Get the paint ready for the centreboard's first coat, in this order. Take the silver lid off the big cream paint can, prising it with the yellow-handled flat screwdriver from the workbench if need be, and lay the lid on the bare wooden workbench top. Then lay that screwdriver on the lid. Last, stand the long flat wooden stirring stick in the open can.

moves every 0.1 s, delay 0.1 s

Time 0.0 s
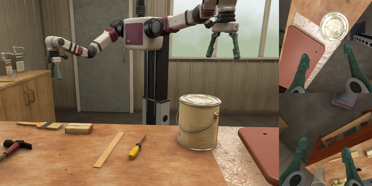C515 R373563582500600500565500424100e419525619 L582521461500600500435500576100e576474523

hold
R500502500 L500502500
R500507500e500507500 L500507500e500507500
R500514501e500515500 L500513500e500514500
R500520500e500520500 L500519500e500519500
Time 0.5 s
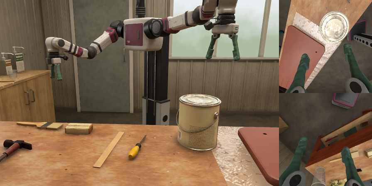C515 R373568582500600500565500424100e419528619 L582525461500600500435500576100e576478523

R499524500e500521500 L500524500e501520501
R500524500e501521500 L500525500e501520501
R500521500e501520500 L500521500e501519501
R500519500e500520500 L500519501e500519500
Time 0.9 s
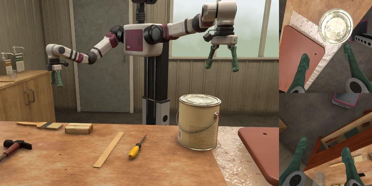C515 R373577582500600500565500424100e419537619 L582535461500600500435500576100e576487523

R500519501e500521500 L500519501e500520500
R500519501e500521500 L500519501e500520500
R500521500e500521500 L500520500e500520500
R500520500e500520500 L500519500e500520500
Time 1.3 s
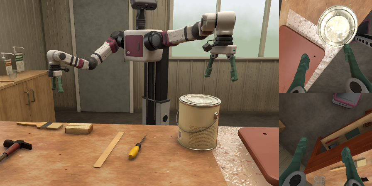C515 R373586582500600500565500424100e419547619 L582544461500600500435500576100e576496523

R500519500e500520500 L500519500e500520500
R500520500e500520500 L500520500e500520500
R500520500e500520500 L500520500e500520500
R500517500e499519500 L500516501e499519500
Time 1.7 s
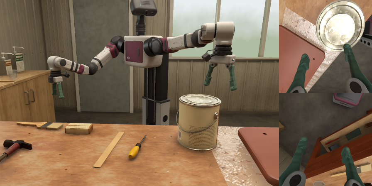C515 R373595582500600500565500424100e419555619 L582553461500600500435500576100e576505523

R500511500e498516500 L500511501e499516499
hold
hold
hold
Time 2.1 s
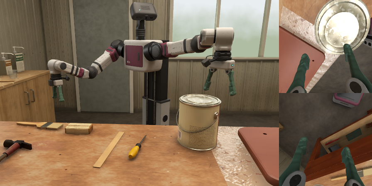C515 R373597582500600500565500424100e419559618 L582555461500600500435500576100e576509523

R500501501 L500501500
hold
L497500500500500500460
L486499498500501502460
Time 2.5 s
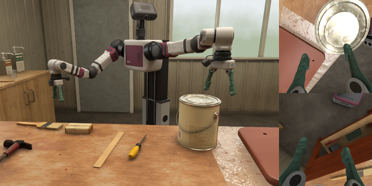C515 R373597582500600500565500424100e419559619 L580555461500600500435500576100e576509523

L473498495500502504460
L463498492499502504500
L457499489498501504460
L454501486496498504465
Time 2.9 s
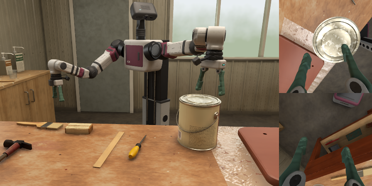C515 R373597582500600500565500424100e419559619 L566555458494600499437498577081e572514520

L454504483495495503500
L455509482494493502500
L455512481492491502500
L457516481491490502500
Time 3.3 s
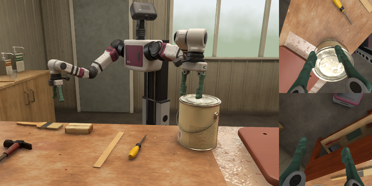C515 R373598582500600500565500424100e419559619 L546558450492599488429502570055e563524514

L458519482491489503500
L459522484490488503500
L459525486490488504500
L460528490490489505500
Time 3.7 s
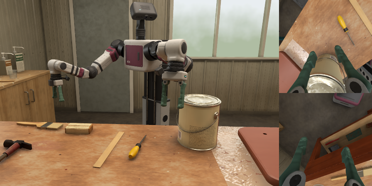C515 R373598582500600500565500424100e419559619 L525569443490595471416508554055e553537513

L461530493490489505500
L463532498490490506500
L464532502490491507500
L466533507491492507500
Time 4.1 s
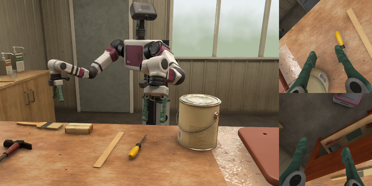C515 R373598582500600500565500424100e419559619 L510582442488590457409507541055e546552516

L469533510491493508500
L475532509493495508500
L482530506495497506500
L488527501497498504500
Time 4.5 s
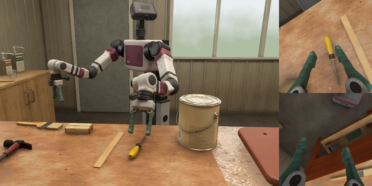C515 R373598582500600500565500424100e419559619 L499596446483583447405501533055e541566524

L492523498
L496513498
L499503499499500500500
hold
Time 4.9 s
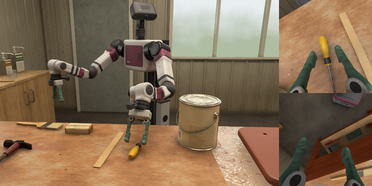C515 R373598582500600500565500424100e419559619 L497602445482582446405500532055e538569526

L501500501
hold
L500502498
L499503496
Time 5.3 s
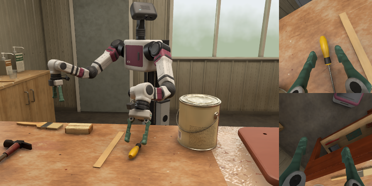C515 R373598582500600500565500424100e419559619 L497602445482582446405500532055e538569526

L499503496
L499503496
L499503496
L500503496
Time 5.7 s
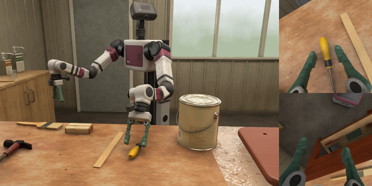C515 R373598582500600500565500424100e419559619 L496604442482582446405500532055e536568526

L500503496
L499504496
L499503496
L499503496500499500500
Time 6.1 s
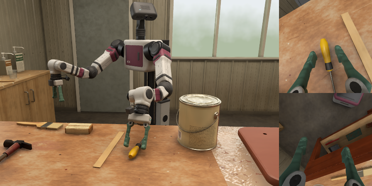C515 R373598582500600500565500424100e419559619 L496606441482582446405500532055e534568525

L500503496
L499503496
L499504496
L500504497
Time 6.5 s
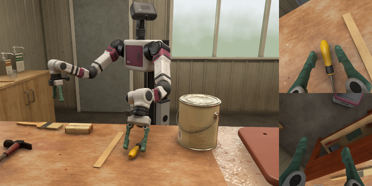C515 R373598582500600500565500424100e419559619 L496607439482582446405500531055e532567524

L500503498
L500504499
L500504500
L500504500
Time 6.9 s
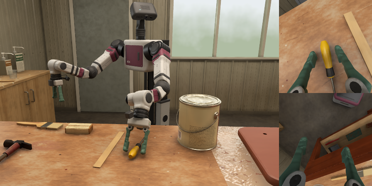C515 R373598582500600500565500424100e419559619 L496609438482582446405500531055e531567524

L500504500
L500504501
L500505501
L500506500
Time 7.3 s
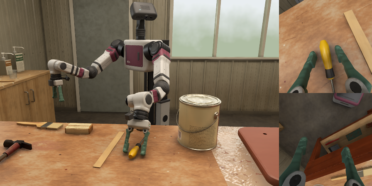C515 R373597582500600500565500424100e419559619 L495610438482582445405500531055e530567525

L500500500500500500500
hold
hold
hold
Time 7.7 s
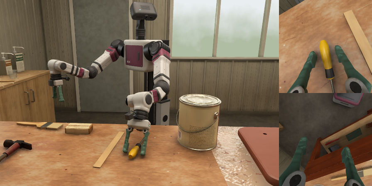C515 R373598582500600500565500424100e419559619 L495610438482582445405500531055e530567525

hold
hold
L500499500501500500500
L501499500501500500460
L501499500500500500460
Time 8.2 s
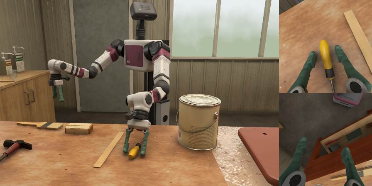C515 R373598582500600500565500424100e419559619 L495610438482582446405500531055e530567524

L500499501500500500460
hold
hold
L500500500500500500460
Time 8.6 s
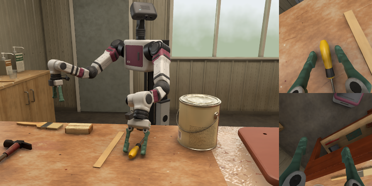C515 R373598582500600500565500424100e419559619 L496610438482582446405500531045e530567524

L500500500500500500460
L500500500500500500463
hold
hold
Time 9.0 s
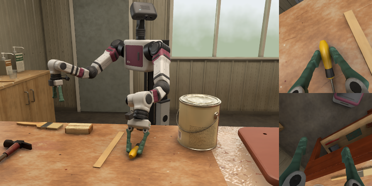C515 R373598582500600500565500424100e419559619 L496610438482582446405500531026e530567524

hold
hold
hold
hold
L501485499
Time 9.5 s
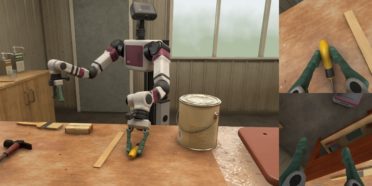C515 R373598582500600500565500424100e419559619 L496609438482582446405500531025e530567524

L502470498
L506462496500499499500
L511458494499498499500
L519457491499497498500
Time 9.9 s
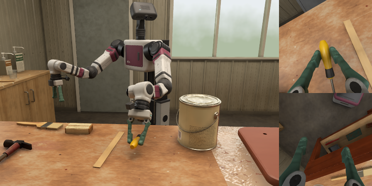C515 R373598582500600500565500424100e419559619 L499592436484582445404501529025e534562521

L525458489500496497500
L529459488500496496500
L532461489499496495500
L535462491499496495500
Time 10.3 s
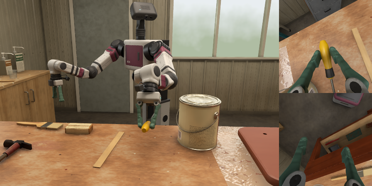C515 R373598582500600500565500424100e419559619 L513575431493582443403508523025e540552515

L538463494500497495500
L540466496500498495500
L542469498500498494500
L544472499501499493500
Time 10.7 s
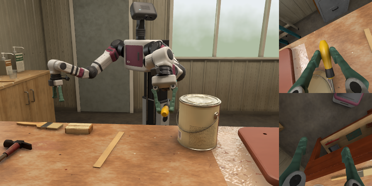C515 R373598582500600500565500424100e419559619 L528562429501582443403515520025e550541513

L546475500501501493500
L548482502501502492500
L549488503501504492500
L550496502502506493500
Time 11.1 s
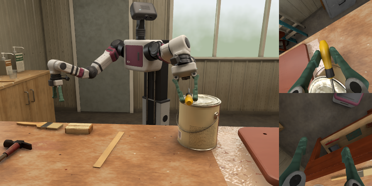C515 R373598582500600500565500424100e419559619 L549553429508583444406525524025e563530515

L549504502503507494500
L547512502502507496500
L544519503501506499500
L542524505501504502500
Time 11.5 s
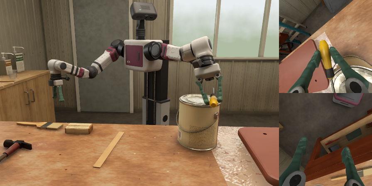C515 R373598582500600500565500424100e419559619 L570559430507584446411530535025e574522521

L541526507500502504500
L539528510500498506500
L537530514501495508500
L533532519502493509500
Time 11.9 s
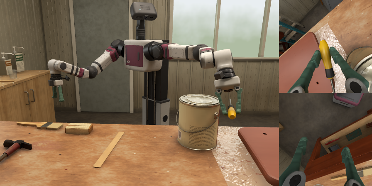C515 R373598582500600500565500424100e419559619 L588572434500585447408521533025e580520525

L529532523503491510500
L524531526505490512500
L517530528506490513500
L509528529508491513500
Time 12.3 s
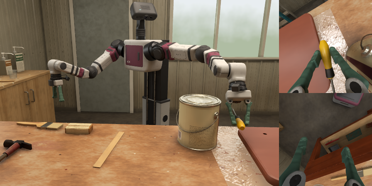C515 R373598582500600500565500424100e419559619 L599586444492587452402502520025e585522529

L503526529508492513500
L496522526508493512500
L491517523507494511500
L486511517506496508500
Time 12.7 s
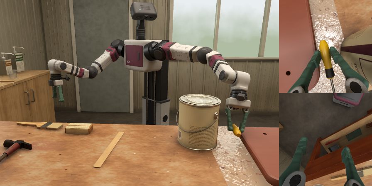C515 R373598582500600500565500424100e419559619 L597597457479590461402481507025e588524532

L483506511504499505500
L481503506502501503500
L481502502500502502500
L481500498499505501500
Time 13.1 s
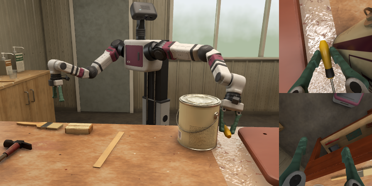C515 R373598582500600500565500424100e419559619 L590598459475590463403477509025e589521533

L479500495499508501500
L475500493498509501500
L470499492497510501500
L466499492497511501500
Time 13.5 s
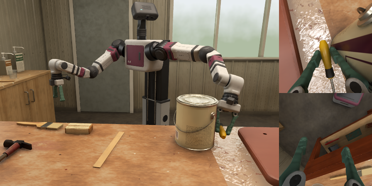C515 R374597581499600500565500424100e419560618 L585598457470588464405476521025e588523532

R495503501 L464499493497511502500
L465499495497511502500
L468498498497511502500
L468497500498510502500
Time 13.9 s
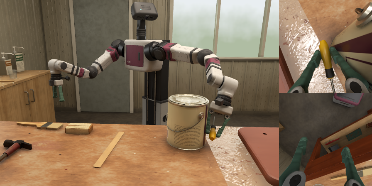C515 R374597581500600500565500424100e419560619 L573599453464587466410477537025e586527530

L468497502498510503500
R496502503 L467496504498510503500
L467496506498509503500
R496502503 L469495509499507502500
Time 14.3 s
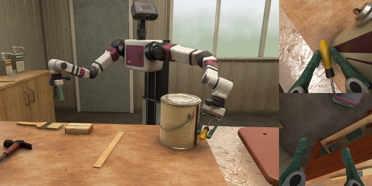C515 R374597581500600500565500424100e419560619 L563599453457585468416476550025e585529529

L472495513500504502500
L473496515
L474496517500501501500
L476496518
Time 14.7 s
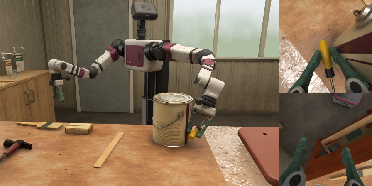C515 R374597581500600500565500424100e419559619 L555599456456584469418476552025e586525530

R497501503 L479496516501501501500
L484496512501501502500
hold
L492497506
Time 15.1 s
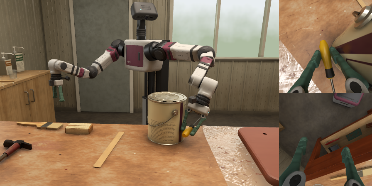C515 R373597581500600500565500424100e419559619 L550598460455584470419475553025e587522531

hold
hold
hold
L489498507500502500500
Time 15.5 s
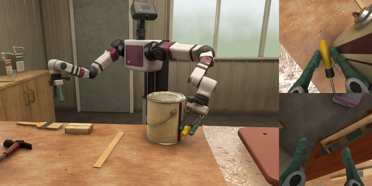C515 R373597582500600500565500424100e419559619 L550598460454584470419475553025e587522531

L484498513500504500500
L477498518501505501500
L473497521501506501500
L470496523
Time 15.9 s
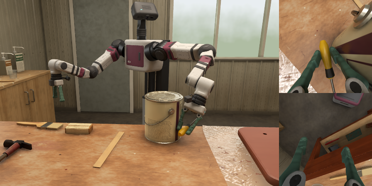C515 R374597581500600500565501424100e419559618 L544599465453584473423476558025e587519531

L472495521500503500500
L474496519
L477497517
L481498515
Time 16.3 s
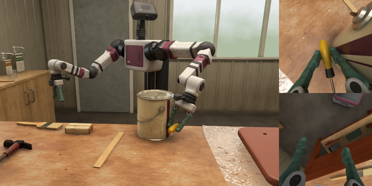C515 R374597581500600500565500424100e419560619 L537599470453584473423476559025e587517531

L485497513
hold
L491497508
hold
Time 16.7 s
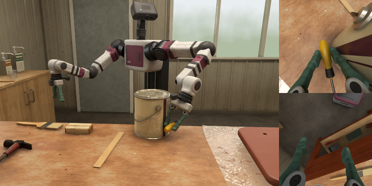C515 R373597581500600500565500424100e419559619 L534599473453584474423476560025e587516532

hold
hold
L496497502
L497497502
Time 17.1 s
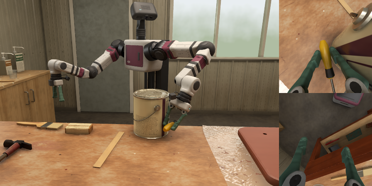C515 R373597581500600500565500424100e419559619 L533599473453584474424475560025e587516531

R498501502
R496501503500500501500
R495502505501500503500
R494502507502499505500 L497498502500500501500
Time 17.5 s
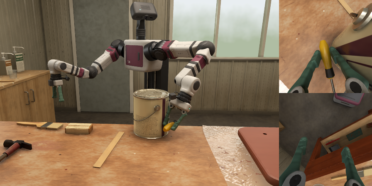C515 R372598582497600501565503424100e419560619 L534598473453584474423475559025e587516531

R491503508503499506500
R489503510504499507500
R487502512504498509500 L496497502
R486501513505498511500
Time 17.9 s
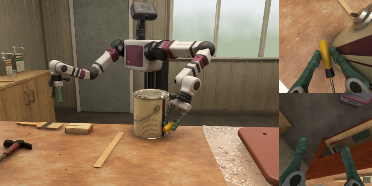C515 R367599586484598507566516427100e421562619 L534598473452584474423475559025e587516532

R485501515507497512500
R484499517508496513500 L497498502
R483497518509496514500
R483495519511495515500
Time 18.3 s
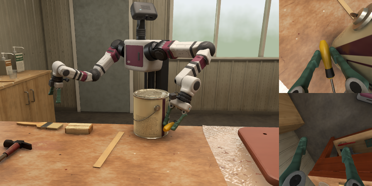C515 R362598592467593517565535433100e424566620 L534598473452584474423475559025e587517532

R483491520513494517500
R485487520515494517500
R486483520517493517500
R488479519520492518500
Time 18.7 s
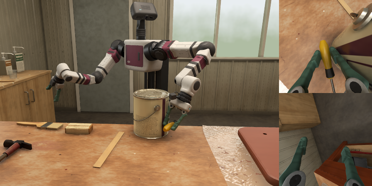C515 R355591601440572534557569454100e429570621 L534598473452584474423475559025e587517532

R491475517522492518500
R495471515524492518500
R497468511525491519500
R498471504526488520500
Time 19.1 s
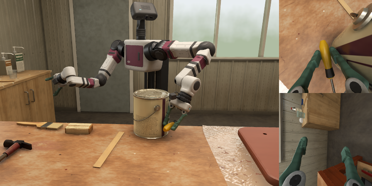C515 R353578606418537544537592491100e435576623 L534598473452584474423475559025e587517532

R497483493523483520500
R495503481516477517500
R496521473508473512500
R500532469504470506500
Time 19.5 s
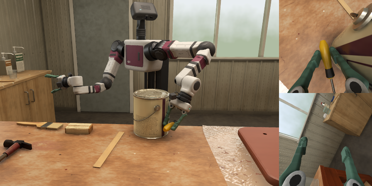C515 R352579598403511522515597519100e444583630 L534598473452584474424475559025e587517532

R506536464504468501500
R511533457507466499500
R515525450512464500500
R519514445516462503500
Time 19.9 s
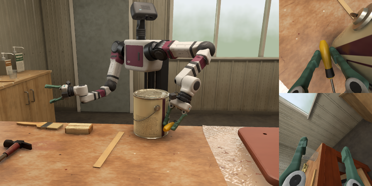C515 R358592576406510469497592539100e450588637 L534598473452584474423475559025e587517532

R523505443519461508500
R528499445519460512500
R534496450517461515500
R541493455514462518500
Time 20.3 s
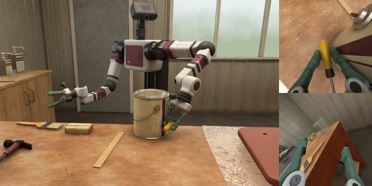C515 R370591554431510429459576550100e448588638 L534598473452584474423475559025e587517532

R546488457510462518500
R553476452504461517500
R558464443501461513500
R560454440500464508500
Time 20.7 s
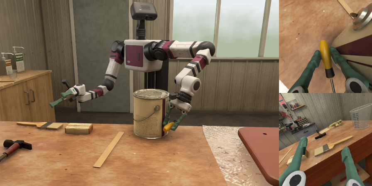C515 R396579528484506401418555516100e443584632 L534598473452584474423475559025e587517532

R559454446501469503500
R557458456504473502500
R555463466506475502500
R552469474508477502500
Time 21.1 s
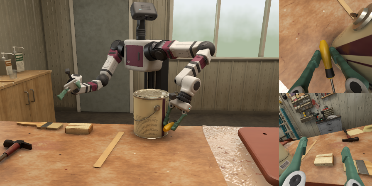C515 R419564511519511402415551490100e437571616 L534598473452584474423475559025e587517532

R549474481509479503500
R545477487510481504500
R540481493510484504500
R535485496510487504500
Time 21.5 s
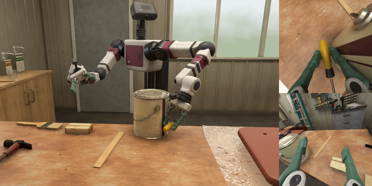C515 R439555503543527414417549474100e435558605 L534598473452584474424475559025e587517532

R529488499510489505500
R524491501510490505500
R520493503509492504500
R516494504507494503500
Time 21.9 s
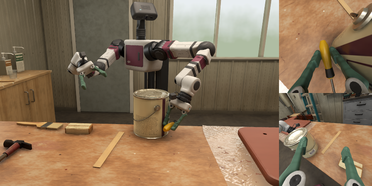C515 R451551503552543426418547469100e435548598 L534598473452584474424475559025e587517532

R512495504506496503500
R509497504504497503500
R506498503503497502500
R502498502
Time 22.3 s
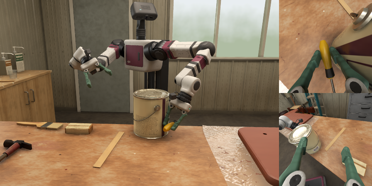C515 R456550503554550433417546468100e436543596 L534598473452584474424475559025e587517532

hold
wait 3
R498499503
R497499504
R497499504
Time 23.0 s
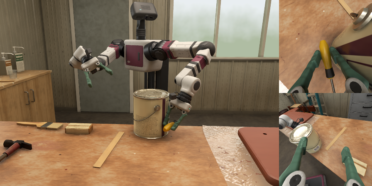C515 R456550504554550433417546468100e436543596 L534598473452584474424475559025e587517532

hold
hold
R498499502500500500460 L498497501
R498499502500500500460 L503497497
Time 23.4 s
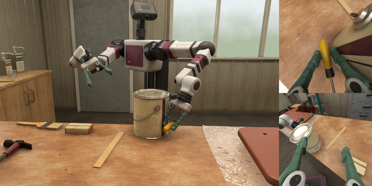C515 R456550504554551433417546468100e436543596 L534598473452584474424475559025e587516532

R499499502500500500460 L509496492499500500500
L511494487498500499500
R501500500500500500460 L509492483496501499500
R501500499500500500460 L502488479493502498500
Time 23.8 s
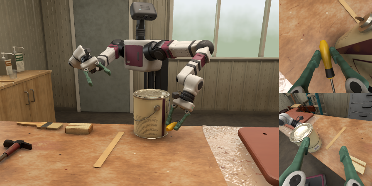C515 R455550505554551433417546468078e436543596 L537596468452583471424477561025e586515530

R500500499500500500460 L497483476490503498500
R500500501500500500460 L491479474486504498500
R499500502500500500460 L485476473484504497500
R499500501500500500460 L481474474484504497500
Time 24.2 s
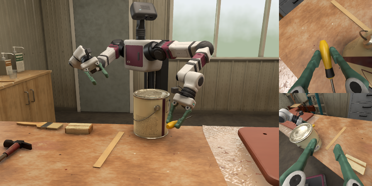C515 R456550504554551433417546468043e436543596 L533587456453578459427492568025e585518530

R499499500500500500460 L481473477484504498500
R500499500500500500466 L480472479483504498500
L479470482482504498500
R500500501 L479469486482504499500
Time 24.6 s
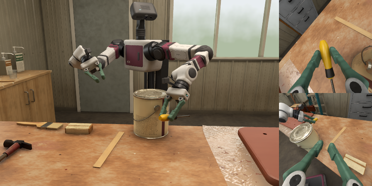C515 R456550504554551433417546468002e436543596 L523573446453566441432515572025e584523529

L478468490482505499500
L477468494482505499500
L477468497482504499500
L477469500482504499500
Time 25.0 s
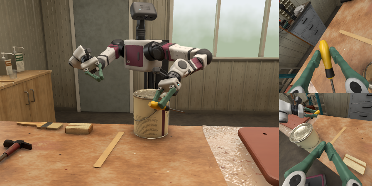C515 R455550504554551433417546468000e436543596 L514561444450552430437533570025e584527528

L476469504482505500500
L476470508481505500500
L477471512481505501500
L478472516482505502500
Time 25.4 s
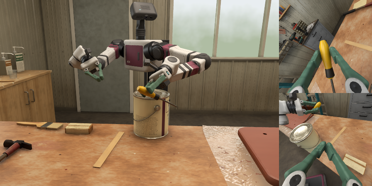C515 R455550504554551433417546468000e436543596 L504548447445531422441551562025e583534528

L478473520482505502500
L479475524482505502500
L481476527482504503500
L483477529482504505500
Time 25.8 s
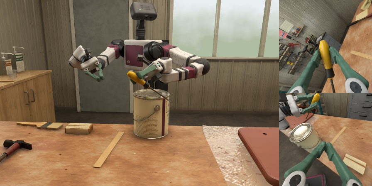C515 R455550504554551433417546468000e436543596 L494535459439504421442566549025e582541530

L484478531483504506500
L487480533483503507500
L489481534483502508500
L491483535484501509500
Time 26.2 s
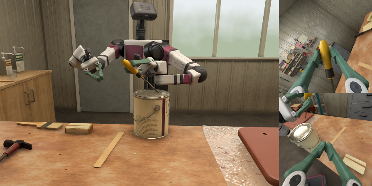C515 R456550504554551433417546468000e436543596 L489527474437477426436569533025e579553533

L494484535485500510500
L495485534485498510500
L495487533486497511500
L499499501499500500500
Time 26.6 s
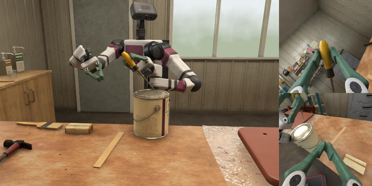C515 R456549505554551433417546468000e436543596 L489523482440465428430567526025e576562538

L499499501
hold
L499500499
hold
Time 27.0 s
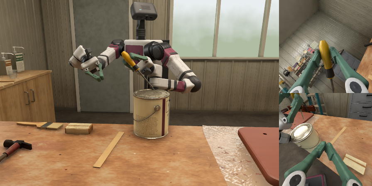C515 R456550505554551433417546468000e436543596 L489523482440464428430567525025e575563538

L500499501
L501495506
L502490513499499501500
L503488520496497503500
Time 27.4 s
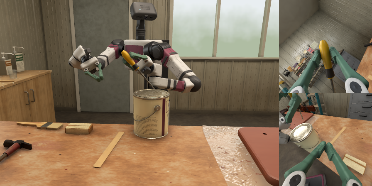C515 R455550504554551433417546468000e436543596 L489520485441463428429566523025e575564539

L504489523494496504500
L501492524492495505500
L496495523490495506500
R499500500 L486498521490496506500
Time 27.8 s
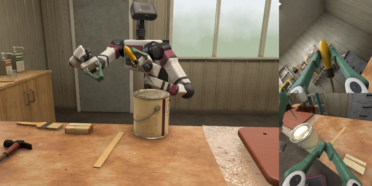C515 R456550504554551433417546468000e436543596 L489518496451449429422562509025e564579548

L475501520491498504500
L468503520493500504500
L466505519496502504500
L469508516499504503500
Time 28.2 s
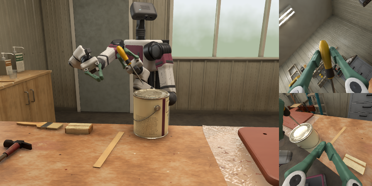C515 R455550504554551433417546468000e436543596 L478519503456440433418557503025e542591561

L476510512501504502500
L486511507502504501500
L494511503
L498507501
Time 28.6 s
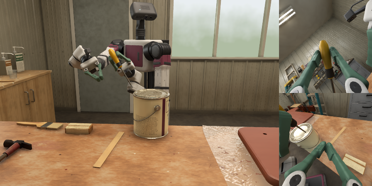C515 R455550505554551433417546468000e436543596 L471523507455441434417555508025e537592567

L499502500
hold
hold
hold
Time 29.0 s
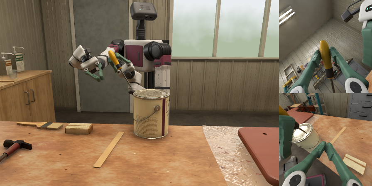C515 R455550504554551433417546468000e436543596 L470524507454441434417555508025e537592567

L500500500
L502503500500499502500
L503505500501498504500
L503504500
L502503500
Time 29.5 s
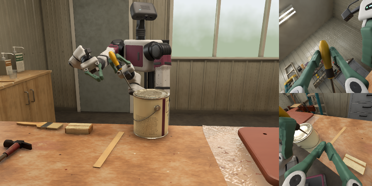C515 R455550504554551433417546468000e436543596 L471525507457440432415552507025e538592568

L503502499
L503502499
L503501500
L502501500
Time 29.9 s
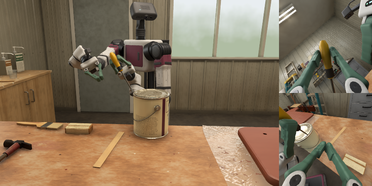C515 R455550504554551433417546468000e436543596 L472526506457440432415552507025e540592567

L501501500
L501501500
L502501500
hold
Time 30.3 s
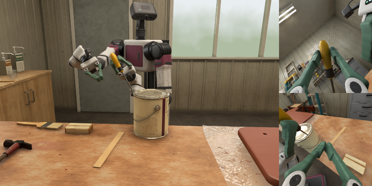C515 R455550504554551433417546468000e436543596 L473527506457440432415552507025e541592567

L501500500
hold
hold
L500500500
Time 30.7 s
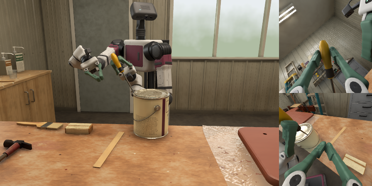C515 R455550504554551433417546468000e436543596 L473527506457440432415552507025e542592567

L501501500
L502502500
hold
L501501500
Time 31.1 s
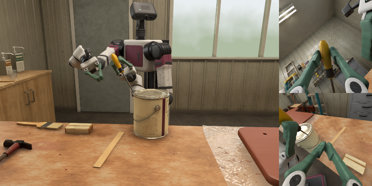C515 R455550505554551433417546468000e436543596 L474528506457440433415552507025e542592566

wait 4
L502501499
L503502499
L503503499
L504503498
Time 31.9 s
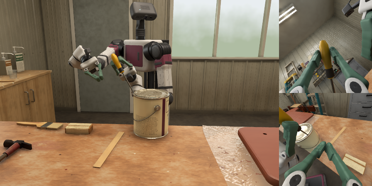C515 R455550505554551433417546468000e436543596 L474528506457439433415552507025e543592566

hold
hold
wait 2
L503504498
hold
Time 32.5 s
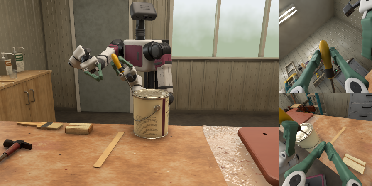C515 R455550505554551433417546468000e436543596 L474528506457439433415552507025e544592566

hold
R499488498499500502500
R496475498498501504500
R497467499497501505500
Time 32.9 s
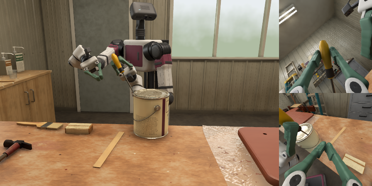C515 R454546505553551432416544467000e435540596 L474528506457439433415552507025e544592566

R500464500497500505500
R505463500497499504500
R510465502497499503500
R515469503498498503500
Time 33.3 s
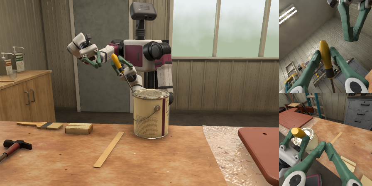C515 R455528506550551430414536465000e433533594 L474528506457439433415552507025e544592566

R519474504499498502500
R522481505499497500500
R523487505500496499500
R522491504501497499500
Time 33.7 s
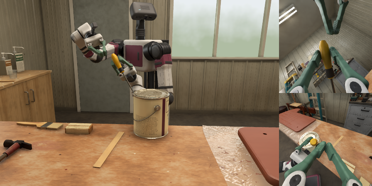C515 R463519509552550431415535461000e435529592 L474528506457439433415552507025e544592566

R519494503501497499500
R512498501
hold
L503504497
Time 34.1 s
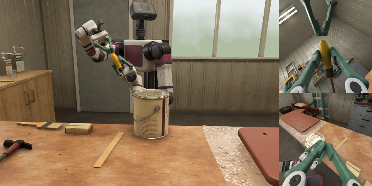C515 R468517511554550433416536459000e437529592 L474528506457439433415552507025e544592566

hold
hold
hold
R503501497
R504501495
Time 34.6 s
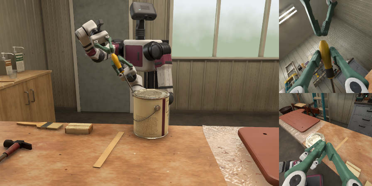C515 R468517510555550433416536459000e437529592 L474528506457439433415552507025e544592566

R505501494
R505501495
hold
hold
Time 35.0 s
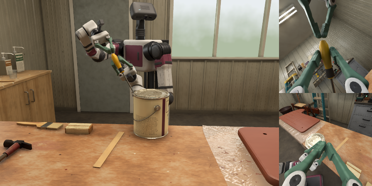C515 R469517509555550433416536459000e438528591 L474528506457439433415552507025e544592566

hold
R502505498
R503508499
R504508498
R505507496
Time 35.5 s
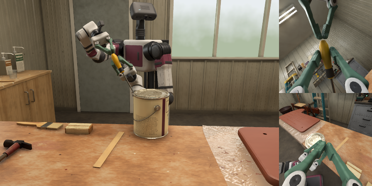C515 R470519510555550433416536459000e439531592 L474528506457439433415552507025e544592566

R506507495501500500500
R507509494 L504504496
hold
R507509493
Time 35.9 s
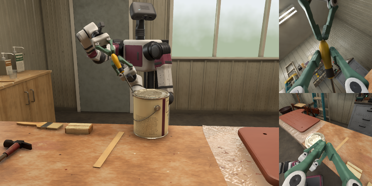C515 R469520510554549432416536459000e439531592 L474528507457439433415553507025e544591566

R508508492
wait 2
R509510492 L505504494
R510511492 L505505494
R510512491 L506505494
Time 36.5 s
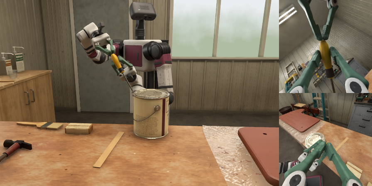C515 R469520511554549432416535459000e439532592 L474528507457439433415553507025e545591565

R511513489502499500500 L506506493501499500500
R511513489499495501500 L507505492498495502500
R511513488497491503500 L507505491496491503500
R511512488496490503500 L507505491495489504500
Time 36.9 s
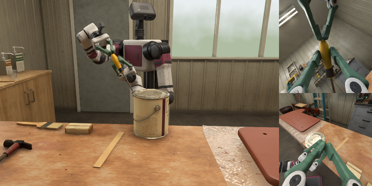C515 R470520511557548433418533454000e439532592 L474528508461436433414551501025e543592566

R511511488496489503500 L506504492495489504500
R510511489496489504500 L505504493495490504500
R510510490495489504500 L505503494495490504500
R510509491495489504500 L505503495495490504500
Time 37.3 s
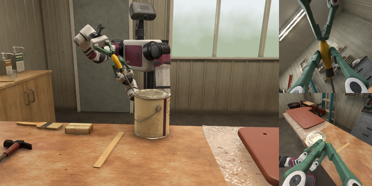C515 R470521510565545439426523437000e438529591 L475528507477428435413545480025e537592566

R510509491495490504500 L504503495495490504500
R510509491495490504500 L505503495494490504500
R510509491495489504500 L505503495494490504500
R510509491496489504500 L505503494494489504500
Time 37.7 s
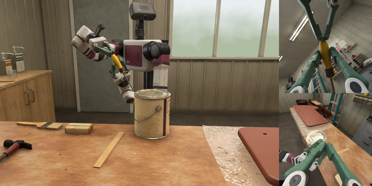C515 R470521511571543445434513426000e438525591 L475528507489422439415539465025e531592564

R510509491496490503500 L505503494495490504500
R510509491498494502500 L505503495497494502500
hold
R511509491 L505503495
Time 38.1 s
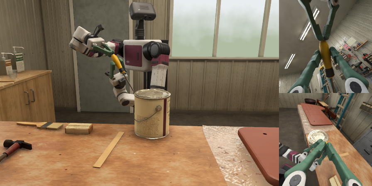C515 R470521510576543450443507418000e438520590 L475528507499418443418533453025e528591562

hold
R509508492 L504503495
R504502496 L502500496
R497493501 L500497498
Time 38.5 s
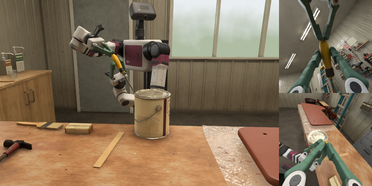C515 R470521510575543450442507418000e438520590 L475528507499418443418533453025e527591562

R487485506 L499491502500499499500
R479481511 L500487508498498498500
R479491509501503500500 L505485514496497496500
R484503501503506500500 L515487517494496494500
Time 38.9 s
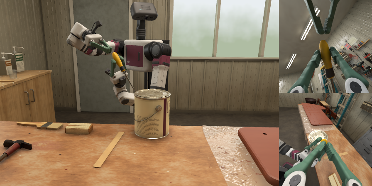C515 R463515513574544450441508419000e433518592 L476523509499416445420534450025e528591563

R489511495505508499500 L528493518493495492500
R491515491506510499500 L538499518492494490500
R491517491506510498500 L541506519493494488500
R491518493506510497500 L540513520496495487500
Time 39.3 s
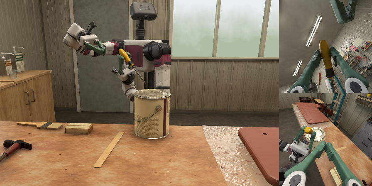C515 R458520510569547444432514428000e432522593 L488522516491412453429539441025e548591565

R490520494506511497500 L538520516499497487500
R492523494507511497500 L538525511502498487500
R495525493507510496500 L538529503505498488500
R497527493507510495500 L538532497508498489500
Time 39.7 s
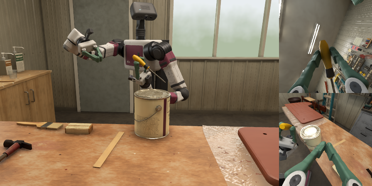C515 R454531507561549438422527443000e432528594 L507533522472418451443555440025e577580573

R498527494507510495500 L538534494510498490500
R500526496506509495500 L538533493510498491500
R502525497506508494500 L539532492509498491500
R503525498506508494500 L541531491509497491500
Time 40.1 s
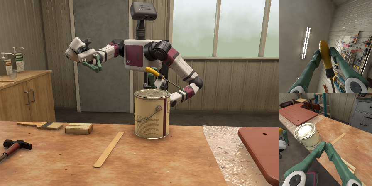C515 R454543505557551435418539458000e434537595 L524548519461431439454572448025e595564577

R504523498505507495500 L542529489509497491500
R506518498504505496500 L541528487509497490500
R503510499503503497500 L539527483508498488500
R501503501501501499500 L535526479508500487500
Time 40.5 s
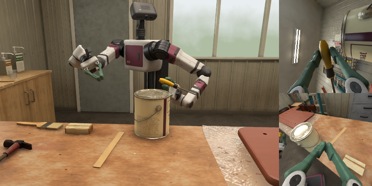C515 R456551504555551434418546467000e437542596 L541560513453446430469584456025e603549576

L528525473507502487500
L521524468507503487500
L512522462507503487500
L504519459506503488500
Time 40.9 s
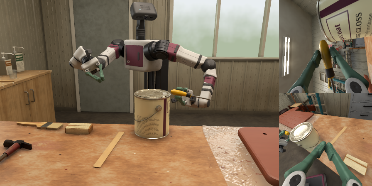C515 R456551504555551434417546468000e437543596 L550570499440465428485593467025e604541566

L500515461506502490500
R499500500 L498511468505501492500
L498505481
R500500501
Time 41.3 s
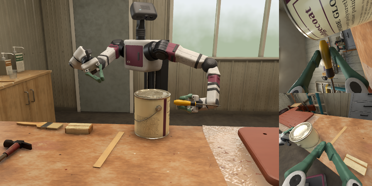C515 R456551504555551434418546467000e437543596 L550575486434476429495596473025e602540557

hold
L500500501500500500500
L500500500
hold
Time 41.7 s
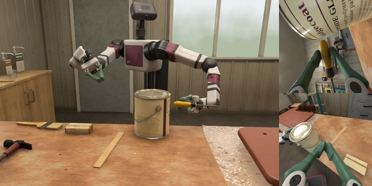C515 R456551504555551434417546467000e437543596 L550575486435476428495596473025e602540557

hold
R499500501
R498499503
R498499503
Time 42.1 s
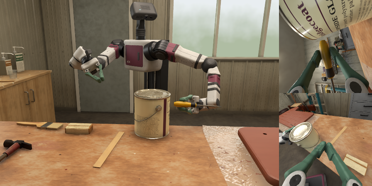C515 R456551504555551434418546467000e436543596 L550576486435476428495596473025e602540557

hold
hold
L496500505500497500500
L492500510500494500500
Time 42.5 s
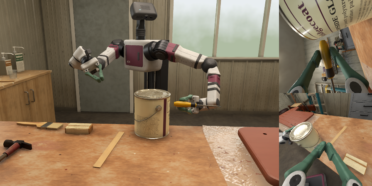C515 R456551505555551434418546467000e436543596 L550575486435476428495596473025e602541558

L492499511500492500500
L493499510500493500500
L493500506
L493500502
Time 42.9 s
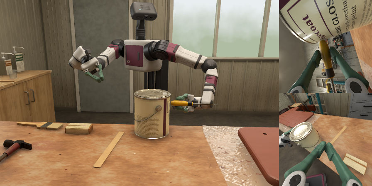C515 R456551505555551434418546467000e436543596 L546575490443476421498596473025e603543563

L491500500
L487500500
L482499500500501499500
L477498500
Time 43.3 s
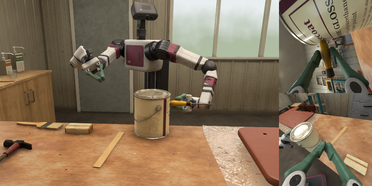C515 R458550505555551434417546467000e436543596 L545576491444476420498596473025e602545564

L475498500
L477498501
L483499501
L488499501
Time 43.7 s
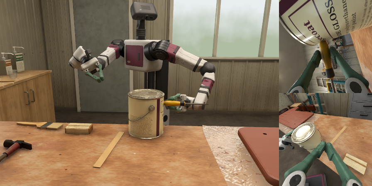C515 R456551505555551434417546468000e436543596 L536576491444477421498596473025e601549563

L491499502
L492499501
L492498501
hold
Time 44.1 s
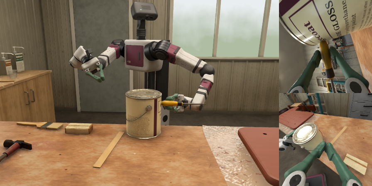C515 R457551505555551434417546467000e436543596 L535576491444477421498596473025e600550564

hold
hold
hold
L500495502
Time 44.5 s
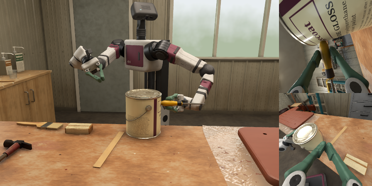C515 R457551505555551434417546467000e436543596 L535576491444477421498596473025e600550564

L506491505500502502500
L509486512500501505500
L508480520499500508500
L504473527499500512500
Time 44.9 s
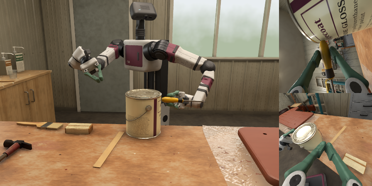C515 R456551505555551434418546467000e436543596 L538568498445472422489596473025e603543565

L497466530499500515500
L486462527499500517500
L477461521499501518500
L470461515499504517500
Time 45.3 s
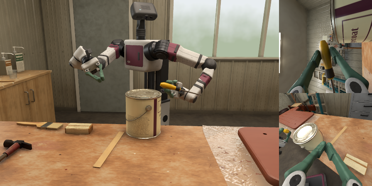C515 R456551505555551434418546467000e436543596 L533554508453460421468591473025e605544571

L466462510499506516500
R499500500 L463464506498507516500
L461465504497508515500
L459466503497509514500
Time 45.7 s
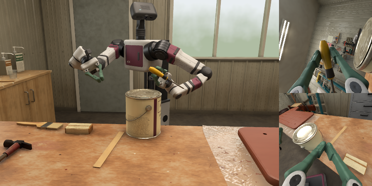C515 R456551505555551434418546467000e436543596 L517538511457447427444579475025e597559569

L458467502497509514500
R500500500 L457469499497509514500
R500500500 L457472496498509515500
L456477493500508515500
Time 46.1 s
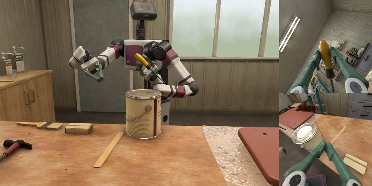C515 R456551505555551434417546467000e436543596 L499524511462435434425563481025e572582565

L454482490503508515500
L452488490506509513500
L452493491508509511500
L457499493508508509500
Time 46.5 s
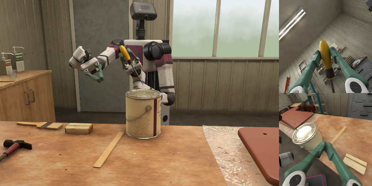C515 R456551505555551434417546468000e436543596 L477517506470433432410544497025e538592565

L465504495507507507500
L479509496505505504500
L490511497503503501500
L497508498
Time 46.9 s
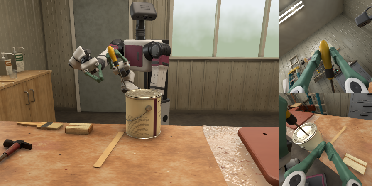C515 R456551505555551434418546467000e436543596 L469521505469436430408539505025e527592567

hold
hold
hold
hold
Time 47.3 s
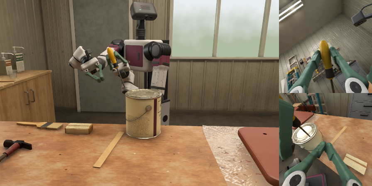C515 R456551505555551434418546467000e436543596 L469521505469436430408540505025e528592567

hold
L500502500497501501500
L500505501495502502500
L501505500496501501500
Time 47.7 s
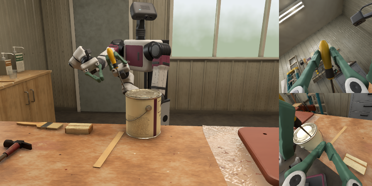C515 R456551505555551434418546467000e436543596 L469523505469432433408538504025e530592565

L503503499
L503502499
L502502500
L502502500
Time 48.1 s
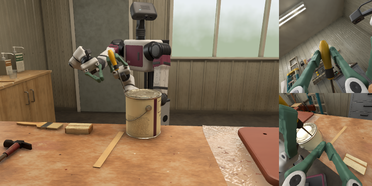C515 R456551505555551434418546467000e436543596 L470524505469432434408538504025e533592564

L502502500
L502501499
L501501499
L501501500
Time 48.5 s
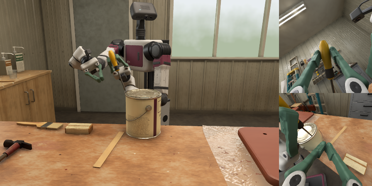C515 R456551505555551434418546467000e436543596 L470524504469432434408538504025e534592564

L502502500
L502502500500500500500
hold
hold
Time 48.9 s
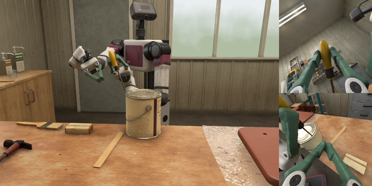C515 R456551505555551434418546467000e436543596 L470524505469431434408538504025e535592563

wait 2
R496487498498500503500 L501502499
R491473498496501505500
R491464498495501506500
R494460499494501507500
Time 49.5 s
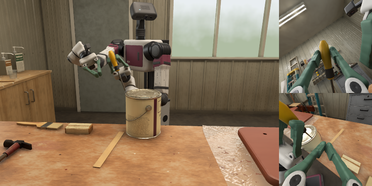C515 R452541504551551431415539466000e434538595 L470524505469431434408538504025e535592563

R499457500493500507500
R505459501494499506500
R512463502494498505500
R517469503495498503500
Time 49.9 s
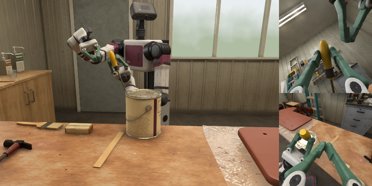C515 R455521506547548426412526461000e433531594 L470524505469431434408538504025e535592563

R521476504496497502500 L502502498
R523482504497496501500
R523487503498496500500 L502503498
R520492503499497500500
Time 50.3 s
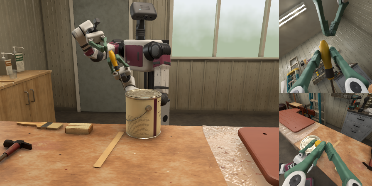C515 R463514507550546426413524456000e435528592 L470524505469431434407538504025e535592563

R512497501
R504500499500499499500 L501504498
L501504498
R500501498500500500500
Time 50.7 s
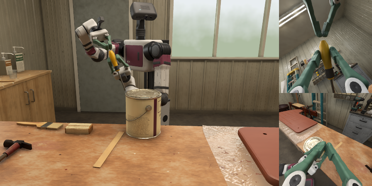C515 R466513508551545427414524455000e437528592 L470524505469431434408538504025e535591563

hold
hold
R503504497
R504508496
R504508495
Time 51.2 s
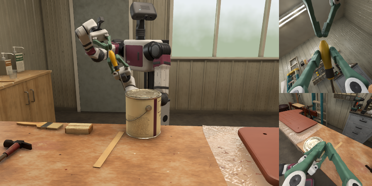C515 R467515508551545427414524455000e437529592 L470524505469431434408538504025e535591563

R504507495 L503504497
R505507496 L503505497
R506509495 L504505496
R507511493 L504505495
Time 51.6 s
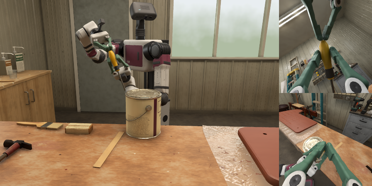C515 R467515508551544426414523455000e438531592 L470525505469431435408538504025e536591563

R508512491 L504506494
R508512490 L505506493
R508512489
hold
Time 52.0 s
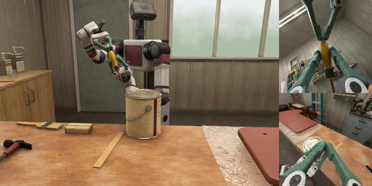C515 R467515509551544426414523454000e439531592 L471525506469431435407538504025e536591562

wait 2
R508513488
R508514488 L505507492
R508515488 L505508491
R509515488503499500500 L505509491501499500500
R509515487501493502500 L506509490499494501500
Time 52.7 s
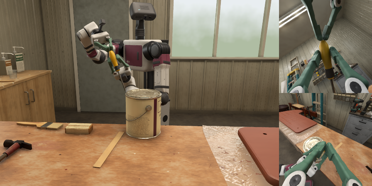C515 R468515509551543426414522454000e439531592 L471525506469430435407538504025e537591562

R508515486498488503500 L506508489497488502500
R507515485497486503500 L505508489497485503500
R508516486497485504500 L505508489496485504500
R509515486497485505500 L506508489496485504500
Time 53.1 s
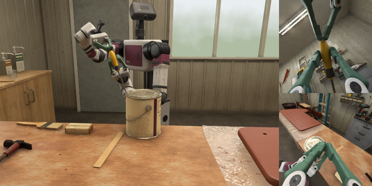C515 R468515509561541432422515439000e437528592 L471525506483425436407534486025e530591563

R510513487497485504500 L506506491495485504500
R506504495495485504500 L502498498493486504500
R500501504494487503500 L497494506493487503500
R497500506496493501500 L493493508495493501500
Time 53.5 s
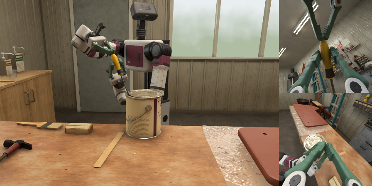C515 R470519505573541446439505421000e439518590 L474528502504420440412525460025e523590561

R498502503 L495495505
hold
R505505496501499501500 L501498499499500501500
L501497500
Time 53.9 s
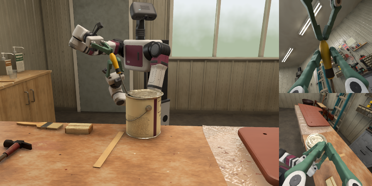C515 R469518506574541447440504420000e438516590 L472527503505419441412525459025e521589560

hold
R503503500 L499497502
R503502500
R501497501
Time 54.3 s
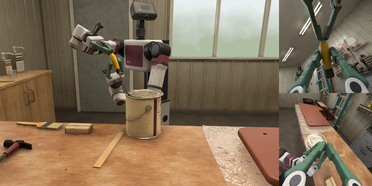C515 R469518506574541447441504420000e439516590 L473527503506419441412524458025e521589560

R497491502500500500500
R487490502500502501500 L500496497502500499500
R476493501500504501500 L501495492506501500500
R468494501499506501500 L503494487511502500500
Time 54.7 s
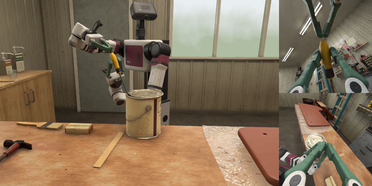C515 R465515506573542446439503421000e436512591 L473526502505420440412525459025e521589560

R462492501498507501500 L505495483514502500500
R459492502498508501500 L508497480515502500500
R458492503498508501500 L510499479516502501500
R460492504498508502500 L512500480515502501500
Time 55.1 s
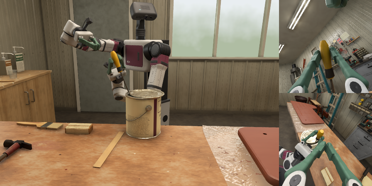C515 R448512507566542437431500428000e429510595 L475524494503435424411533468025e520589559

R465492505498507502500 L513502482514502500500
R470493505498506501500 L513503485512502500500
R475494505499506500500 L513503488510501500500
R482496504499504500500 L512503490508500500500
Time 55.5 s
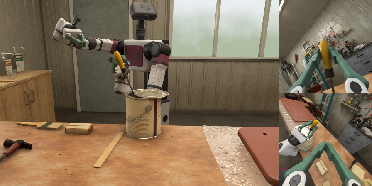C515 R433509509558541430424497435000e423510598 L481525486500450413410538478025e521589558

R489497503499502501500 L510502493506500500500
R495499502 L508501496504500500500
R499500501 L506501498
R500500500
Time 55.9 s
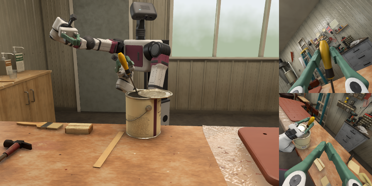C515 R429508511556541428422496438000e422510599 L485526483499458409410540482025e523589557

hold
L496497501
L492495501
L492492502
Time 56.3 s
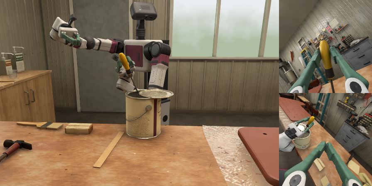C515 R429508510556541428422496438000e422509599 L484525483500458409410540482025e521588557

L493490502
L496493501
hold
hold
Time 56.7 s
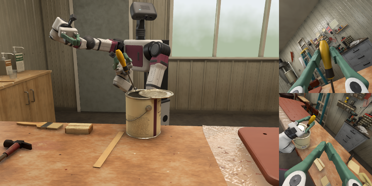C515 R429508510556541428422496438000e422509599 L481522484500458409410540482025e518587556

hold
hold
R500497500 L500497500
R500491500e500492500 L500491500e501491500
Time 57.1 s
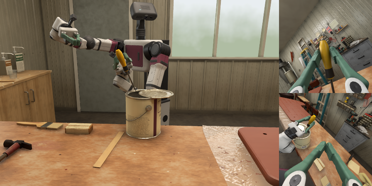C515 R429508510556541428422496438000e422508599 L482522484500458409410540482025e517587556

R500483501e499486500 L501483501e501482501
R501477501e500479500 L501477501e500478501
R501476501e501476500 L501476501e499478499
R500478501e500478500 L500478501e499479500
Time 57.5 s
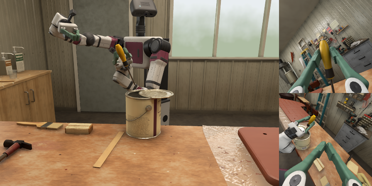C515 R429499510556541428422496438000e422500599 L482514484500458409410540482025e517578556

R500484500e499486500 L500484500e502482502
hold
hold
hold
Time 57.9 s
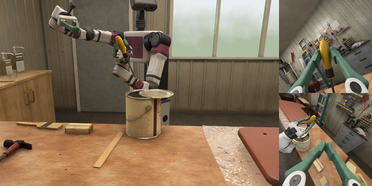C515 R429494511555541427422496438000e422496599 L482509484500458409410540482025e518574556

hold
L500498501
R500499501 L499499500
L493504495504500502500
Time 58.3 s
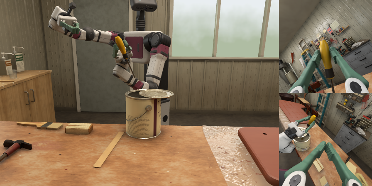C515 R429494510556541428422496438000e422496599 L482508484500458409410540482025e518574556

L486509488509500505500
L480515484513500506500
L477520483515500506500
L477525483516500506500
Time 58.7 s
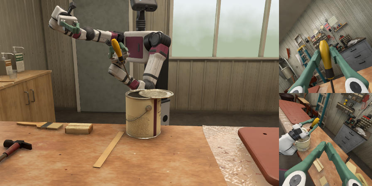C515 R429494510555541428422496438000e422496599 L474515477503474403407535488025e508570555

L478528484516501506500
L481531486517501505500
L484534487518500505500
L486537488518499505500
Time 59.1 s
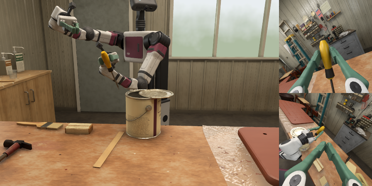C515 R429494510555541427422496438000e422496599 L465529470504500400404529496025e501566553

L488539489517499504500
L490541490517500504500
L491542492518500505500
L492543494518499505500
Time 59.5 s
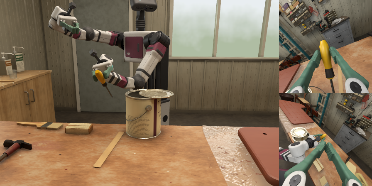C515 R429494510556541428422496438000e422496599 L460545466504523403403524501025e498563551

L493544496518499504500
L493545498517500504500
L493546500517500505500
L493546502517500505500
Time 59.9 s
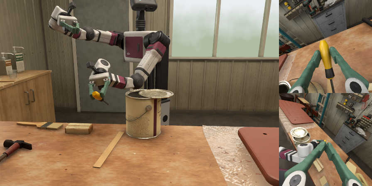C515 R429494510556541428422496438000e422496599 L457565464503548412401516506025e497561549

L494546505517500505500
L495547507517500506500
L495547509516500506500
L496544510514500505500
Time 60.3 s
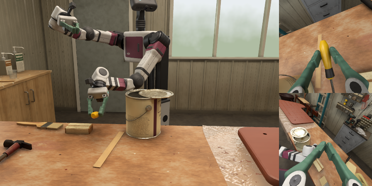C515 R429494510556541428422496438000e422496599 L454589467498571429400505508025e497561547

L498542509511500504500
L499536506507500503500
L500529504504500502500
L500521503
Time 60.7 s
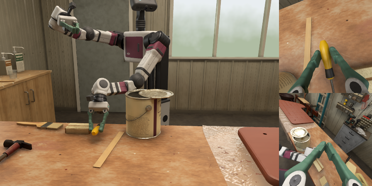C515 R429494510556541428422496438000e422496599 L453605469495579438400500508025e498561547

L500514502
L500506501
hold
hold
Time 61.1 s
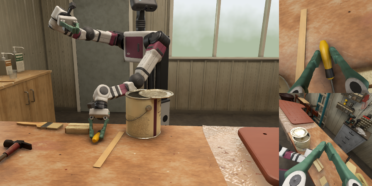C515 R429494510556541428422496438000e422496599 L453609470495579439400500508025e498561548

hold
L501500500
hold
L500501500
L500502500500500500520
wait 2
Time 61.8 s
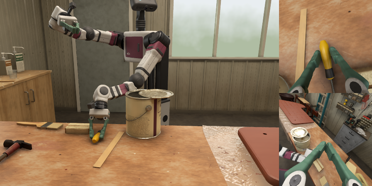C515 R429494511556541428422496438000e422496599 L454610470495579439400499508026e497561547

hold
hold
hold
L500494501
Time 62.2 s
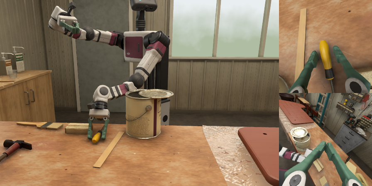C515 R429494510556541428422496438000e422496599 L453610470495579439400500508045e497561548

L499481501
L499469500498502499500
L499461499496504498500
L499457498494506496495
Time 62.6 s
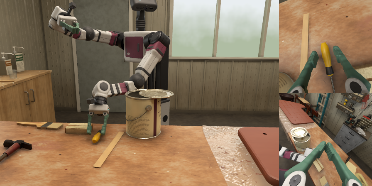C515 R429494510556541428422496438000e422496599 L453598470494577437401501511045e499562548

L499454496492507494500
L502451494490508493500
L506451494488509492500
L512452495487508491500
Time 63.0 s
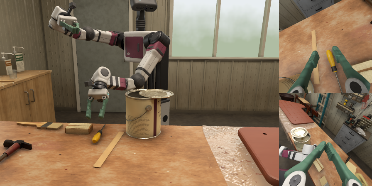C515 R429494510556541428422496438000e422496599 L454577468492568427404513523040e499562547

L518453496487506490500
L523455498487504489500
L529459500488502488500
L534464501489500487500
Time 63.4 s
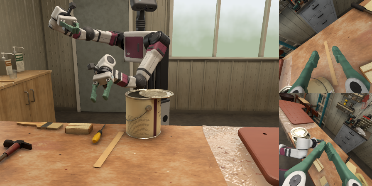C515 R429494510556541428422496438000e422496599 L464557467496553415409533525040e502563546

L539469503489499487500
L543473505490498486500
L546478507491496486500
L549483508492494486500
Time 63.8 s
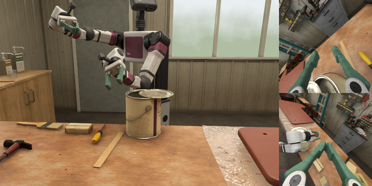C515 R429494510556541428422496438000e422496599 L480545469506541409417552518040e510566546

L550489509493494485500
L550492511495494485500
L550495513496493485500
L550498514496493485500
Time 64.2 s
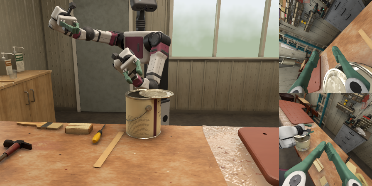C515 R429494510556541428422496438000e422496599 L504540474523528407431572505040e523571547

L550501515497493485500
L549503516498494484500
L548504517499495483500
L547505518500495483500
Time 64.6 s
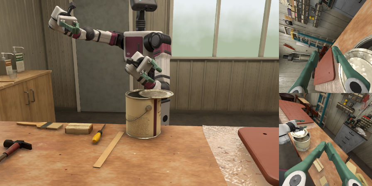C515 R429494510556541428422496438000e422496599 L523541480534519408448585498040e542574553

L546506518500496483500
L542506517501499483500
L538506517501501483500
L533507515501503484500
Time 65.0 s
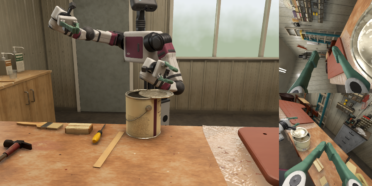C515 R429494510556541428422496438000e422496599 L543543487540509409471596497040e567571563

L527509513502506485500
L519511510503510487500
L511513508503512490500
L504516507504514493500
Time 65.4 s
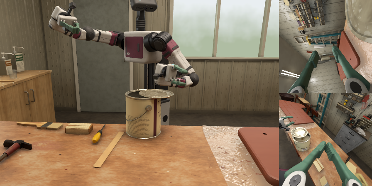C515 R429494511556541428422496438000e422496599 L554548493528504404494600502040e588558576

L498519506505515495500
L493521506505516497500
L491522507506516500500
L491521507507515501500
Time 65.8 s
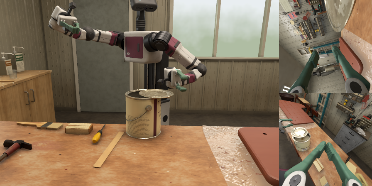C515 R429494510556541428422496438000e422496599 L552556495508509401501600509040e598547584

L491519507506513501500
L493515506505509501500
L496507503
L499501500501501500500
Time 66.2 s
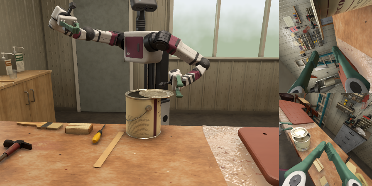C515 R429494510556541428422496438000e422496599 L549564498492517402501598517040e601542586

hold
L500500500
L496500500
L489500499
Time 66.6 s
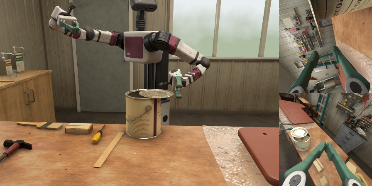C515 R429494510556541428422496438000e422496599 L548564498492518402501598518040e600543586

L483500498
L478500498
L475500498
L476500498
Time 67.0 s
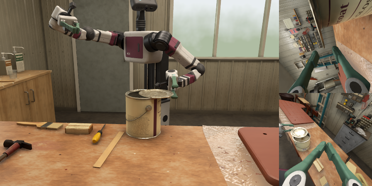C515 R429494510556541428422496438000e422496599 L540564497492518402501598518040e589557590

L480499499
L485500499
L491500499
L496500500
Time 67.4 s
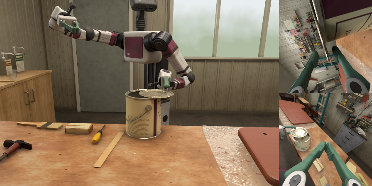C515 R429494510556541428422496438000e422496599 L532564497492518402502598517040e578566592

hold
hold
L501500500500500500460
hold
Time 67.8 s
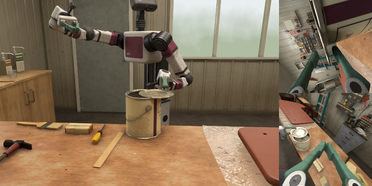C515 R429494510556541428422496438000e422496599 L532564497492518402501598518040e578566592

hold
hold
hold
hold
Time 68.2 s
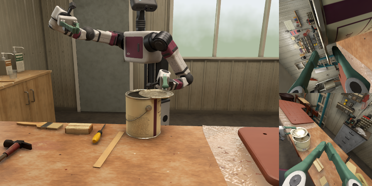C515 R429494510556541428422496438000e422496599 L532564497492518402502598518030e578566592

hold
hold
hold
hold
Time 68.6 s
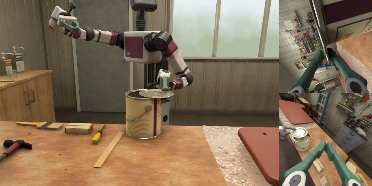C515 R429494510556541428422496438000e422496599 L532564497492518402502598518004e578566592

hold
hold
hold
hold
L503493500
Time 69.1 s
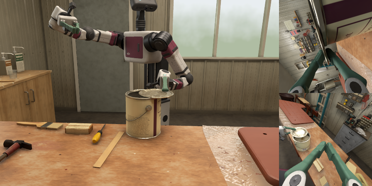C515 R429494510556541428422496438000e422496599 L532564497492518402502598517003e578566592

L505486499
L507482497500499501500
L508482493
L508486485499497502500
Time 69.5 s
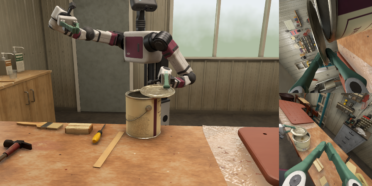C515 R429494511556541428422496438000e422496599 L534558496492518402501598518003e585561585

L509491476499494503500
L513498467500492504500
L517503461501490503500
L521509460502489502500
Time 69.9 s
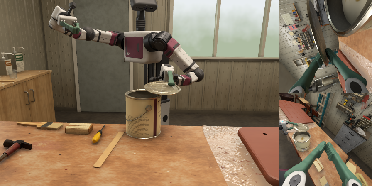C515 R429494510555541427422496438000e422496599 L540556481502518402494598518003e590553566

L524515462505489501500
L523522465508492500500
R500499501 L520529469511496500500
L515535472513501499500
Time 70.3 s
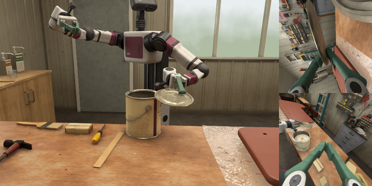C515 R429494510556541428422496438000e422496599 L550565465513529405491596528003e590546554

L512539474514504499500
L510540477513507499500
L508539480511509498500
L509534485509509497500
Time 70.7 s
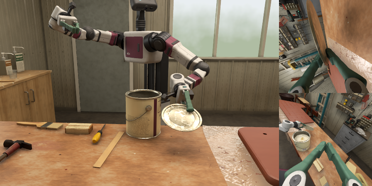C515 R429494510555541428422496438000e422495599 L554580455507544411496590544003e588546550

L509527490507508497500
L506515495504505498500
hold
hold
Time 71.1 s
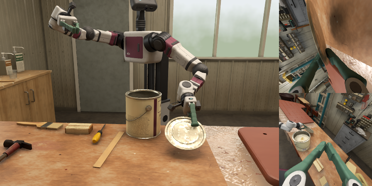C515 R429494510556541428422496438000e422495599 L557589451501551414504586551003e587547549

hold
L500507498
L500513495
L500516493500501500500
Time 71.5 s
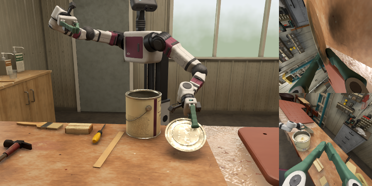C515 R429494510556541428422496438000e422495599 L557592450501551414504586551003e585550549

L500517494
L499515496
L499512498
L499509500
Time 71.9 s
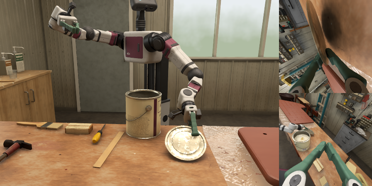C515 R429494510556541428422496438000e422495599 L557599447501551414505586551003e580555549

L499507501500500500522
L500504501
L501502500
hold
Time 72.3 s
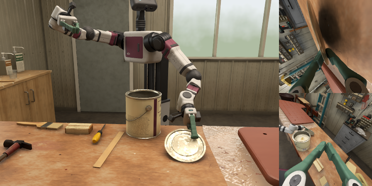C515 R429494510556541428422496438000e422495599 L557601448501551414505586551004e578556549

hold
hold
hold
hold
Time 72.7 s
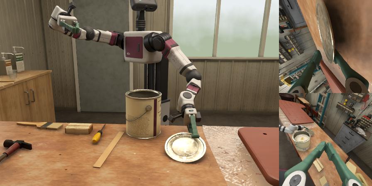C515 R429494510556541428422496438000e422495599 L557601448501551414505586551028e578556549

L500500501501500500500
L500502503503499501500
L501505505506499501500
L501508508508499502500
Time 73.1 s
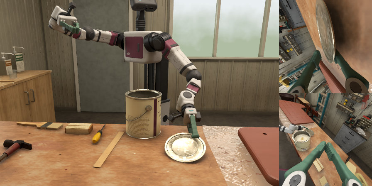C515 R429494510556541428422496438000e422495599 L557602449501556417504583556028e579556549

L500510511510498502500
L499509514510499502500
L498507516508499502500
L499505519505499501500
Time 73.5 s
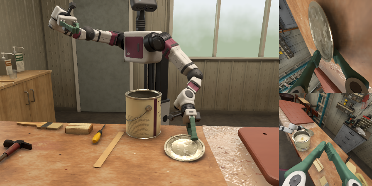C515 R429494510556541428422496438000e422495599 L556606454500566425500575566028e581554550

L500502522503500500500
L500498522
L500494521
L500486518
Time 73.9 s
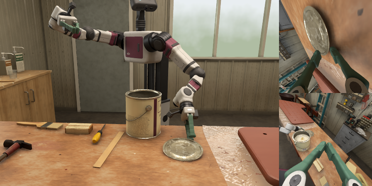C515 R429494510556541428422496438000e422495599 L557605464501568427500573568028e586552555

L501478514
L500474510
L499475507
L499485503
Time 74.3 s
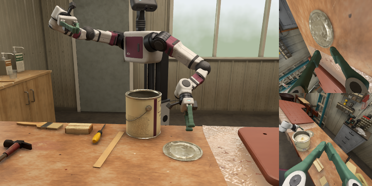C515 R429494510556541428422496438000e422495599 L557595469501568427500573568028e594541555

L499495500
hold
hold
L500497489501495501522
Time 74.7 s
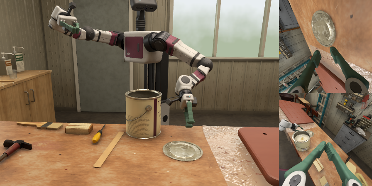C515 R429494510556541428422496438000e422495599 L556594469500568427500573568028e594540554

L500492477503490503500
L497488470504487504500
L494486468505485505500
L489484470506485506500
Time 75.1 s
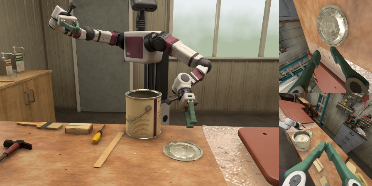C515 R429494510555541427422496438000e422495599 L555588455510574433480567571040e587540543

L485481473506486507500
L480480478506486509500
L475480482507487510500
L468481486507489511500
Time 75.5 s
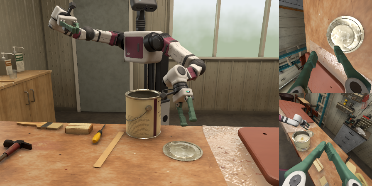C515 R429494510555541427422496438000e422495599 L546581447512581443459557571050e574540530

L462483489507489511500
L457485492507490511500
L453486495507491511500
L451487500507492511500
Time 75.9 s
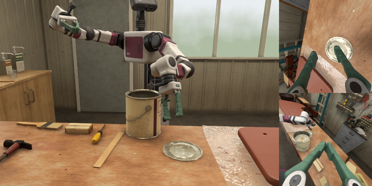C515 R429494510555541427422496438000e422495599 L525574443505589455438538569050e555541520

L450488503506492510500
L450489506505492508500
L450491508505492507500
L450492510505492506500
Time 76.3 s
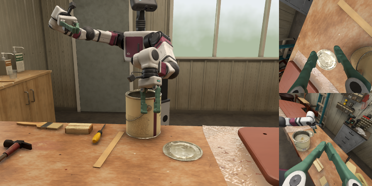C515 R429494510555541428422496438000e422495599 L503569446498593463426524563050e535541516

L451493513504491505500
L452495516503489503500
L453498518502488503500
L455501521500487503500
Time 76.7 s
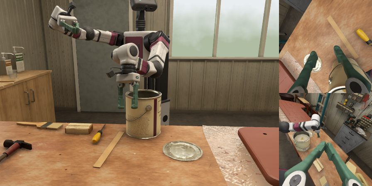C515 R429494510555541428422496438000e422495599 L484568452499594467416517552050e515540518

L457506523498487502500
L460512523496486502500
L463519524494485504500
L469526524493486505500
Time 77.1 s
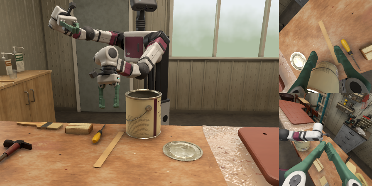C515 R429494510556541428422496438000e422495599 L466573463503592462406516531050e500545528

L474531524491487506500
L480535524490489508500
L485537523490491509500
L490536519491493509500
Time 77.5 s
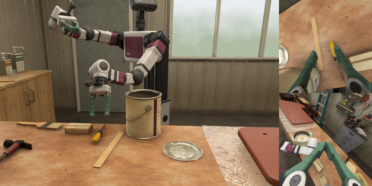C515 R429494510556541428422496438000e422495599 L456590474500585448401506511050e497558543

L493533514493495508500
L497530506496498506500
L499525500498499503500
L500514499
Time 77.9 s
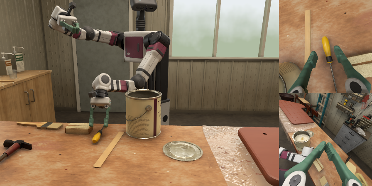C515 R429494510556541428422496438000e422495599 L455602477496582443400500507050e499564551

hold
hold
hold
hold
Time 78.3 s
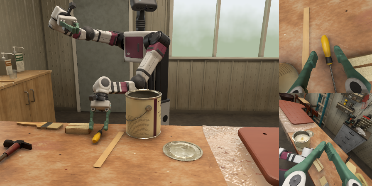C515 R429494510556541428422496438000e422495599 L455602477496582443400500507050e499564551

L499505494500501500500
L498511488
L498514487500501500500
L498514488
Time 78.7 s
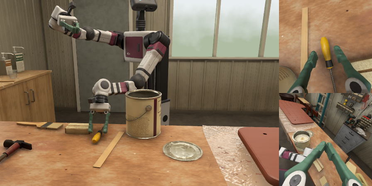C515 R429494510555541428422496438000e422495599 L454606473495582443400500508050e498562548

L499511492
L500508496
L500504499
L500501500
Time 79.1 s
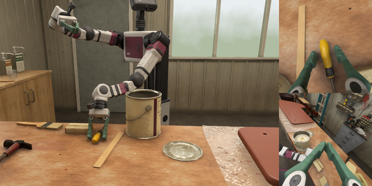C515 R429494510556541428422496438000e422495599 L454610470495582443400500508050e497560546

hold
L500500500500501500460
L500500500500501500460
L501500500500500500460
hold
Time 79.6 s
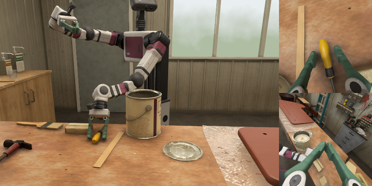C515 R429494510556541428422496438000e422495599 L454610470495582443400500509050e497560546

hold
L500500500500500500460
L500500500500500500462
hold
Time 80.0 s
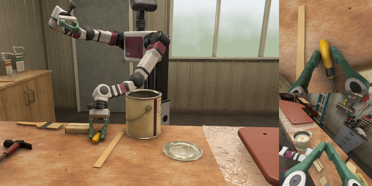C515 R429494510556541428422496438000e422495599 L454610470495582443400500509026e497560546

hold
hold
hold
hold
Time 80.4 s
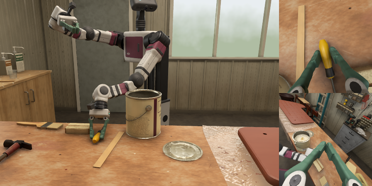C515 R429494510556541428422496438000e422495599 L454610470495582443400500509025e497560546

L500488500
L500476498500500499500
L503469496502499497500
L505465494504499495500
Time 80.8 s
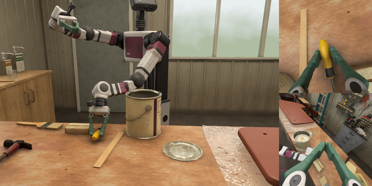C515 R429494510556541428422496438000e422495599 L454602469497583444400502509025e497559545

L509461491507500492500
L514459488510501489500
L519459487512502489500
L523459487513503490500
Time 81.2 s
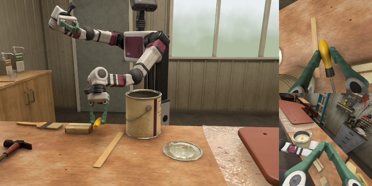C515 R429494510556541428422496438000e422495599 L459586465506588453401513511025e494548534

L528460487514505492500
L532463487514506495500
L536469485513508498500
L539476483511509501500
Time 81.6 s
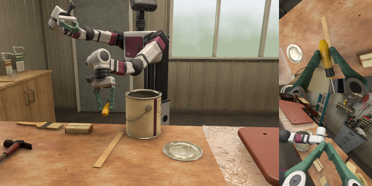C515 R429494510556541428422496438000e422495599 L474568458512596474405519525025e498534522

L542484481508510503500
L544490479505511505500
L544498478502511506500
L544504479499510506500
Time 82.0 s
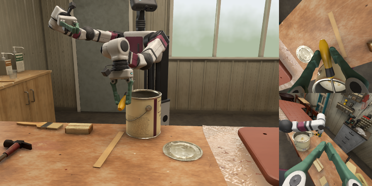C515 R429494510556541428422496438000e422495599 L490564450504598481409511539025e514529513

L544510480496509506500
L543515480494509507500
L541520482492508507500
L540524485490507507500
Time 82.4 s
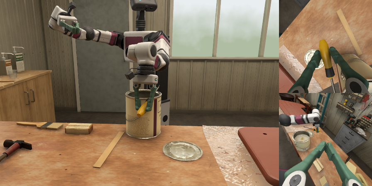C515 R429494510556541428422496438000e422495599 L512571440489596474415505553025e535532512

L537528489490506508500
L535531493490505508500
L533533498490502508500
L530534502491500509500
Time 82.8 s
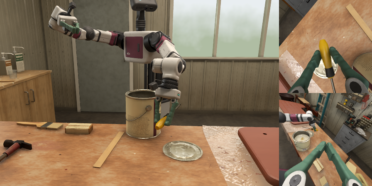C515 R429494510556541428422496438000e422495599 L526583436477590463419503559025e555537518

L526533505492500508500
L521531506494499506500
L514527505496498504500
L508522504498499502500
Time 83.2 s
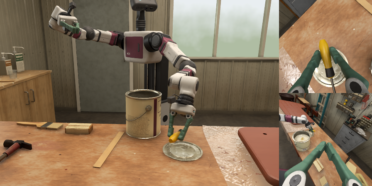C515 R429494510556541428422496438000e422495599 L537598438467582453418500558025e564542524

L504512502499499501500
hold
L500500501
hold
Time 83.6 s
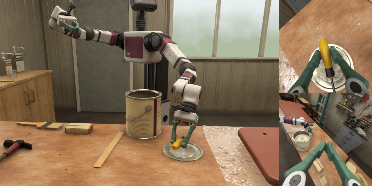C515 R429494510556541428422496438000e422495599 L538602438467582452418500557025e564544525

hold
hold
L500504500
L500510500
L500512500500501499500
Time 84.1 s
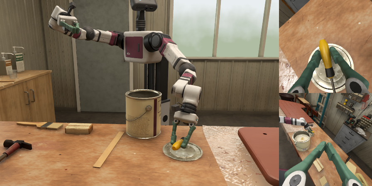C515 R429494510556541428422496438000e422495599 L538605438467582453418500557025e562544525

L500512501
L500510501
L500508501501500500519
L500505501
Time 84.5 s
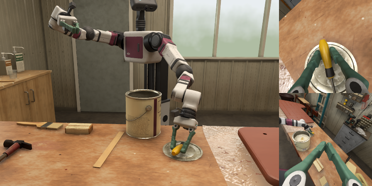C515 R429494510556541428422496438000e422495599 L538609438467582454418500558025e558546524

hold
hold
hold
hold
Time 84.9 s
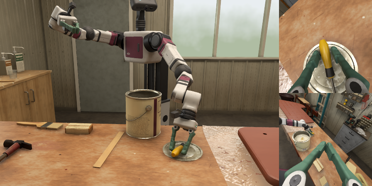C515 R429494510556541428422496438000e422495599 L538609439467582454418500558042e558546524

hold
hold
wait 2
R500498501 L500497501
R500492501e499494500 L500491500e501492501
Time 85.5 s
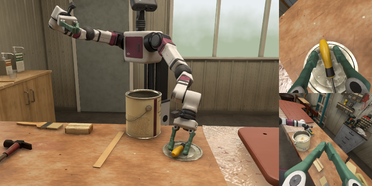C515 R429494510556541428422496438000e422495599 L538609439467582454418500558044e558546524

R500483500e500484500 L500483500e501484501
R500476500e501476500 L500476501e503480501
R500475501e501475500 L500476501e504479502
R500480501e500480500 L500480501e501481501
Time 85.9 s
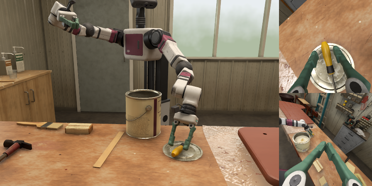C515 R429486510555541427422496438000e422486599 L538601439467582454418500558044e559538524

R500482500e499483500 L500482500e500482501
R499483500e499484500 L500483500e499482500
R499483500e499484500 L500483500e499482500
R500487500e498488500 L499487500e496483500
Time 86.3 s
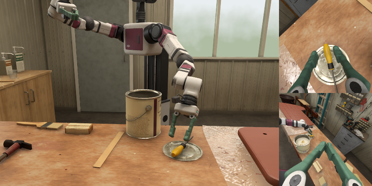C515 R429477510556541427422496438000e422478599 L538592439467582454418500558044e559530524

R500494500e499495500 L499493500e494489500
hold
R500500500
hold
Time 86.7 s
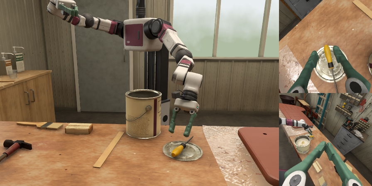C515 R429475510555541427422496438000e422477599 L538590439467582454418500558044e558527524

hold
L487495502502502498500
L471491503505505496500
L461487505507507494500
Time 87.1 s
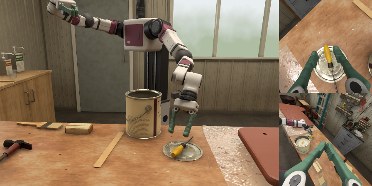C515 R429475510556541428422496438000e422477599 L532588439468585458420500561044e555527523

L456485508508507493500
L455483511509506491500
L456482515509505489500
L458481518507502489500
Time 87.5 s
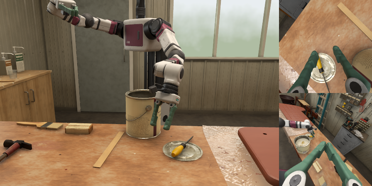C515 R429475510555541428422496438000e422477599 L515582443475592470426502567044e542527520

L459482520506499489500
L460483523504496490500
L460484524502495491500
L459487526500493493500
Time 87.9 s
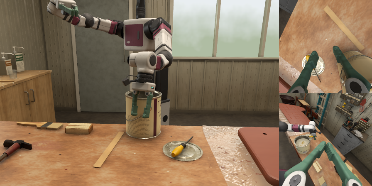C515 R429475510556541428422496438000e422476599 L495573454493597476424510564044e526530521

L459491527499491495500
L461496530498489497500
L464501532497489498500
L469507535496489499500
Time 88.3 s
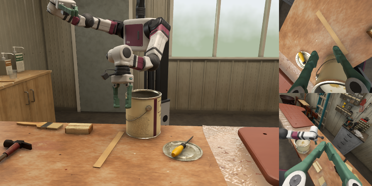C515 R429475510556541428422496438000e422476599 L479571465501596473417516553044e512535529

L474513538496488499500
L481519539497489499500
L488523539498490499500
L496527538498490498500
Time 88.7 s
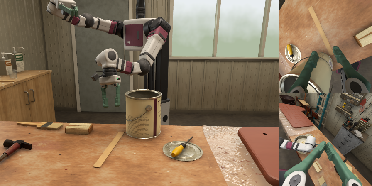C515 R429475510556541428422496438000e422476599 L469579484509594468409520535044e503544545

L501528537499492497500
L505525533500493497500
L507520526500495498500
L504512515500497499500
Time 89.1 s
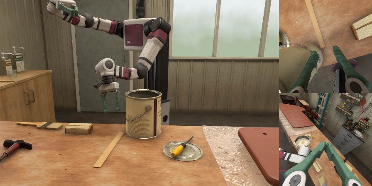C515 R429475511556541428422496438000e422476599 L470589497515594468406524525044e503550558

hold
hold
hold
hold
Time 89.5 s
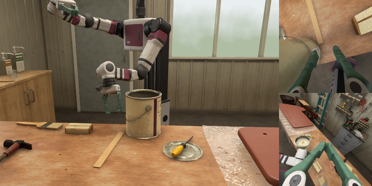C515 R429475510556541428422496438000e422477599 L471591500516593468406524524044e503550559

L505500499
L510500499501500500500
L512500498501499500500
L512500498
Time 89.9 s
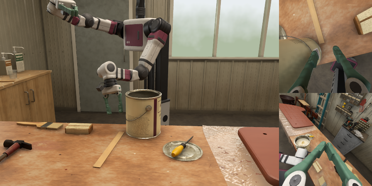C515 R429475511556541428422496438000e422477599 L473591499516594469406524524044e506551559

L511500498
L509500498
L509500498
L510500498
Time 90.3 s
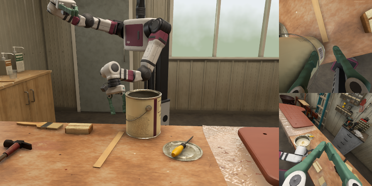C515 R428475511556541427422496438000e422477599 L477591498516594470406524523043e509552558

L514500497
L520500496500499499500
L524501495
L528501494
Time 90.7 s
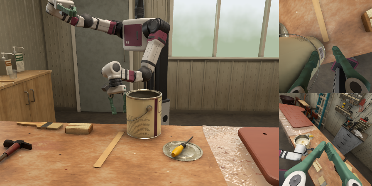C515 R427475511556540427422496438000e422476600 L479590498515594470406523524041e512554558

L529501494
L529501495
L527501495
L526500495
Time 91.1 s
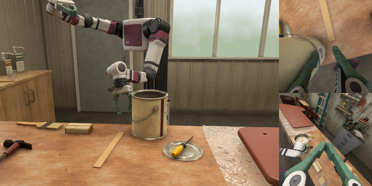C515 R428475511556540428422496438000e422476599 L486591496515594470406523524041e518555557

L525500495
L524500495
L522501495
L520501495
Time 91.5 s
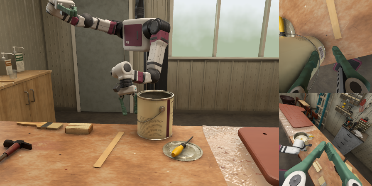C515 R427475511556540428422496438000e422476599 L493590494516594470406523523041e523555556

L517500497
hold
hold
L509501498
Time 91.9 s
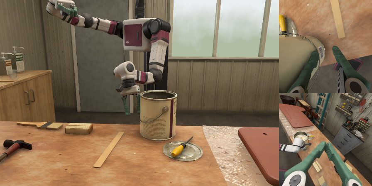C515 R428475511556541428422496438000e422476599 L495590494516594470406524523042e525556555

hold
R502499500500501500500 L504501499
R501500500
hold
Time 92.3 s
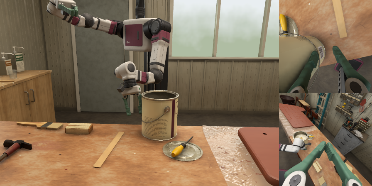C515 R428475511555540427421496438000e422477599 L496590494517594470406524523043e525556555

L498502498500500501500
L490504496501500502500
L481508492501500505500
R499500500 L475511488501500507500
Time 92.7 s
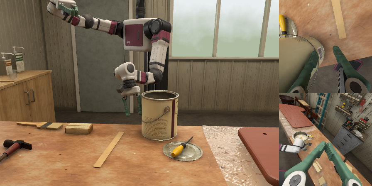C515 R430475510555541427421496438000e422477599 L492592492513595471405521523044e522555554

L473513484501501509500
L473514481501501511500
L477513481501500511500
L483511483501499510500
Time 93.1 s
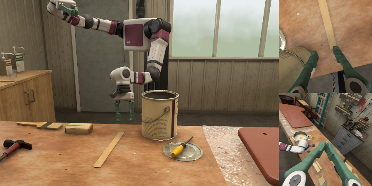C515 R428475511555541427421496439000e421478599 L482598485501596472403508524044e518551547

L491506489501499507500
L497501496
L500500499
hold
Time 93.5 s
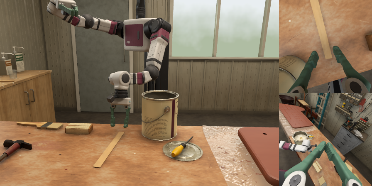C515 R429475510555541427421496438000e422477599 L478600481494596474403500523044e518549545

hold
L500506500
L500514500
L500518500499500501500
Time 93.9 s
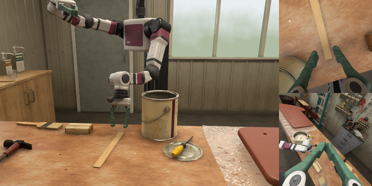C515 R429475510555541427421496438000e422477599 L478603481494596474403500523044e517549545

L500518500
L500515501
L499511501
L500508501
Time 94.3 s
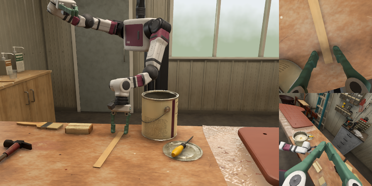C515 R429475510555541427421496438000e422477599 L478610481493596473403500523044e516550546

L500506500
L500504500
hold
hold
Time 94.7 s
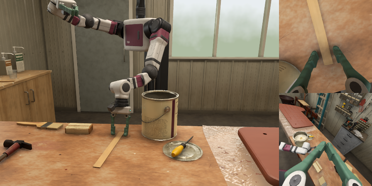C515 R429475511555541427421496438000e422477599 L478611481493596472403500523044e516549546

L501504500501501500490
L501504500501501500490
L501504500500500500471
hold
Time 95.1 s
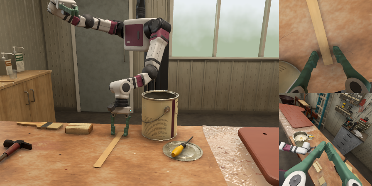C515 R429475511555541427421496438000e422477599 L478611481493596472403500523044e516549546

hold
hold
hold
hold
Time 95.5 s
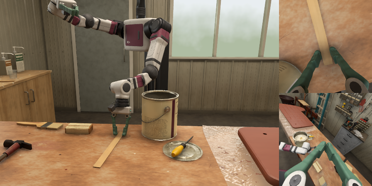C515 R429475511555541427421496438000e422477599 L478611481493596472403500523023e516550546

L500502499
hold
L500504499500500500497
L500504499500500500500
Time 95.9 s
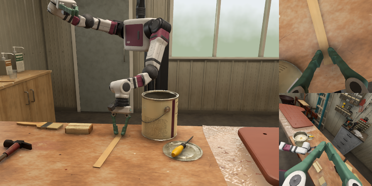C515 R429475511555541427421496438000e422477599 L478610481493596472403500524016e516550546

hold
L500503499
L500502500
L500501500500500500527
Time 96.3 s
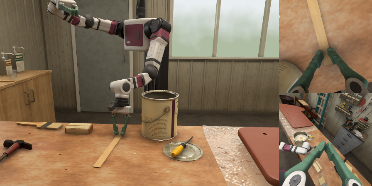C515 R429475511555541427421496438000e422477599 L478610481493596472403500524013e516550546

hold
hold
hold
hold
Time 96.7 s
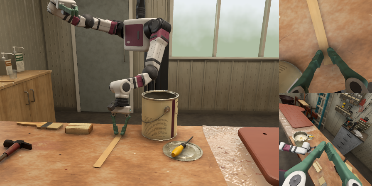C515 R429475511555541427421496438000e422477599 L478610481493596472403500524019e516550546

hold
hold
hold
L501500500501500500500
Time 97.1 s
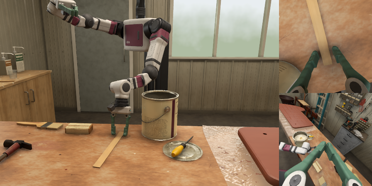C515 R429475510555541427421496438000e422477599 L478611481493596472403500524040e516550546

L501502501505499499500
L500505501508499498500
L500508501506500498500
L500510502
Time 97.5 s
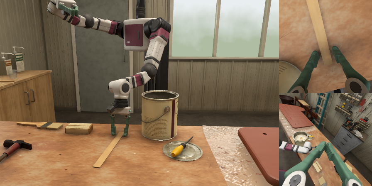C515 R429475511555540427421496438000e422477599 L478611481495598479403500523040e513546542

L500511502
hold
hold
L501511502502500500490
L501511502501500500490
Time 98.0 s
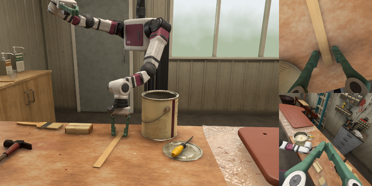C515 R429475511555540427421496438000e422477599 L478611481495598479403500523040e513546542

L501511502501500500490
hold
hold
L500511501502500500490
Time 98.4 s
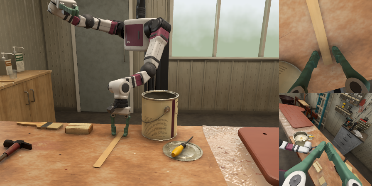C515 R429475512555540427421496438000e422477599 L478611481495598479403500523034e514547542

L499511501501500499490
L499511501501500500490
L500510501
hold
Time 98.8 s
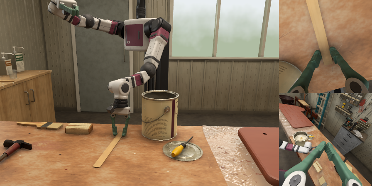C515 R429475512555540427421496438000e422477599 L478611481495598479403500523026e513546542

L500510501501500500494
hold
hold
hold
L500507501
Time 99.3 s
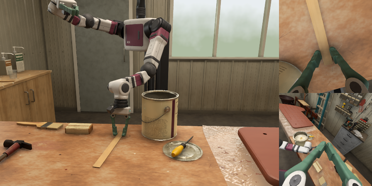C515 R429475511555540427421496438000e422477599 L478611481495598479403500523025e513546542

L500503501
L500499501
L500494501
L500488501
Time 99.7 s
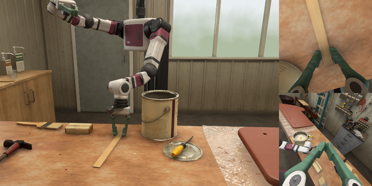C515 R429475510555541427421496438000e422477599 L478610481495598480403500523025e514547543

L500486501
L500491500
hold
hold
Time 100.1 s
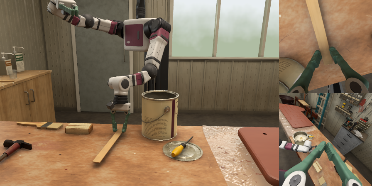C515 R429475511555541427421496438000e422477599 L478607482495598480403500523025e515547543

hold
L500490499500499500500
R500500501 L500479498501498501500
L500472496502496503500
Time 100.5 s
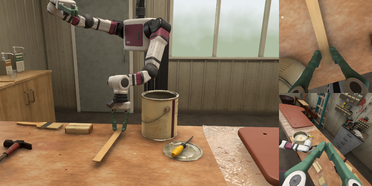C515 R429475510555541427421496438000e422477599 L478602481495598481402499522025e516547542

L500468492503494505500
L499463489506491507500
L500461489508489508500
L501460491509489508500
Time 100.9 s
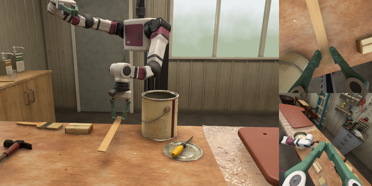C515 R429475510555541427421496438000e422477599 L478584476486598489401487506025e520542533

L502458493510489508500
L503457495511489508500
L505457498511489508500
L506457500512489507500
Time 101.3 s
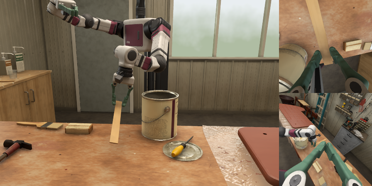C515 R429475510555541427421496438000e422477599 L479568474477597500403477489025e527532523

L507457502512489506500
L508456504512489506500
L508454505512489506500
L509453507513489505500
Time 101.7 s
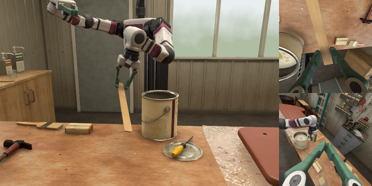C515 R429475510555541427421496438000e422477599 L483545476467593514410473465025e536519515

L509453510513488504500
L509453512512488503500
L509453514512488503500
L509454517513489502500
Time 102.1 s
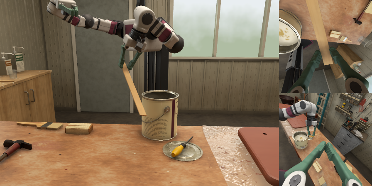C515 R429475510555541427421496438000e422477599 L487524482460588523420478445025e546505511

L509456519513489502500
L509459521513489501500
L509462524514490500500
L507468525515491500500
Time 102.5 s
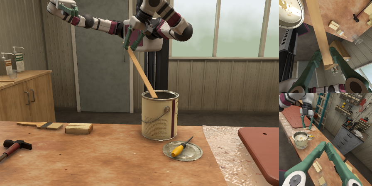C515 R429475510555541427421496438000e422477599 L491509490456584532428488431025e555492511

L506474524516491500500
L504481522516492500500
L502487519515493501500
L501492515514495501500
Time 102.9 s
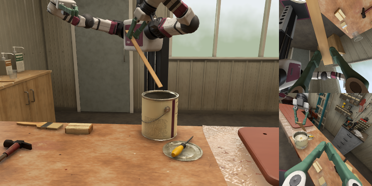C515 R429475510555541427421496438000e422477599 L493500500451575545437506422025e562485514

L500495512512496500500
L500497506507498500500
hold
hold
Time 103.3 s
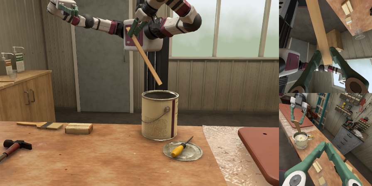C515 R429475510555541427421496438000e422477599 L494498504449569551440515421025e563484514

hold
L498511501499498500500
L497523502498497501500
L497530503497496501500
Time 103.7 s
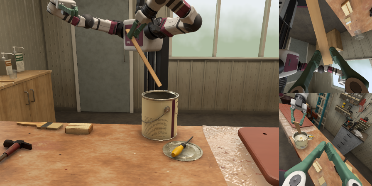C515 R429475510555541427421496438000e422477599 L493503504448570549442513420025e566485516

L497533503496495500500
L498534503496495500500
L500533502497496500500
L502531500498497500500
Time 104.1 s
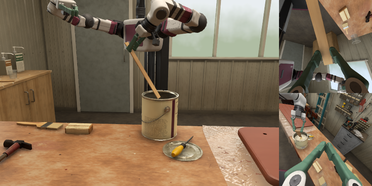C515 R429475510555541427421496438000e422477599 L492518505445572542447509416025e572485519

L505530498498497500500
L508528497498498500500
L510526496498499500500
L511525495498498500500
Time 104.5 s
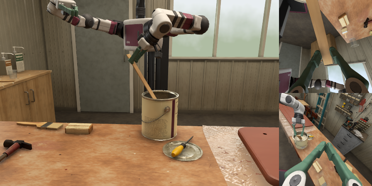C515 R429475510555541427421496438000e422477599 L495533504443572539450506414025e575488521

L511525495
L510525496499499500500
L510525496499498500500
L510524496
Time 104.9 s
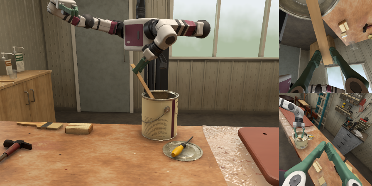C515 R429475510555541427421496438000e422477599 L500544501441572536452505412025e577493523

L510523496498499499500
L509521496
L507518497499499500500
L506515498
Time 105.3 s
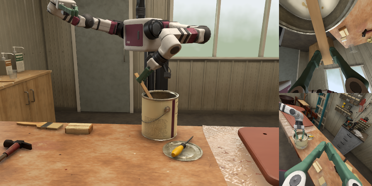C515 R429475510555541427421496438000e422477599 L504553500441573534453504412025e579499525

L505512498
L504510499
L503507499
hold
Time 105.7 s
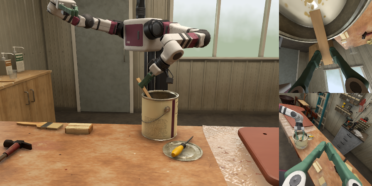C515 R429475510555541427421496438000e422477599 L505556499441573534453504412025e579503526

L500501500
hold
hold
L500499500500499500520
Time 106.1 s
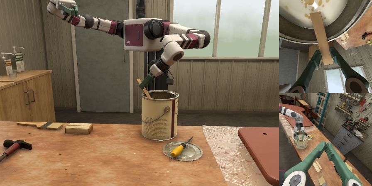C515 R429475510555541427421496438000e422477599 L505557499441573534453504412025e579504526

hold
hold
L500500501
hold
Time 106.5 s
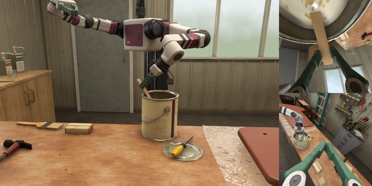C515 R429475510555541427421496438000e422477599 L505557499441573533454504411032e579503526

hold
L500500500
hold
L501499500
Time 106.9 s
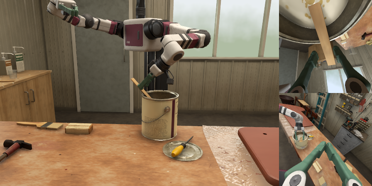C515 R429475510555541427421496438000e422477599 L505557499441573533454504411045e579503526

L505494497
L510487495
L513481494
L515477493
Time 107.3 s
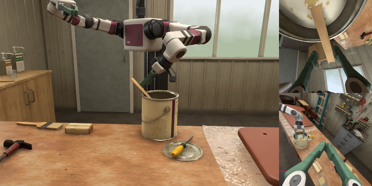C515 R429475510555541427421496438000e422477599 L509552497441573533454503411045e580495525

L514471493
L512465494
L509462496
L507462497
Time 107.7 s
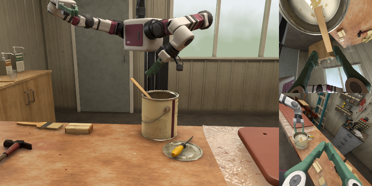C515 R429475510555541427421496438000e422477599 L515535494441573533454503411045e578476525

L504466498
L502472499
L500484499
L500495500
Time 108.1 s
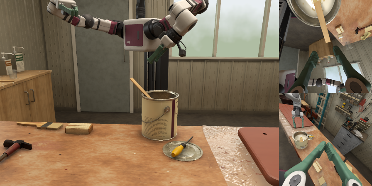C515 R429475511555541427421496438000e422477599 L515525493441574533454503411045e573462526

hold
hold
hold
hold
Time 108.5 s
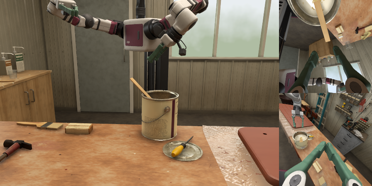C515 R429475510555541427421496438000e422477599 L516525493441573534454504411045e573462526

hold
hold
hold
hold
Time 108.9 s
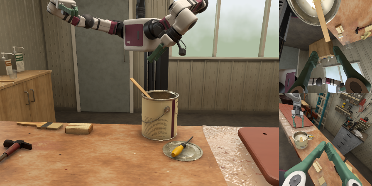C515 R429475510555541427421496438000e422477599 L516525493441573534454504411045e573462526

hold
hold
hold
hold
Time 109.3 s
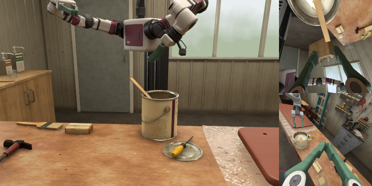C515 R429475510555541427421496438000e422477599 L516525493441573534454504411045e573462526

hold
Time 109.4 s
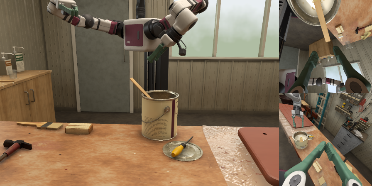C515 R429475510555541427421496438000e422477599 L516525493441573534454504411045e573462526

hold
hold
hold
hold
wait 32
done
